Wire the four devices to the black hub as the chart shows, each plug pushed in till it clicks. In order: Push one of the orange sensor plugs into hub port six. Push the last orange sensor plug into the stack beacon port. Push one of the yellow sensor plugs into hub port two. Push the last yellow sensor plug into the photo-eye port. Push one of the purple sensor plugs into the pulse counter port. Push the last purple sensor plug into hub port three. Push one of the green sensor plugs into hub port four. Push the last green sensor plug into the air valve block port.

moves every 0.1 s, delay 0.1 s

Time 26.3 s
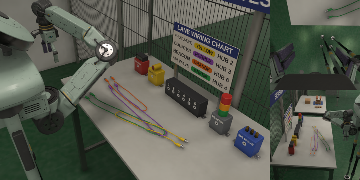C535 R396648537500600500555500417120e469626501

hold
B504498500
B514493500
B523488500
B524488499
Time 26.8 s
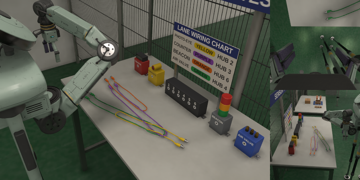C535 R401648538500600500555500417120e475626502

B514493499
hold
hold
hold
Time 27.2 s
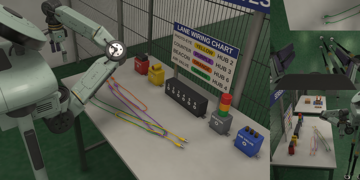C535 R405648538500600500555500417120e479626502

hold
hold
hold
hold
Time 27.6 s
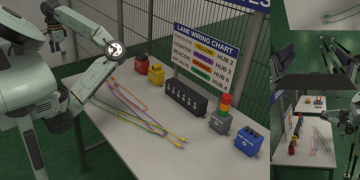C535 R406648538500600500555500417120e479626502

R499501500500500501500
R496502499499501502500
R493504498499502504500e502500498
R490506498499502506500e503500496
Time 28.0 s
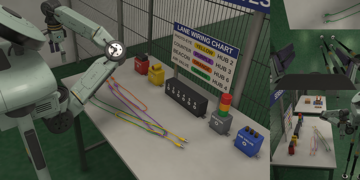C535 R404649538497600499554501416120e479626502

R487507497498503507500e504501496
R483507496497503509500e504502497
R479507495496504512500e505503497
R476507494496504514500e507505496
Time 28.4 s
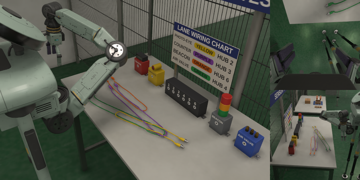C535 R397652536484599496550504413120e481627500

R474506493495504516500e507506496
R470503491494503518500e508507496
R467500490493503520500e508508496
R464497490492504522500e509509496
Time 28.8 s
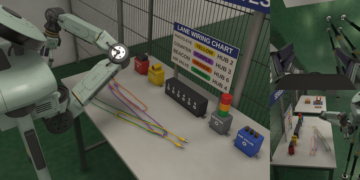C535 R384654533460591489544508410120e483629499

R463492490491505524500e510511496
R463486491491506526500e511513496
R464481493490507527500e511514496
R467476497488509528500e512515495
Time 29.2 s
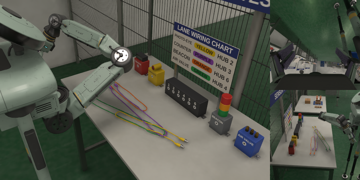C535 R369648529430569483532510406120e487633497

R471472502487511529500e512515494
R475469507486514529500e512516494
R481468513485516528500e512516493
R488467521484518528500e512518493
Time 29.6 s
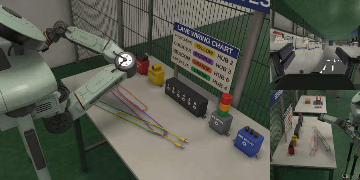C535 R358636531406533489512499401120e491638495

R495468529482520528500e512518493
R503473535481522526500e511518493
R511480541480524524500e511518492
R520487545479525522500e511518491
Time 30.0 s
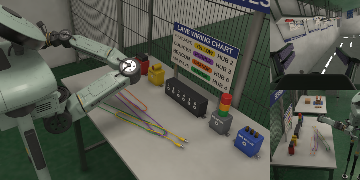C535 R358624546401497516486472405120e496645492

R526494548478526520500
R529500547477527518500
R529503544476527515500e504504495
R525505536477524510500e500497499
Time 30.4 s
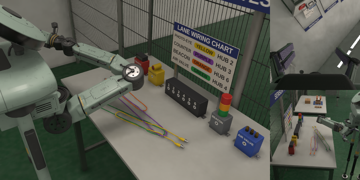C535 R370623565417485554466437430120e498649489

R522509531477521506500e497491501
R523513530476520504500e495488502
R533521538471522505500e494489504
R550531551464528510500e494490506
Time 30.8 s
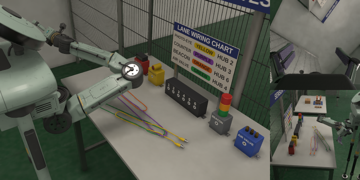C535 R381629580439504579456415470120e497645490

R568540558459534515500e493492508
R578546554459537518500e493494509
R580548541461538519500e493495509
R577549525462538518500
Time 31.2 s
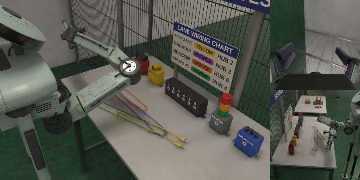C535 R412648601477545586483411542120e494643493

R569547510465537516500
R562543498467536515500
R552537489469533513500
R543530482471530512500
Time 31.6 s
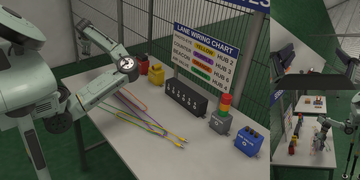C535 R438666601500580560532443575120e492642496

R535523479474527510500
R529518477476524508500
R523513477479521506500
R518509478481518505500
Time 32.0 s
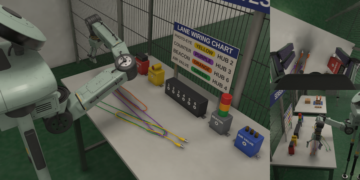C535 R450675592504596528564476573120e490641498

R514505480483516505500
R511502482486513504500
R509501485489510503500
R506501489491508502500
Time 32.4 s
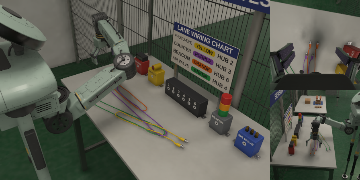C535 R455676584501600507578494562120e489641500

R504500492493506501500
R502500495496503501500
hold
R501500500
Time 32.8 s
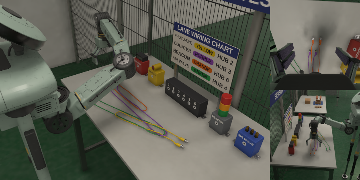C535 R457676581500600500582500558120e488641500

hold
hold
R501502501500500500460
R503505502500500500460
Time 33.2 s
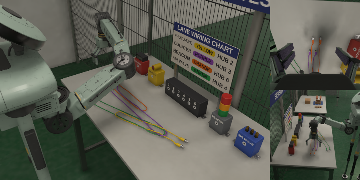C535 R457676581500600500582500558120e488641501

R505510504500500500460e500501501
R507512506500500500460
R509513506500500500460
R509514506500500500460
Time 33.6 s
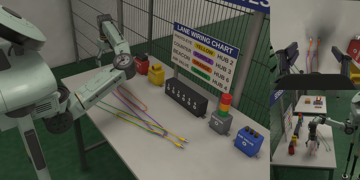C535 R460681583500600500582500558093e489643501

R508513506500500499460
R507512505500499500460
R505509504500499500460
R504505502500500500463
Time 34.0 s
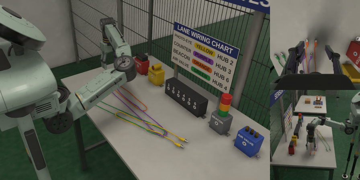C535 R463686586500600500581501559056e489646502

R501502501
hold
hold
hold
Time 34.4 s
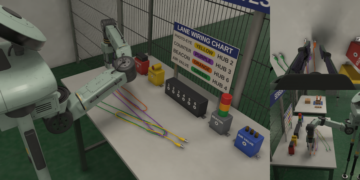C535 R463687586500600500581500558028e489646502

hold
R503507496
R506516492
R508528489e513511486
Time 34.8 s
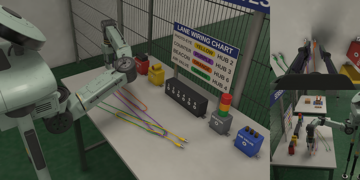C535 R464690584500600500581500558028e491648500

R507534489501500500500
R505531492
R502524496
R501516499
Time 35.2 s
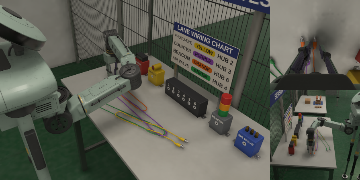C535 R466702581500600501581500558028e496654496

R500509500
R500504500
hold
hold
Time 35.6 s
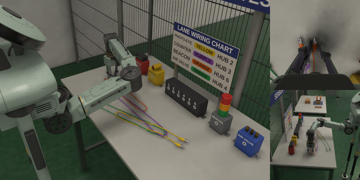C535 R466705581500600501581500558028e496655496

hold
hold
hold
hold
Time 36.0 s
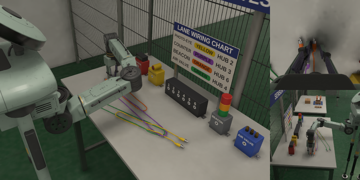C535 R466705581500600501581500558028e496655496

R500500500500500500472
hold
hold
hold
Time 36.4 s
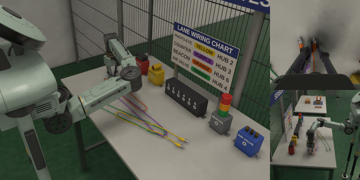C535 R466705581500600500581500558013e496655496

hold
hold
hold
hold
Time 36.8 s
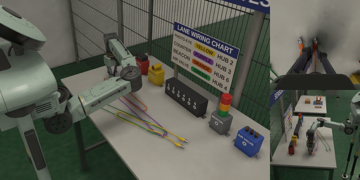C535 R466705581500600500581500558012e496655496

R501495499
R501485498
R505471494500503500500e500483493
R512458487500509500500e501475488
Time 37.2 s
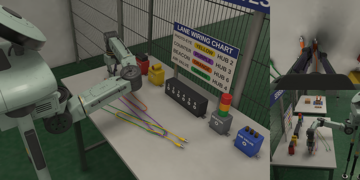C535 R467699580500600501582500557011e496652495

R522459476500514500500e507477476
R532474464499517500500e514486463
R538489457499518500500e518494455
R540497454499519500500e518499450
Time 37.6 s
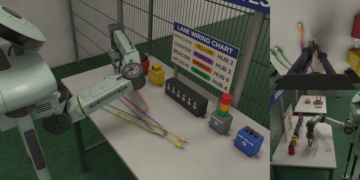C535 R480686566500600501593499536011e501645480

R540500454499520500500e515500450
R541502453499522500500e512502449
R541502453500522500500e508500449
R540502454500522500500e505502451
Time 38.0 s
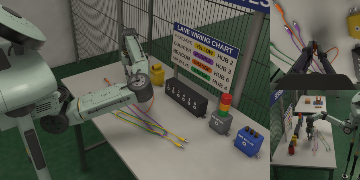C535 R497687546501600501600499506011e506645458

R541501453499523500500e502501452
R540501453499523501500e499501455
R540501454499523500500e497502458
R541501454499523500500e495502459
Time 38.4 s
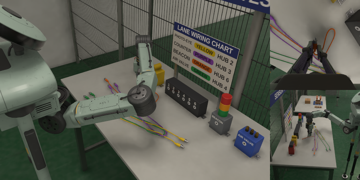C535 R514687526500600500596500473011e506646438

R541501453500523500500e493500461
R540502454500522500500e492500465
R541502453499521499500e491501468
R541501454499520499500e491501472
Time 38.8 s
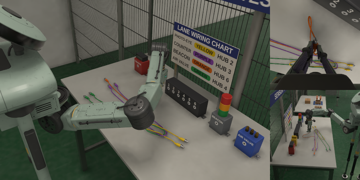C535 R531688507500600500582500443011e503647423

R542502454499520500500e492502476
R543503457500518500500e494502482
R544506467500516499500e498503493
R545510481499514499500e504505507
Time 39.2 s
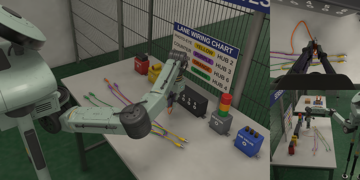C535 R549689489500600501564501423011e501648415

R539512496499509499500e508505517
R528510506
R518507509
R509504507500500499500
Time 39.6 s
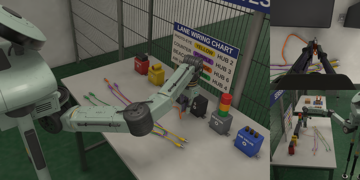C535 R562693489500600500558500418011e504650423

R505503505
hold
R500500501
hold
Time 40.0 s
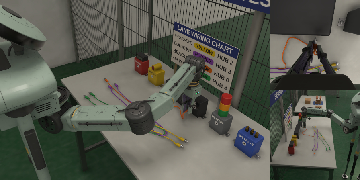C535 R563694490500600500557499418011e504651424

hold
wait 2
R501500502
R503500504
R504500504
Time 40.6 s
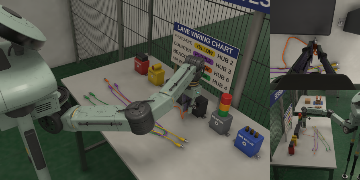C535 R564694491500600500557500418011e505651425

R504500503
R504500502
R504500503
R504500503
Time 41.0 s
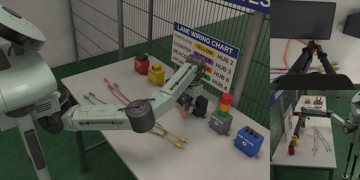C535 R565694492500600500558500418011e505651427

R504500503
R505500504
R506500504
R507500505
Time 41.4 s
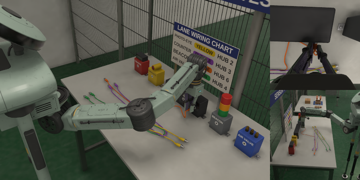C535 R567694493500600499557500418011e506651430

R507500505
R506500505
hold
hold
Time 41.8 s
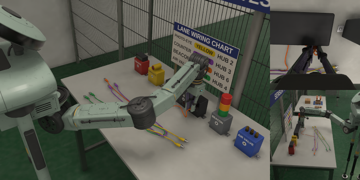C535 R568694493499600499558500418011e506651431

R501501500
R499501498
hold
hold
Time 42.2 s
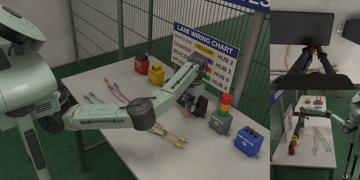C535 R568694493501600500558500418011e506651430

R499501499
hold
hold
R500500500500500500500
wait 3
R500500499500500500516
hold
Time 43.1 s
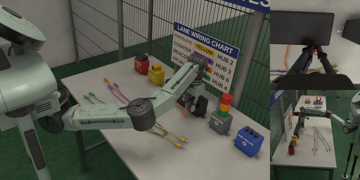C535 R568694493501600500558500418013e506651429

R500500500
hold
hold
hold
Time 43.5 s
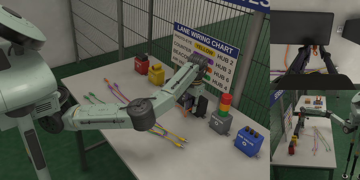C535 R568694493501600500558500418027e506652429

R498496499
R495487496500500501500
R486480490500499501500
R470479480500498500500
R456484481500494500500e484492459
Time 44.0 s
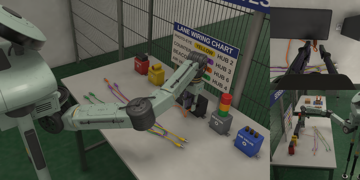C535 R563688491500600500559500419027e504649423

R446491496500489500500e483483467
R443497517499484501500e488481485
R447501533499482501500e498489504
R452502542500480502500e506497517
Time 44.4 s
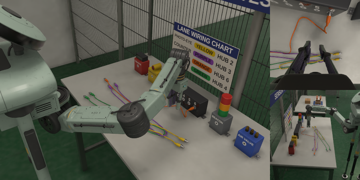C535 R541685492502600500572498431027e499643415

R453501546500479502500e509499524
R453500547500478501500e510499529
R454501547500478501500e510499533
R454501547500477501500e510500537
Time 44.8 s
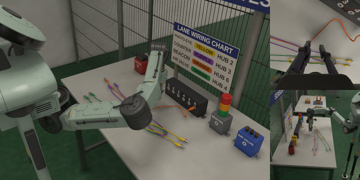C535 R521685511501600500590499456027e503642427

R455501546500477500500e508499539
R454501546501477500500e506499542
R455501546501477501500e504499545
R455500546501477501500e502500548
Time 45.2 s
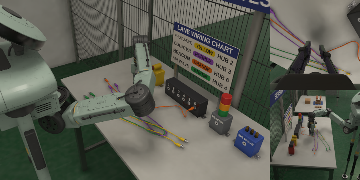C535 R502686531501600500599499489027e505641445

R455500546500477500500e499500551
R455501546500478500500e496501552
R455501546501478501500e492501553
R454501546501479501500e488501553
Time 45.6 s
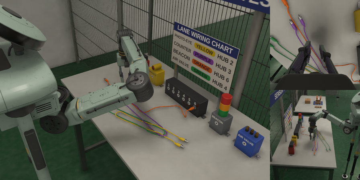C535 R482686551501600499597500522027e504641468

R454500546501480500500e484501554
R456500544501482500500e480501553
R458501543501484500500e478501548
R465501536501487500500e479501540
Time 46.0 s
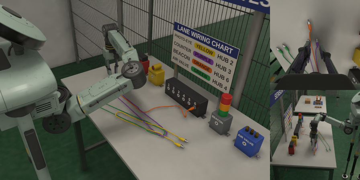C535 R463686570500600500587500549027e495642490

R476500525501491500500
R486500515501495500500
hold
hold
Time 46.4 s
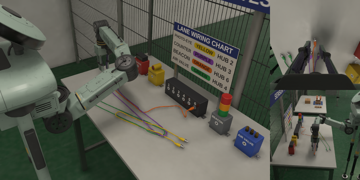C535 R454686580500600500581500559027e490642499

R501500500
hold
hold
hold
R503507496500500500503
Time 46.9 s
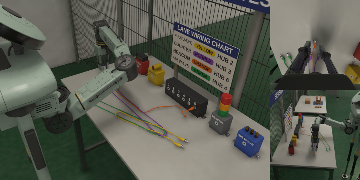C535 R454686580500600500581500559027e491642499

R506517492500499500500
R508528489
R508534489499498501500e512515488
R506532493
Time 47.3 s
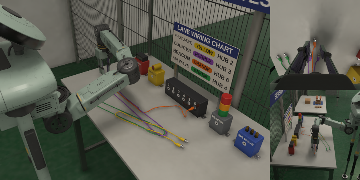C535 R456695576500600500580500560031e495647494

R503525497
R501516499
R501509499
R500503500
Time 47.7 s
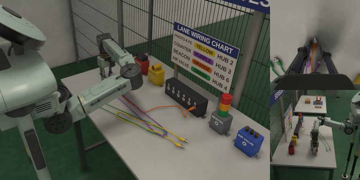C535 R458704575500600500579501561030e497651494

hold
hold
hold
R500500500500500500469
hold
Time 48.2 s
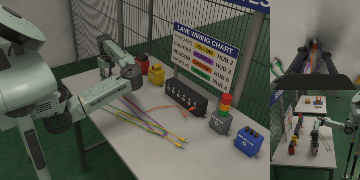C535 R458705575500600500580501561030e496652494

hold
hold
hold
hold
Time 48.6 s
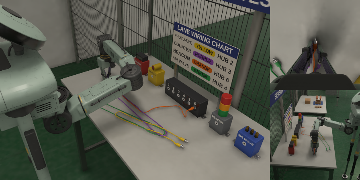C535 R458705575500600500580501561012e496652494

hold
hold
R500495499
R501485498
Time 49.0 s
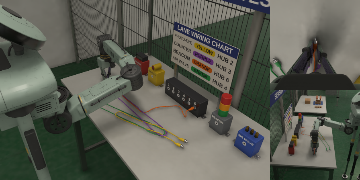C535 R458704575499600500580501561011e496651494

R506470493501503499500e500482491
R514457486501508498500e502474482
R524459475502512497500e507476470
R535474464502514496500e513483457
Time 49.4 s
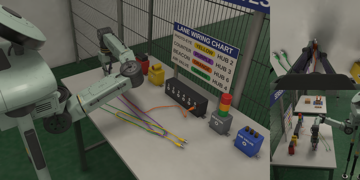C535 R463689569503600502585497552011e498642486

R541491457502515496500e516491449
R544498454501516495500e515496446
R545501453501517495500e511497445
R545502453501518495500e507496445
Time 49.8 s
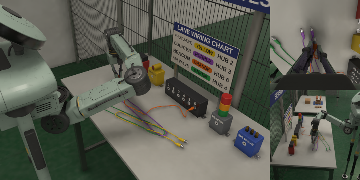C535 R481686550510599504594489531011e504640463

R545502453501518494500e503496447
R545501453500518494500e499496450
R544501454500519494500e496497454
R544501454499519494500e494497457
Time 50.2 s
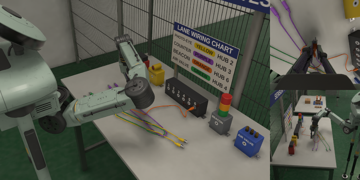C535 R501687530519598502598481504011e504639440

R543501454499519493500e492497460
R543501454499520493500e490496462
R545502452498520493500e489497465
R544502453498519494500e489497470
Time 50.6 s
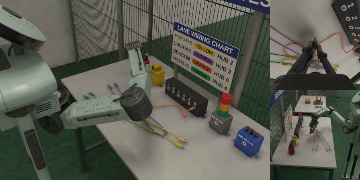C535 R519688509528596493593472476011e500638424

R544501454497519494500e490498474
R544500453497519494500e490497478
R543501454497518494500e491498482
R544501453497518494500e492499485
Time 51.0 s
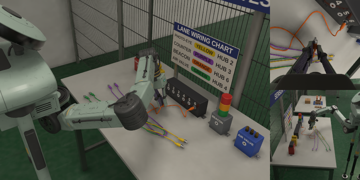C535 R538688490532593482580463453011e496637413

R544501453496518495500e494500488
R543501454496517495500e496500492
R544502455496516495500e498501495
R545503457496515496500e501503500
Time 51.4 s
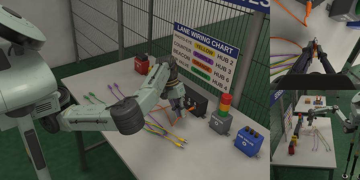C535 R557689469531590469564456437011e494637410

R547505466496513497500e507506509
R547509482497511497500e514510520
R542511496498508497500e516511526
R530511506
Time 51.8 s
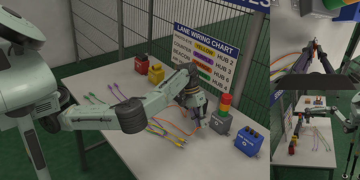C535 R576692459528587460550451429011e499641416

R519508509
R510504508
R505503506
hold
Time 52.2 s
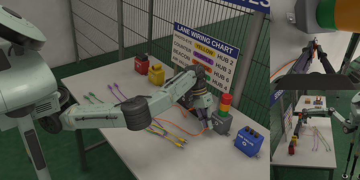C535 R582694462529587459550450429011e501644422

hold
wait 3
R500500501
hold
hold
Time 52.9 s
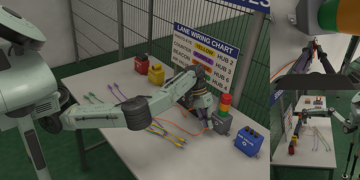C535 R582695462529587460550450429011e502644422

hold
R502500501
R504500502
R504500503
R504500503
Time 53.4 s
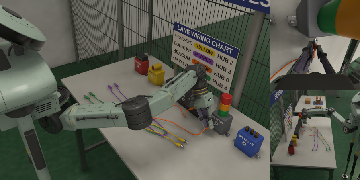C535 R583695463529587460550451429011e502644423

R504500502
R505500502
R505500503
R504499504
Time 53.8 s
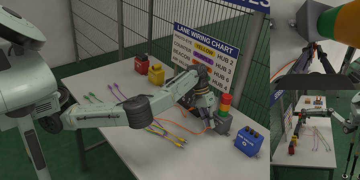C535 R585695464528587460550451429011e503645425

R505499504
R506499505
R506499506
R507499507
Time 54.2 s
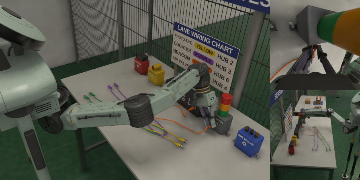C535 R586694465527587459550451429011e504645428

R508500507
hold
R505500505
hold
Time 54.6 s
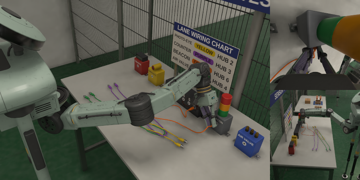C535 R586694465527587458550451429011e504646429

hold
R502500502
R500501499
R499501498
hold
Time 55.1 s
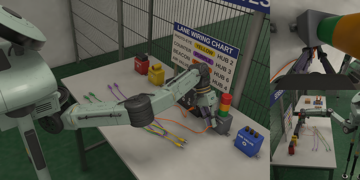C535 R586695465529587460550450429011e504646427

hold
R500501500499500500517
Re500497502
hold
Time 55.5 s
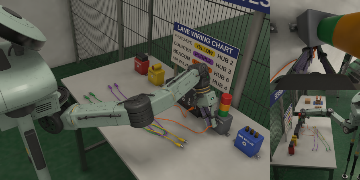C535 R586695465529586459550450429016e504645427

hold
hold
hold
R499498500
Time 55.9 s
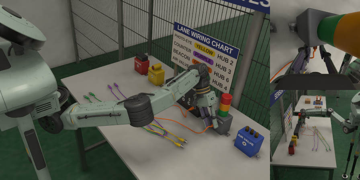C535 R586695465529586459550450429028e504645427

R494491501
R487484502501501500500
R475479496502504501500
R465480489503509503500e488485480
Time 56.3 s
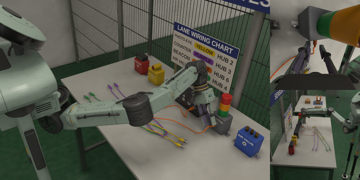C535 R580689465528587460548451427028e502642424

R467487485508520504500e491491483
R472494485513532506500e496500488
R478499485516537506500e498506488
R481501486516538504500
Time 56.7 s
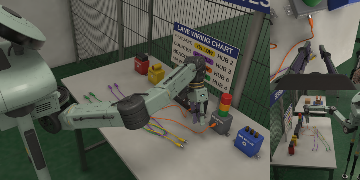C535 R568685459508594468519467408028e499640417

R481501486516539501500
R482501487516537499500e487508468
R482502486516536497500e482507463
R483501487513531496500
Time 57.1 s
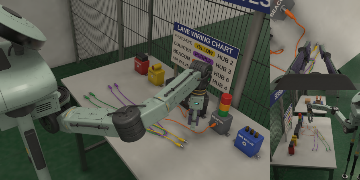C535 R560686453498599490465490407028e493644404

R487501489509523497500
R492501493506514498500
R496501496503507499500
R499501499
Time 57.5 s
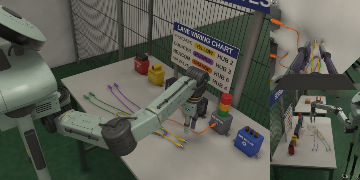C535 R556686450501600500444500417028e487646395

hold
hold
hold
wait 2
R496507503500501500497
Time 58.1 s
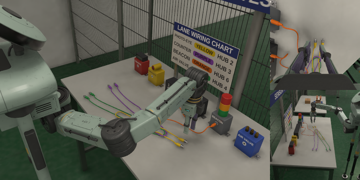C535 R556686450500600500444500417028e488646395

R491517506
R488528508500502500500e497510492
R489534508e497511492
R492532505500502501500e499514494
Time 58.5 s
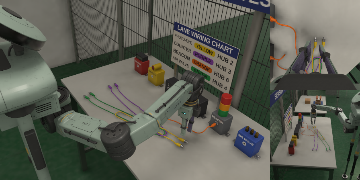C535 R553695452500600500442500419025e487650392

R496526503e500514496
R499516501
R499508500
hold
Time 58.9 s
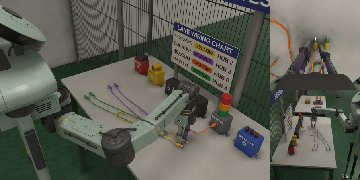C535 R551704454500600500441500419025e487654391

R500501500
hold
hold
R500500500500500500475
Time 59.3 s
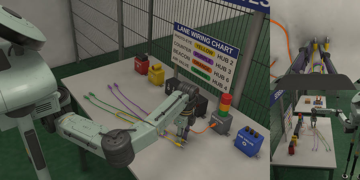C535 R551705454500600500441500419025e487654391

hold
hold
hold
hold
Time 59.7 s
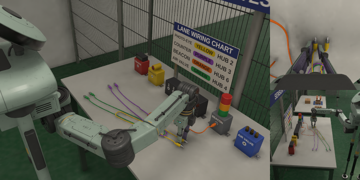C535 R551705454500600500441500419013e487654391

hold
hold
hold
R500495501
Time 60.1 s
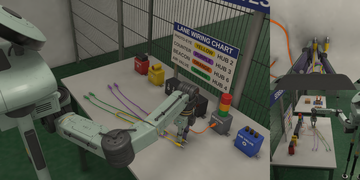C535 R551705454500600500441500419011e487654391

R500485502
R497471508500494500500
R494458518500485500500e504479512
R489461532500477500500e509479519
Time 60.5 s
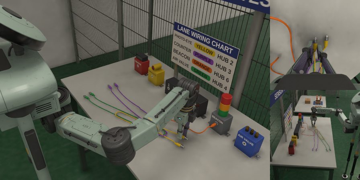C535 R550696456500600500446500416011e488649394

R484475546500473500500e514487524
R480490556500469500500e518497527
R480499559500468500500e520501531
R480502559500467500500e520503533
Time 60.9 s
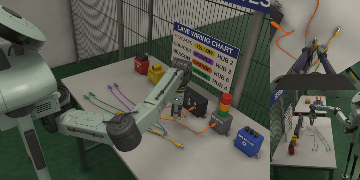C535 R543687476500600500485500401011e495646405

R480503558500467500500e520504536
R481503559501468500500e519504540
R483504561501469501500e518505544
R492507556500473500500e516505547
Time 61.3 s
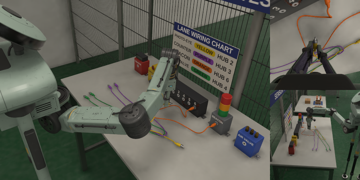C535 R535688502500600500532500405011e503647423

R505511549500478500500e513507545
R514512537501486500500e509507536
R517511525501493499500e505506525
R515507513e503505515
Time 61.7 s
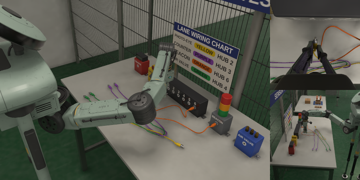C535 R537692521499600499558500418011e507650439

R511505506e501503506
R506502503501501500500
hold
hold
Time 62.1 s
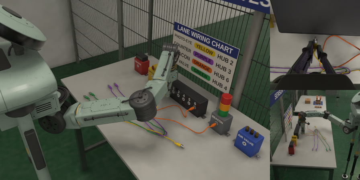C535 R541694524500600500558500419011e508651442

hold
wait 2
R500500499
hold
hold
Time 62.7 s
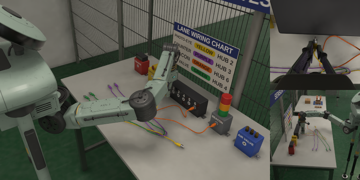C535 R541694523500600500558500418011e508651441

hold
R501500500
R503500501
R504500502
R504500503
R503500503
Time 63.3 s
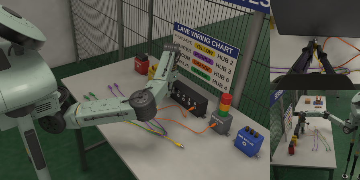C535 R542694524500600500558500418011e508651442

R504500503
R505500503
R505500503
R504500503
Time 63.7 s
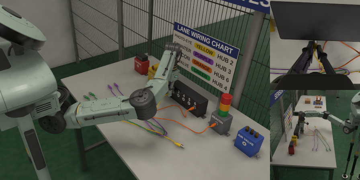C535 R544694525499600500558500418011e508651445

R506500502
R507500503
R508500503
R507500503
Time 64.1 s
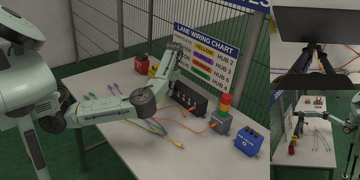C535 R545694526498600500558501419011e508651447

R506500502
hold
hold
hold
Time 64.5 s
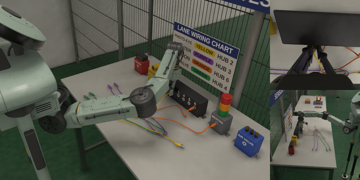C535 R546694527499600500558501419011e508651447

R501500500
R499501499
R498501499
hold
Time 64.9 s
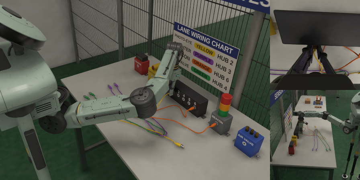C535 R545694527500600500558500419011e508651446

hold
R500500500500500500500
hold
hold
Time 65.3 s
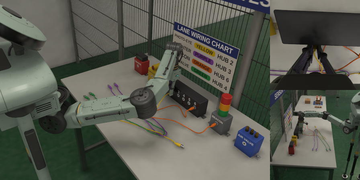C535 R545694527500600501558500419011e508651446

hold
R500500500500500500516
hold
hold
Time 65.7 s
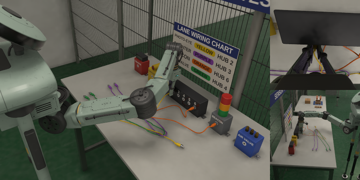C535 R545694527500600501558500419014e508651446

hold
hold
hold
R498496499
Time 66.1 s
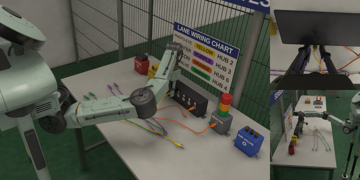C535 R545694527500600501558500419027e508651446

R495488497499500501500
R487481491499501501500
R472478482500503500500
R466483469500507500500e493489461
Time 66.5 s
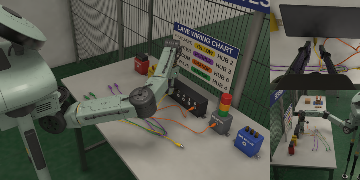C535 R539687523500600500556500417027e507649441

R473491454500514500500e489492449
R487498444500521501500e486497444
R502501441500525501500e481490447
R513501439500527501500e477484452
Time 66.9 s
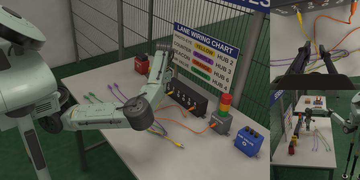C535 R533685501501600500532500405027e501645419

R517501440500528501500e477490458
R519501441500529501500e479497463
R519501442499529501500e480499467
R519501441499528501500e480499470
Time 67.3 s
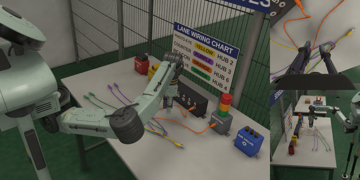C535 R541686476500600500490500400027e491642402

R519502441500527500500e479500472
R519502441500526500500e480500475
R517500446499522500500e483499481
R514500455499517500500e487500486
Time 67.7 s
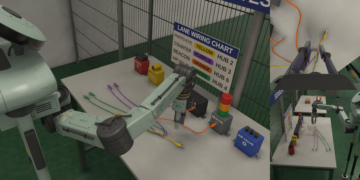C535 R548686451500600501455500411027e483642391

R510501469499511500500e492501491
R506501482499506500500e495500495
R503500493
hold
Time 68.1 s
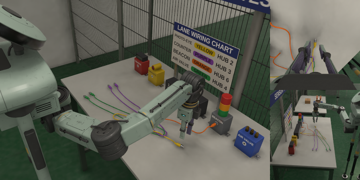C535 R551686442500600500445500417027e481643389

R500500500500500500500
hold
hold
R495507504500501499500
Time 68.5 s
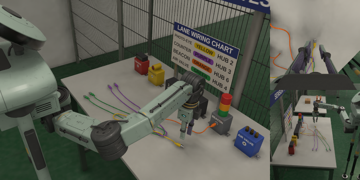C535 R551686442500600500445500417027e481643389

R491516507
R488527508500502500500
R488534508500503500500
R492532506e498512494
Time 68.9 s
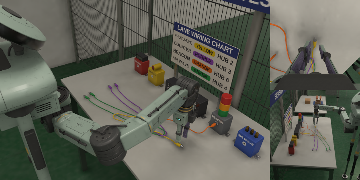C535 R547697445500600500442500418027e480648386

R496525503e500509497
R498516501e500506498
R500509500
hold
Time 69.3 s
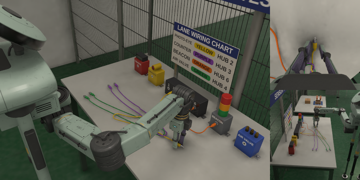C535 R546705446501600500442500419027e480650385

hold
hold
R500500500500500500472
hold
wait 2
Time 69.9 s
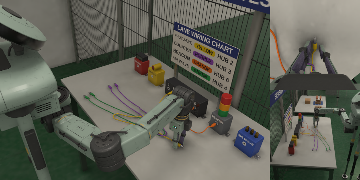C535 R546705446500600500442500419019e480651385

hold
hold
hold
hold
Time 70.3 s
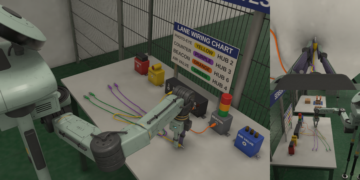C535 R546705446500600500442500419012e480651385

R499495501
R499485502
R497471508500497500500
R494459517500492500500e503478511
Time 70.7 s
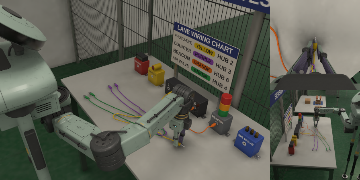C535 R545700447501600500442500418011e480648386

R488460530500488500500
R482473545500486500500
R479489554500484501500
R478497558500482501500e521495527
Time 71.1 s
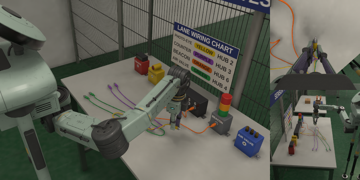C535 R540687462501600500458501409011e485642394

R478501558500482500500e520495529
R477502558500481500500e521497532
R478502557501481500500e521500534
R478501557501481500500e521500537
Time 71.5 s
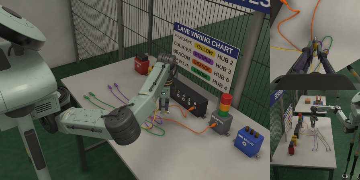C535 R530687486500600499484499401011e494640407

R478501556501481500500e519500539
R478502556500481500500e518500544
R477502558500480500500e517502548
R478502558501480500500e514502549
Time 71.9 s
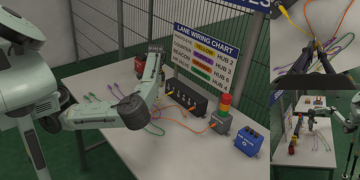C535 R521687511500600499513499401011e502640426

R478501558501481500500e510500551
R478501557501482500500e507501552
R479502558501483500500e504503554
R482503559501484500500e501504556
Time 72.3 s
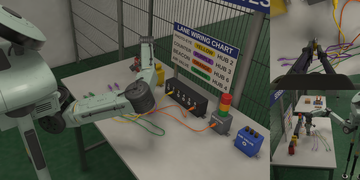C535 R511688535500600500540500408011e505641449

R491506555501486500500e498506553
R504510549501488499500
R514512537501493499500
R517510523501497499500
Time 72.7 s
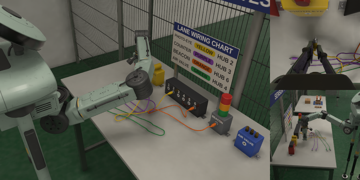C535 R509691558500600499557500418011e504644470

R515507513
R510504506
R506502503
hold
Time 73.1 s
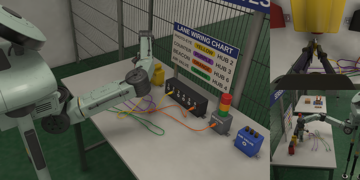C535 R514694563500600500558500419011e503646474

hold
hold
R501500500
R503501501
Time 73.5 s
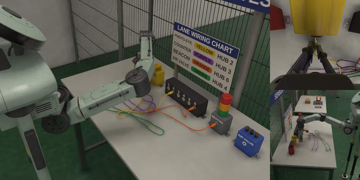C535 R515694563501600500558500419011e503646474

R505501502
R505501502
R505500503
R504500503
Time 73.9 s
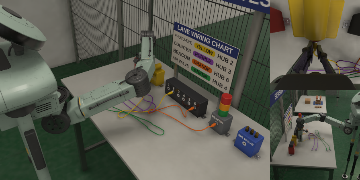C535 R517694564500600500558500419011e503647476

R504500503
R505500503
R506500503e498497504
R507501503
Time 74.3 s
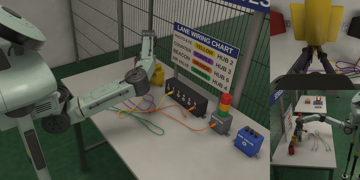C535 R518694565500600500558500419011e502647477

R508501503
R510501503
R511501504
hold
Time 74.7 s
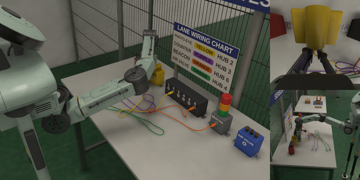C535 R519694566499600500559500419011e502647479

hold
hold
R503501501
R499501499
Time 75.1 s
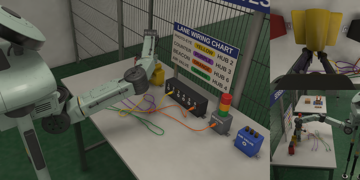C535 R519694566499600500559500419011e502647479

R499501499
hold
hold
R499500499500501501516
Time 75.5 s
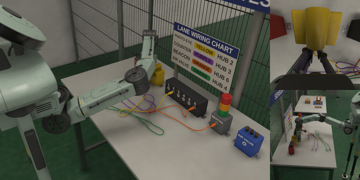C535 R519694566501600501558500419011e502647478

hold
R499500499500500500500
R500500500
hold
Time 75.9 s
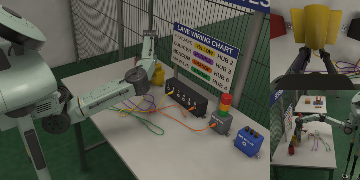C535 R519694566500600501558500419027e503647477

hold
R499496499
R496487498
R487480492500499500500
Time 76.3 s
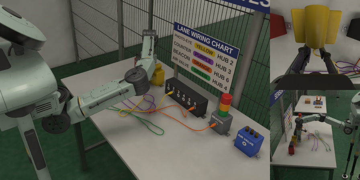C535 R518692565500600501558501418027e502646477

R474478483500496500500e501485481
R465484479499487500500e502487478
R461492483499474500500e503495483
R462499492499465501500e502501493
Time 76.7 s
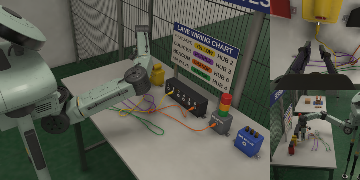C535 R505685558501600501573500431027e503641469

R463501499500462501500e501504503
R465502504500461501500e500506509
R467502508500462501500e499507513
R467502510499461500500e498508516
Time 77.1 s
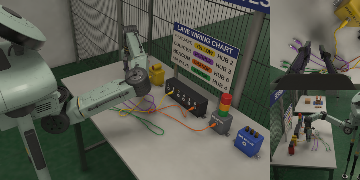C535 R490686559500600501598500481027e503643472

R467501511499462500500e496506519
R466501512500463501500e495504520
R467501512500466501500
R472501510500472500500
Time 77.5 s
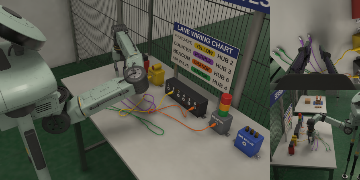C535 R476686564500600500594500535027e501645480

R479501507500482500500
R488501504500490500500
R495501502500496500500
R499500501
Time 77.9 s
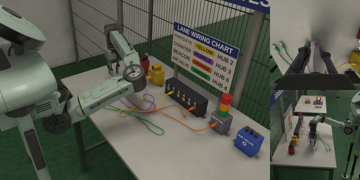C535 R470686566500600500586500551027e500647484

hold
hold
hold
R504508496
R508517492
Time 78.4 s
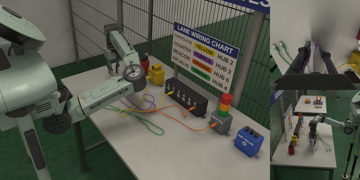C535 R470687566500600500586500551028e500647483

R511528490500499500500e509513486
R510534490e509516486
R507532493500499500500e507516490
R504524497e504512495
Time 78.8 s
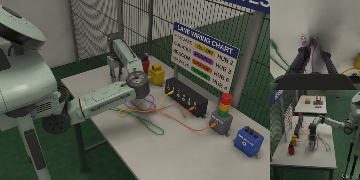C535 R474700562500600500585500552027e504654478

R501515499
R500509499
hold
R500501500
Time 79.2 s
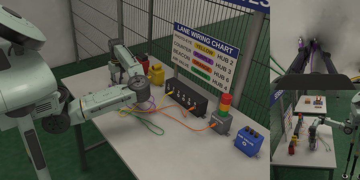C535 R474705562500600500585500553027e505656477

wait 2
R500500500500500500490
R500500500500500500490
R500500500500500500490
R500500500500500500476
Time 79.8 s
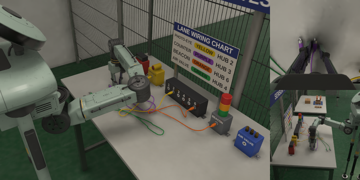C535 R474705562500600500585500553017e505656477

hold
hold
hold
hold
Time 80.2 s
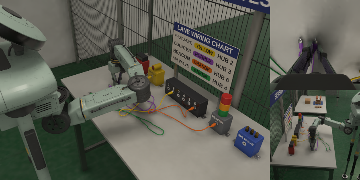C535 R474705562500600500585500553012e505656477

hold
hold
R500495501
R501485502
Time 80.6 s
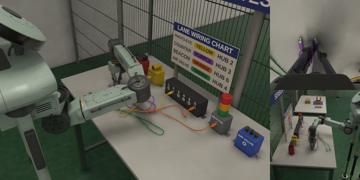C535 R474704562500600500585500553011e505656478

R502474505500509500500
R503465510500525500500e492478509
R505466517500536500500e489474513
R508473524500541500500e487478518
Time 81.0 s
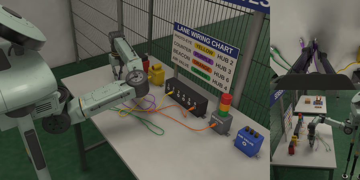C535 R476691566500600500597500524011e501648481

R510486528500542500500e486485522
R511495531500543500500
R512502531501542499500
R515506531501542499500
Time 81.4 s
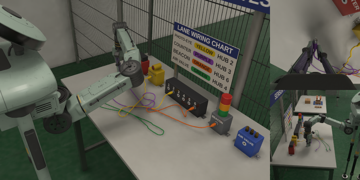C535 R481688579499600499593500462011e495644491

R520509530501541499500e487502523
R524511529501538500500e486502523
R524512526501529499500
R521511519501515499500
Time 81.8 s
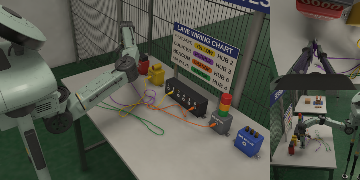C535 R490692591499600500560500420011e489645502

R515508512
R511505507
R505503504
hold
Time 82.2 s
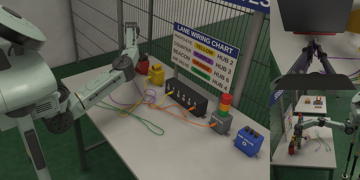C535 R495694594500600500557500418011e487648505

hold
hold
R501500501
R502501503
R502501503
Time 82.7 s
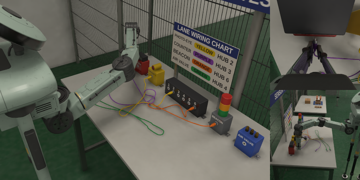C535 R495694595500600501557500418011e487648506

R503500503
R503500503
R504500503
R505500503
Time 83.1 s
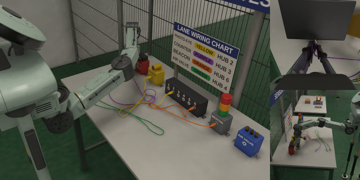C535 R496694596500600500557500418011e485648508

R505500503
R506500503
R507500503
R509500504
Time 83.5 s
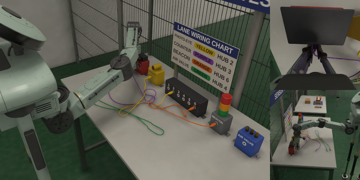C535 R498694597499600500558500418011e484649509

R510500504
R510500504
hold
hold
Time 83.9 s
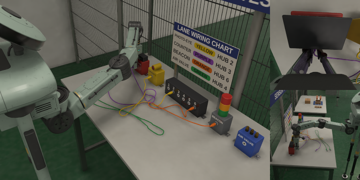C535 R499694598498600499558500419011e483649511

hold
R503501502
R499501501
R498501500
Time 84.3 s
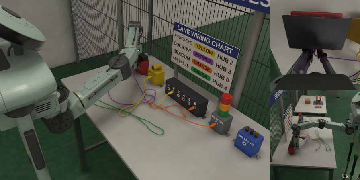C535 R499694598499600500558500418011e484649510

hold
hold
R499500500500500500517
hold
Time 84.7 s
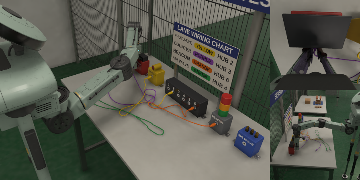C535 R498694598500600501557500418011e484649509

hold
hold
hold
hold
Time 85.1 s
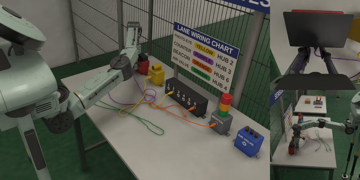C535 R498694598500600501557500418028e484649509

R500499500
R498492499
R493483496e499487498
R481479487500498500500
R469479479500493500500
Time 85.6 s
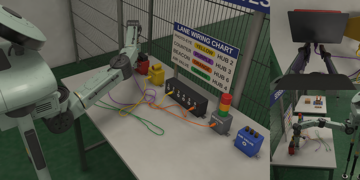C535 R496690596501600501558500418028e485645507

R466488475499481501500
R468496474499469501500e515495477
R473501474499463501500e514497478
R475500474499462501500
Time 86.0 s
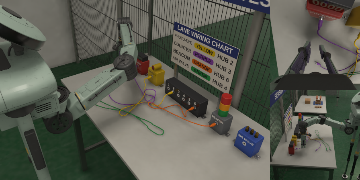C535 R482685586501600501581500441028e492642496

R477501474499461501500
R478502475500461501500
R479502474500461501500e511504483
R479501473499461500500
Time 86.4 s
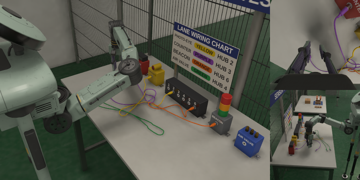C535 R472686575500600501600500493028e497644489

R480501472499464500500
R480502473499467501500
R485501480499476501500e505504491
R489501486499485500500
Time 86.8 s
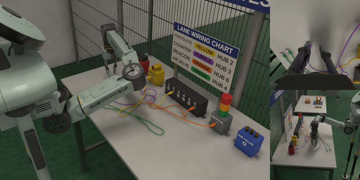C535 R464686564500600501591500542028e500646483

R494500493499493500500
hold
hold
hold
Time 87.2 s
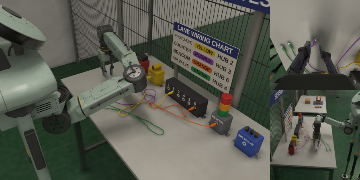C535 R462686561500600500586500550028e501646482

hold
R502508496500507500503
R503517491500514500500
R504528489501521500500
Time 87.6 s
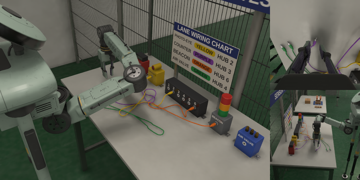C535 R462689560500600500590500544029e502648480

R503534491501523501500e507510487
R502533495500516501500
R500524498500506500500
R500515499
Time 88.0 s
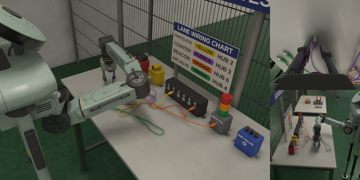C535 R463702557500600500598500520031e504652477

R500508500
R500503500
hold
R500501500
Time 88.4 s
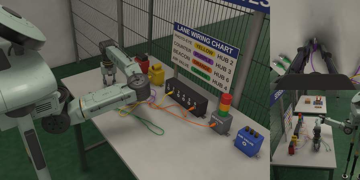C535 R463705557500600501598500520031e504653477

hold
R500501500500500500490
R500501500500500500490
R500501500500500500490
R500501500500500500472
hold
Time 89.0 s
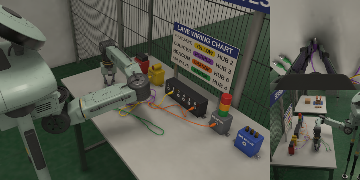C535 R463705557500600500598500520018e504653477

hold
hold
hold
hold
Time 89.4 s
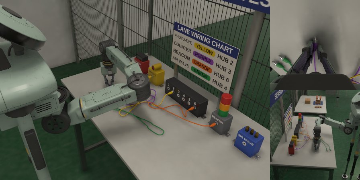C535 R463705557500600500598500520012e504653477

hold
R501498500
R501490500
R503479498500501500500
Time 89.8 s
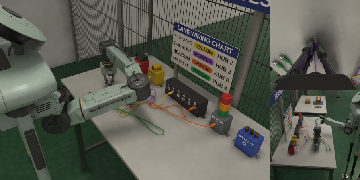C535 R463703557500600500598500520011e504653477

R510465493500506500500e498480491
R519457487500512500500e499476482
R532465478500517500500e503482470
R543481471499519500500e506492461
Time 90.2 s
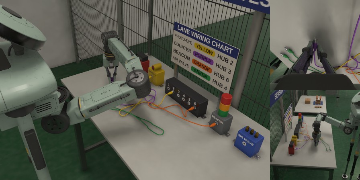C535 R471688552500600501600500504011e504645469

R549494467499521500500e507499455
R550500466500522500500e505502455
R550502466500522500500e503502457
R550502466499523500500e501503459
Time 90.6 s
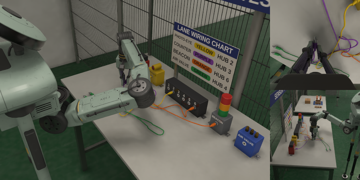C535 R492687537499600501596501473011e507645450

R550503466499523499500e498501461
R550503466500523499500e497502466
R550502466500523500500e496502469
R551503466500522500500e496502472
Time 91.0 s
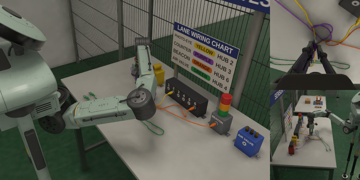C535 R514688523499600501581501442011e506647434

R551504469499520499500e496502478
R552505474499519499500e498502488
R549509487500516499500e501504500
R544511499500512499500e504506511
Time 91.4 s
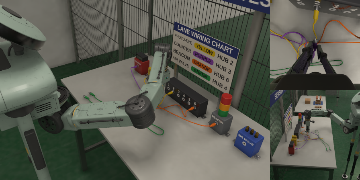C535 R535690512499600501562501422011e505648429

R533511506500506499500e505505517
R523509509e504503516
R512506508500500499500
R506503506
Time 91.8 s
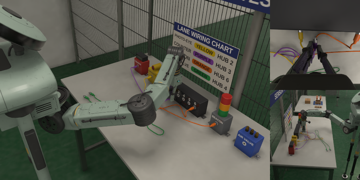C535 R546694515500600500557501418011e507650435

hold
R501500501
hold
hold
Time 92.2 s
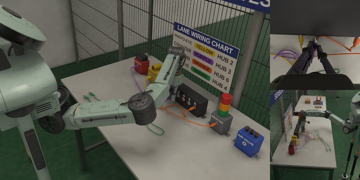C535 R547694515500600500558500418011e507650436

hold
hold
hold
R500500501
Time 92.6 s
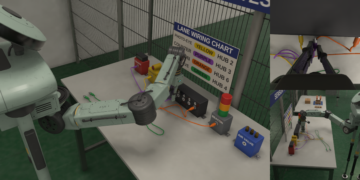C535 R547694515500600500558500418011e507650436

R502500502
R503500503
R503500502
R503500502
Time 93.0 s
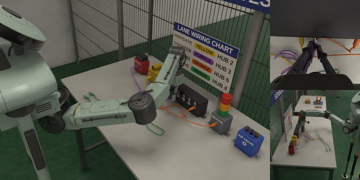C535 R548695516500600500558500418011e507650437

R503500502
R504500503
R505499503
R505499503
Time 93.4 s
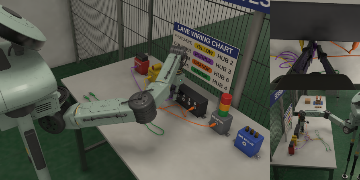C535 R549694517500600500558500418011e507650439

R506500504
R507500504
R507500505
R508500505
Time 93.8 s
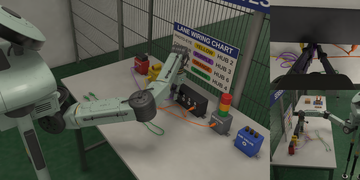C535 R551694518499600500558500418011e508651441

hold
hold
hold
R502500501
R499500499
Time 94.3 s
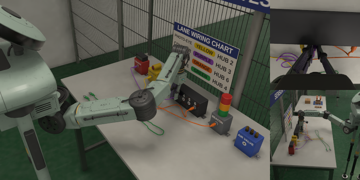C535 R551694518499600500558500418011e508651441

R499500499
R499500499
hold
hold
R499500499500500500516
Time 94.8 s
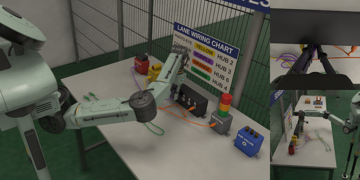C535 R551694518500600501558500418011e508651440

hold
hold
hold
hold
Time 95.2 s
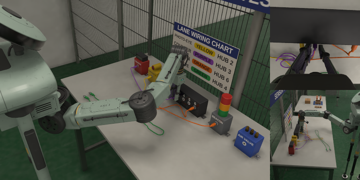C535 R550694518500600501558500418028e508651440

hold
R499495499
R496485497
R485479490500499500500e495486487
R469478481500496500500
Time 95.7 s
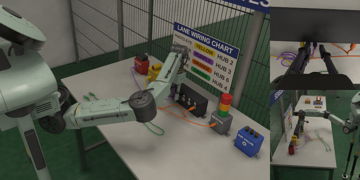C535 R549691517500600501558500418027e507648438

R454483479500490500500
R444492487500482500500e493497471
R440499500499476501500e496499485
R438501511499472501500e500501499
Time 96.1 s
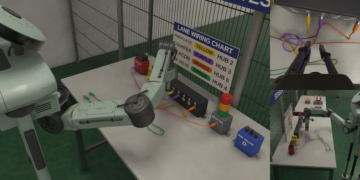C535 R529685510501600501572500431027e504646426

R439501518500470502500e503502509
R439501522500468502500e500489514
R441501522499468501500e500486518
R440501522500467501500e503493524
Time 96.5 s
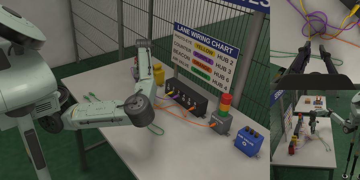C535 R504685518501600500595499468027e504642431

R440501522500466501500e505499530
R441501522500466501500e505501535
R442501522500467501500e504502540
R441501522500467501500e502501544
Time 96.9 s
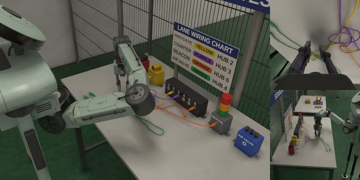C535 R479686527501600500599499517027e506642445

R441501522500468501500e499500548
R442501522500470501500e496500550
R444501521500473501500e492499551
R447501519500477501500e489498548
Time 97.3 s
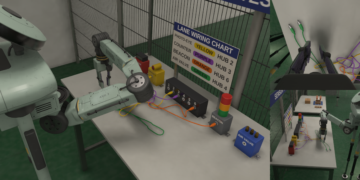C535 R454686537500600500581500559027e504641467

R457500515500482501500
R471500511501488501500
R484500506501494501500
hold
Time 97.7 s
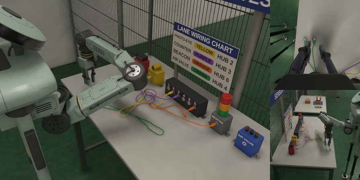C535 R437686542500600500565500576027e500641479

hold
hold
hold
hold
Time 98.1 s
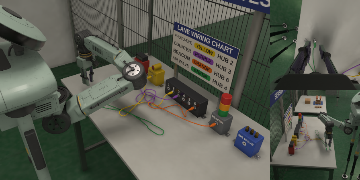C535 R437686543499600500564500577027e500641479

R504508497500499500503
R508517494
R510527492500499499500e509514489
R510533491500499499500e508513488
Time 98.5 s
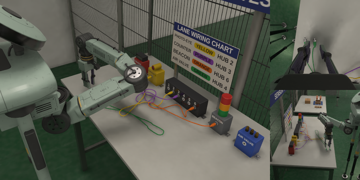C535 R439693541500600500563500577030e502645477

R507532493
R504525497500499500500
R501515499
R500509500
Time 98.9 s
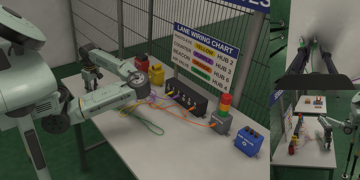C535 R441704539500600500562500578030e504650474

hold
hold
hold
R500500500500500500469
hold
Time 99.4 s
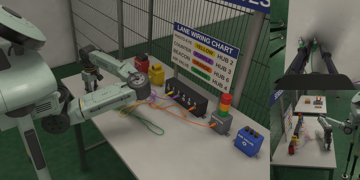C535 R441705539500600500562500578030e504650474

hold
hold
hold
hold
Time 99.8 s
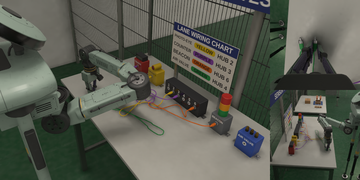C535 R441705539500600500562500578012e504650474

hold
hold
R501494499
R502484499
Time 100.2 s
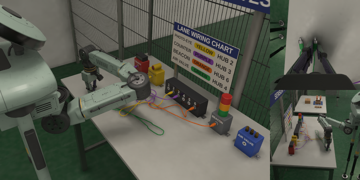C535 R441704539500600500562500578011e504650474

R509471497500505500500
R518459493500513500500e499478480
R532460487500520500500e501479466
R546474481499525500500e505489453
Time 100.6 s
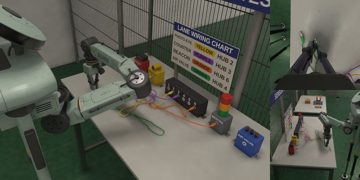C535 R449689536500600501574499567011e504643466

R557490478499528500500e506499447
R558499477499529500500e503502449
R559502476499531500500e500502450
R559502477500532499500
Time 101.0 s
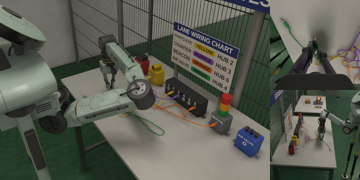C535 R474686526499600500596501529011e506643443

R559502477500532499500
R560502476500533499500e493500463
R558502477500532499500e492497469
R559502477499533499500e493498474
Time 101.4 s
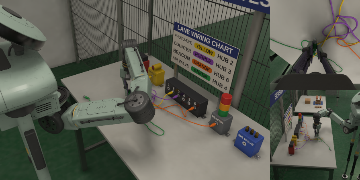C535 R499687516500600500598500481011e503644427

R558502477499531499500e494500480
R559502477500530499500e495500484
R560502478500529499500e497500491
R560504481500528499500e499500497
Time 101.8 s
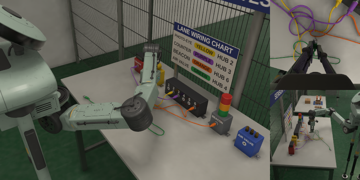C535 R524688506499600500580501440011e501644421

R557507489500524499500e502502505
R552510499500520499500e507504517
R544511507500514499500e508505522
R531511511
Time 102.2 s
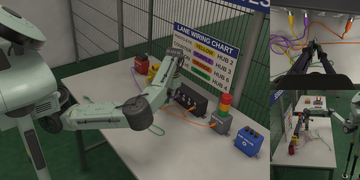C535 R546692504499600500558501419011e504646426

R518507510
R509504508
R504503505
hold
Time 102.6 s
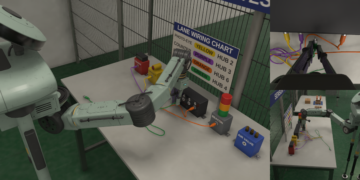C535 R552694507500600500558500418011e505648431

R501500501
hold
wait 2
R501500501
R503500502
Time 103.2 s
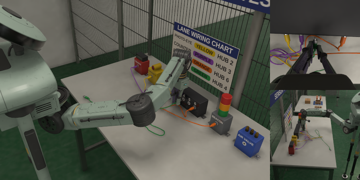C535 R552694507500600500558500419011e505648431

R504500503
R504500503
R504500503
R504500503
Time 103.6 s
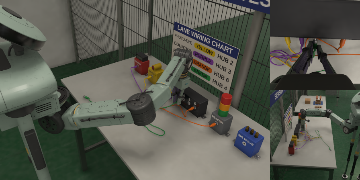C535 R554694508500600500558500419011e506648433

R504500503
R505500503
R505500504
R506500504
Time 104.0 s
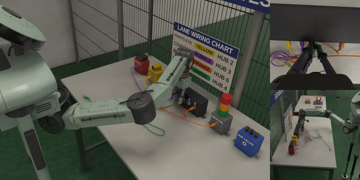C535 R555694509499600500558500419011e506648435

R507500505
R507500505
R508500506
hold
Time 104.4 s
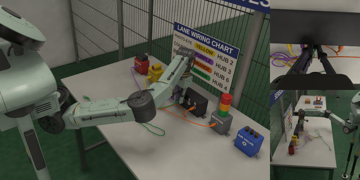C535 R557694510498600499558500419011e507649438

hold
hold
R502501501
R499501499
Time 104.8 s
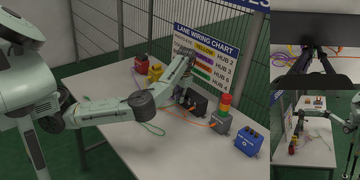C535 R557694510499600499558500419011e507649438

R499501498
Re499496498
hold
hold
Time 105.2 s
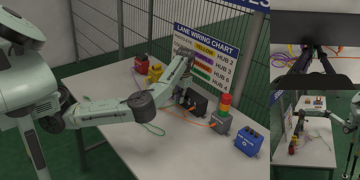C535 R557694510500600500558500419011e506648436

R499501499499501500516
hold
R499500499500500500500
hold
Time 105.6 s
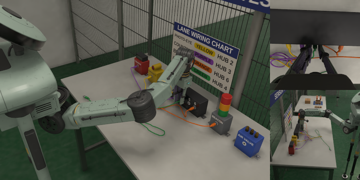C535 R556694510500600500558500418027e506648436

R500498500
R497491499
R492482495
R477478485500498500500
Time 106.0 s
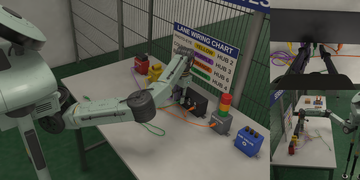C535 R555691509500600500558500418028e506646435

R462480478500494500500e488487464
R450488481500488500500e487491462
R443495491500481501500e490497471
R440500503499476501500e494499484
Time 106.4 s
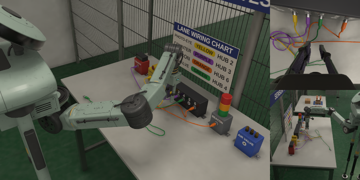C535 R535685502501600501571500429028e501642420

R440501512499474501500
R440501518499472501500
R440501519500471502500e504502509
R440501520500470502500
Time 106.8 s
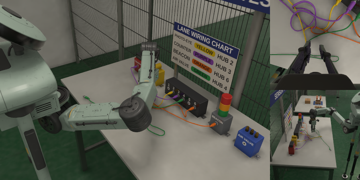C535 R510685508501600500593499462028e501643420

R440501520500469501500
R441501520500469501500e508502526
R441501520500468501500e507498530
R440501520500468501500
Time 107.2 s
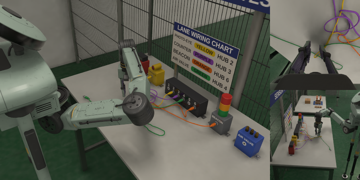C535 R485685516501600500600499506028e504643430

R439501521500468501500
R441501520500470501500
R441501520500471501500e501496549
R440501520500472501500e497493553
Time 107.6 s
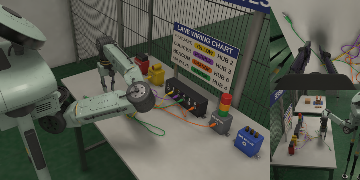C535 R460686525501600500587499549028e506642449

R440501520500474501500e493494556
R445501519500477501500e490495554
R450500517500480501500e488495549
R464500512500486501500e489495535
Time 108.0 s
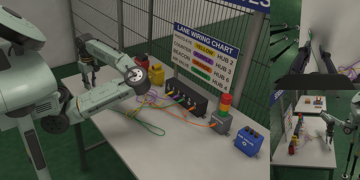C535 R436686533501600500565500576028e501638472

R477501507500492501500e492498522
R489500504
R496500502501499501500
R500500500
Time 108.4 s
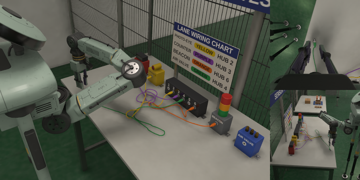C535 R430686535500600500559500580028e499638478

hold
R500500500500500500500
hold
hold
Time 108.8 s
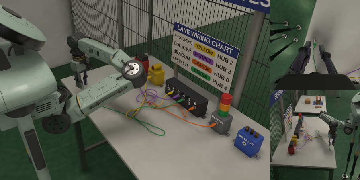C535 R430686535500600500559500581028e499638478

hold
R504507497500499500503
R509516494500498500500
R512528492500497500500
R511534491500497500500
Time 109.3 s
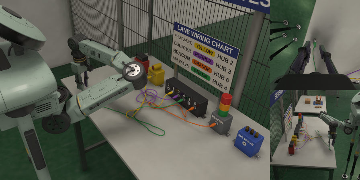C535 R432691533500600500558500582031e502643475

R507531494e507515492
R504524497e504509495
R502516499
R500509500
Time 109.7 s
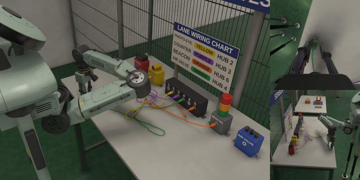C535 R435703531500600500556500583031e504648473

hold
hold
R500500500
hold
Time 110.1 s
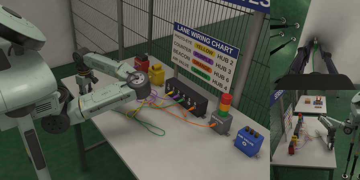C535 R435704531500600500556500583031e504648473

hold
R500500500500500500469
hold
hold
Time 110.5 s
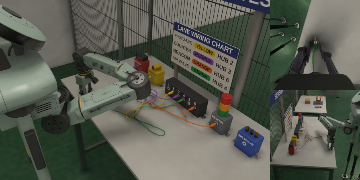C535 R435705531500600500556500583027e504648473

hold
hold
hold
hold
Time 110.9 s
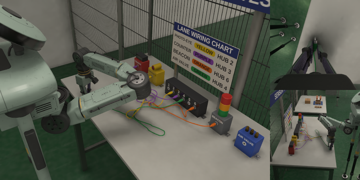C535 R435705531500600500556500583012e504648473

hold
hold
R501493499
R502483499
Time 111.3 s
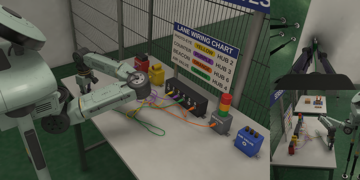C535 R435704531500600500556500583011e504648473

R509469497500503500500
R520457493501508499500e500480475
R535461489502512498500
R549477485503514497500
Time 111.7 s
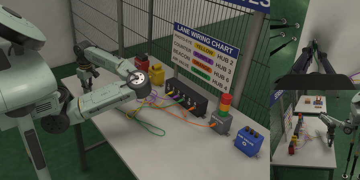C535 R441690529501600502562498578011e505642463

R558491482503516497500
R561498478503517496500e503509441
R559501474502517496500e496501439
R557502470502518495500e488492435
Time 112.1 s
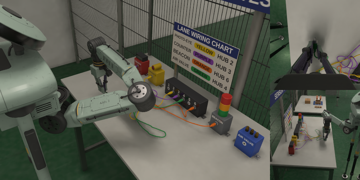C535 R465686520506600506578492562011e506645438

R555502466502519495500e484494439
R553501463502519494500e484503444
R552501461502520494500e483508449
R551501460502520494500e481509454
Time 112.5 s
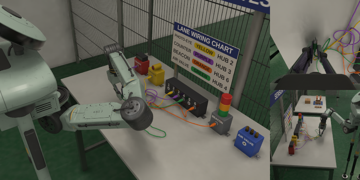C535 R488687506514599506591484538011e499646413

R550501461501520495500e480505460
R550501461500520495500e473488463
R551501460500521494500e473485468
R551501460500521493500e478492475
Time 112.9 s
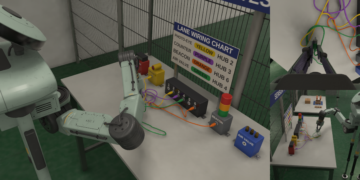C535 R510687489522597502597477510011e489644397

R552502459500521493500e483498480
R551501459499520494500e487499486
R550500461498520494500e492499491
R550501461498520494500e495498495
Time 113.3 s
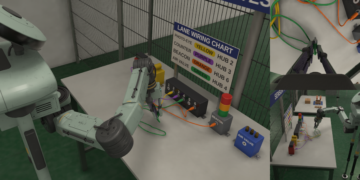C535 R531688471530595494593470481011e483644391

R551501460498520494500e497497498
R551501460497519494500e500498501
R550501461497519494500e504499505
R550501461497518495500e507500508
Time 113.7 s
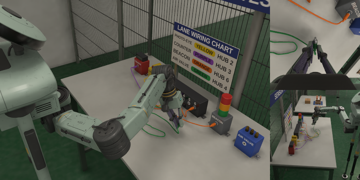C535 R553688454533593482581462456011e483643391

R550501461497517495500e509500510
R550501462497517495500e513502514
R551502462496516495500e517503519
R552503466496515496500e520507524
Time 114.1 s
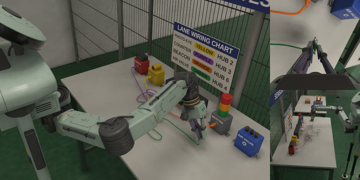C535 R574689437532590469565456438011e489644397

R552506476497513496500e524509531
R551510489497511497500e529514541
R542511501497507497500e526515540
R530510509
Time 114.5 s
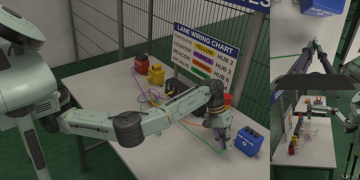C535 R595692428527588461551452429011e500650412

R518507510
R510504508
R505502505
R502501502
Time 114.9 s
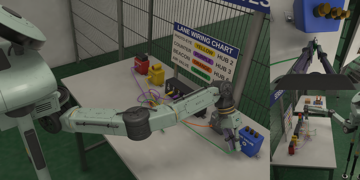C535 R602694431529587459550450429011e503652418

hold
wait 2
R501500501
R503500502
R504500503
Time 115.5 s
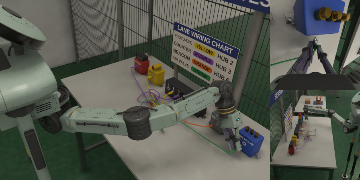C535 R602695431529587459550450429011e503652419

R505500502
R504499502
R504499503
R505500503
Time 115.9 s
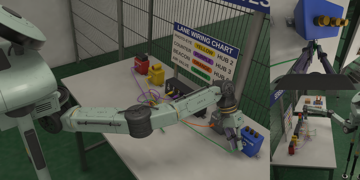C535 R604694432529587459550450429011e504652422

R505500503
R505500504
R505500505
R506500506
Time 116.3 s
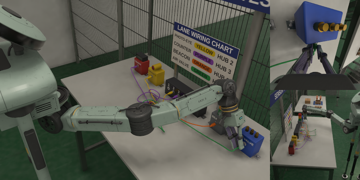C535 R606694433528587459550450429011e505653426

R507500506
R508500507
R508500508
hold
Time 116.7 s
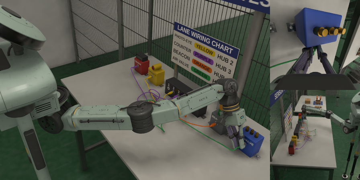C535 R607694434527587458550450429011e506653429

hold
hold
R503501502
R501501498
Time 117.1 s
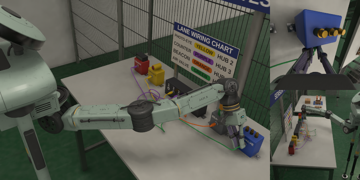C535 R607694434527587458550450429011e506653429

R500501498
hold
R500501499
hold
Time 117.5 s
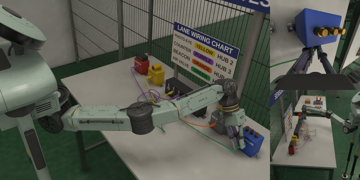C535 R607694434529587459550450429011e506653426

hold
R500501499500500500516
hold
hold
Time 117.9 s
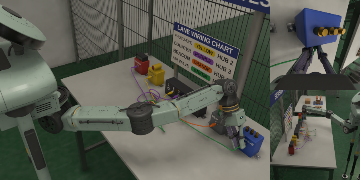C535 R607695434529587460550450429017e505653426

hold
hold
hold
R498496501
R493489502
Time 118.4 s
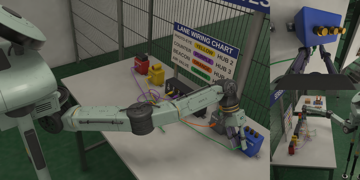C535 R607695434529587459550450429028e505653426

R483480502e492485484
R471472498e486479472
R460471493502501502500e480479464
R455474488506501505500e477483461
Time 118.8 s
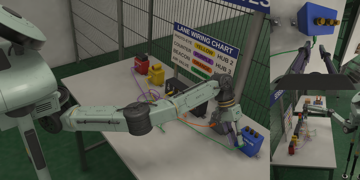C535 R598685434529586459550450429028e499646415

R453477485510500508500e477488462
R453478484514500511500e476492465
R452478484516500512500e477495468
R452477484517500513500e479497472
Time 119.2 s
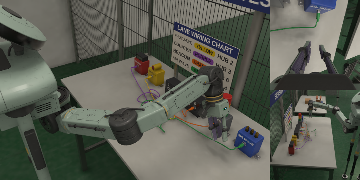C535 R578676428519594473554467423028e489642399

R454478485517500513500e477493475
R458480487515500511500e476488479
R465484489511501509500e480491484
R476489492507501506500
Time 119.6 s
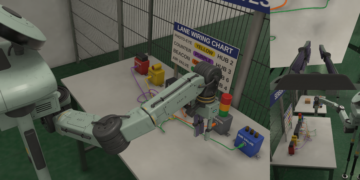C535 R559667422505600495558493419028e479638389

R487494496504500504500
R495498499
hold
R500500500
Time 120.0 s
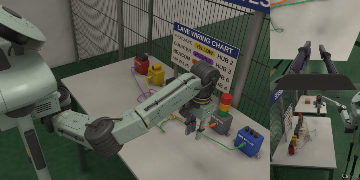C535 R554664420500600500558500418028e478638388

hold
hold
hold
hold
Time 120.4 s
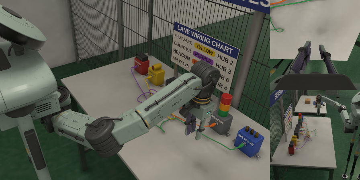C535 R554664420500600500558500418028e478638388

hold
hold
hold
hold
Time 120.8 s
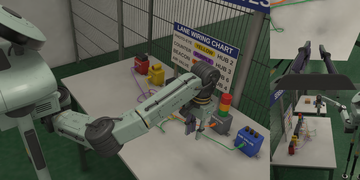C535 R554664420500600500558500418028e478638388

done
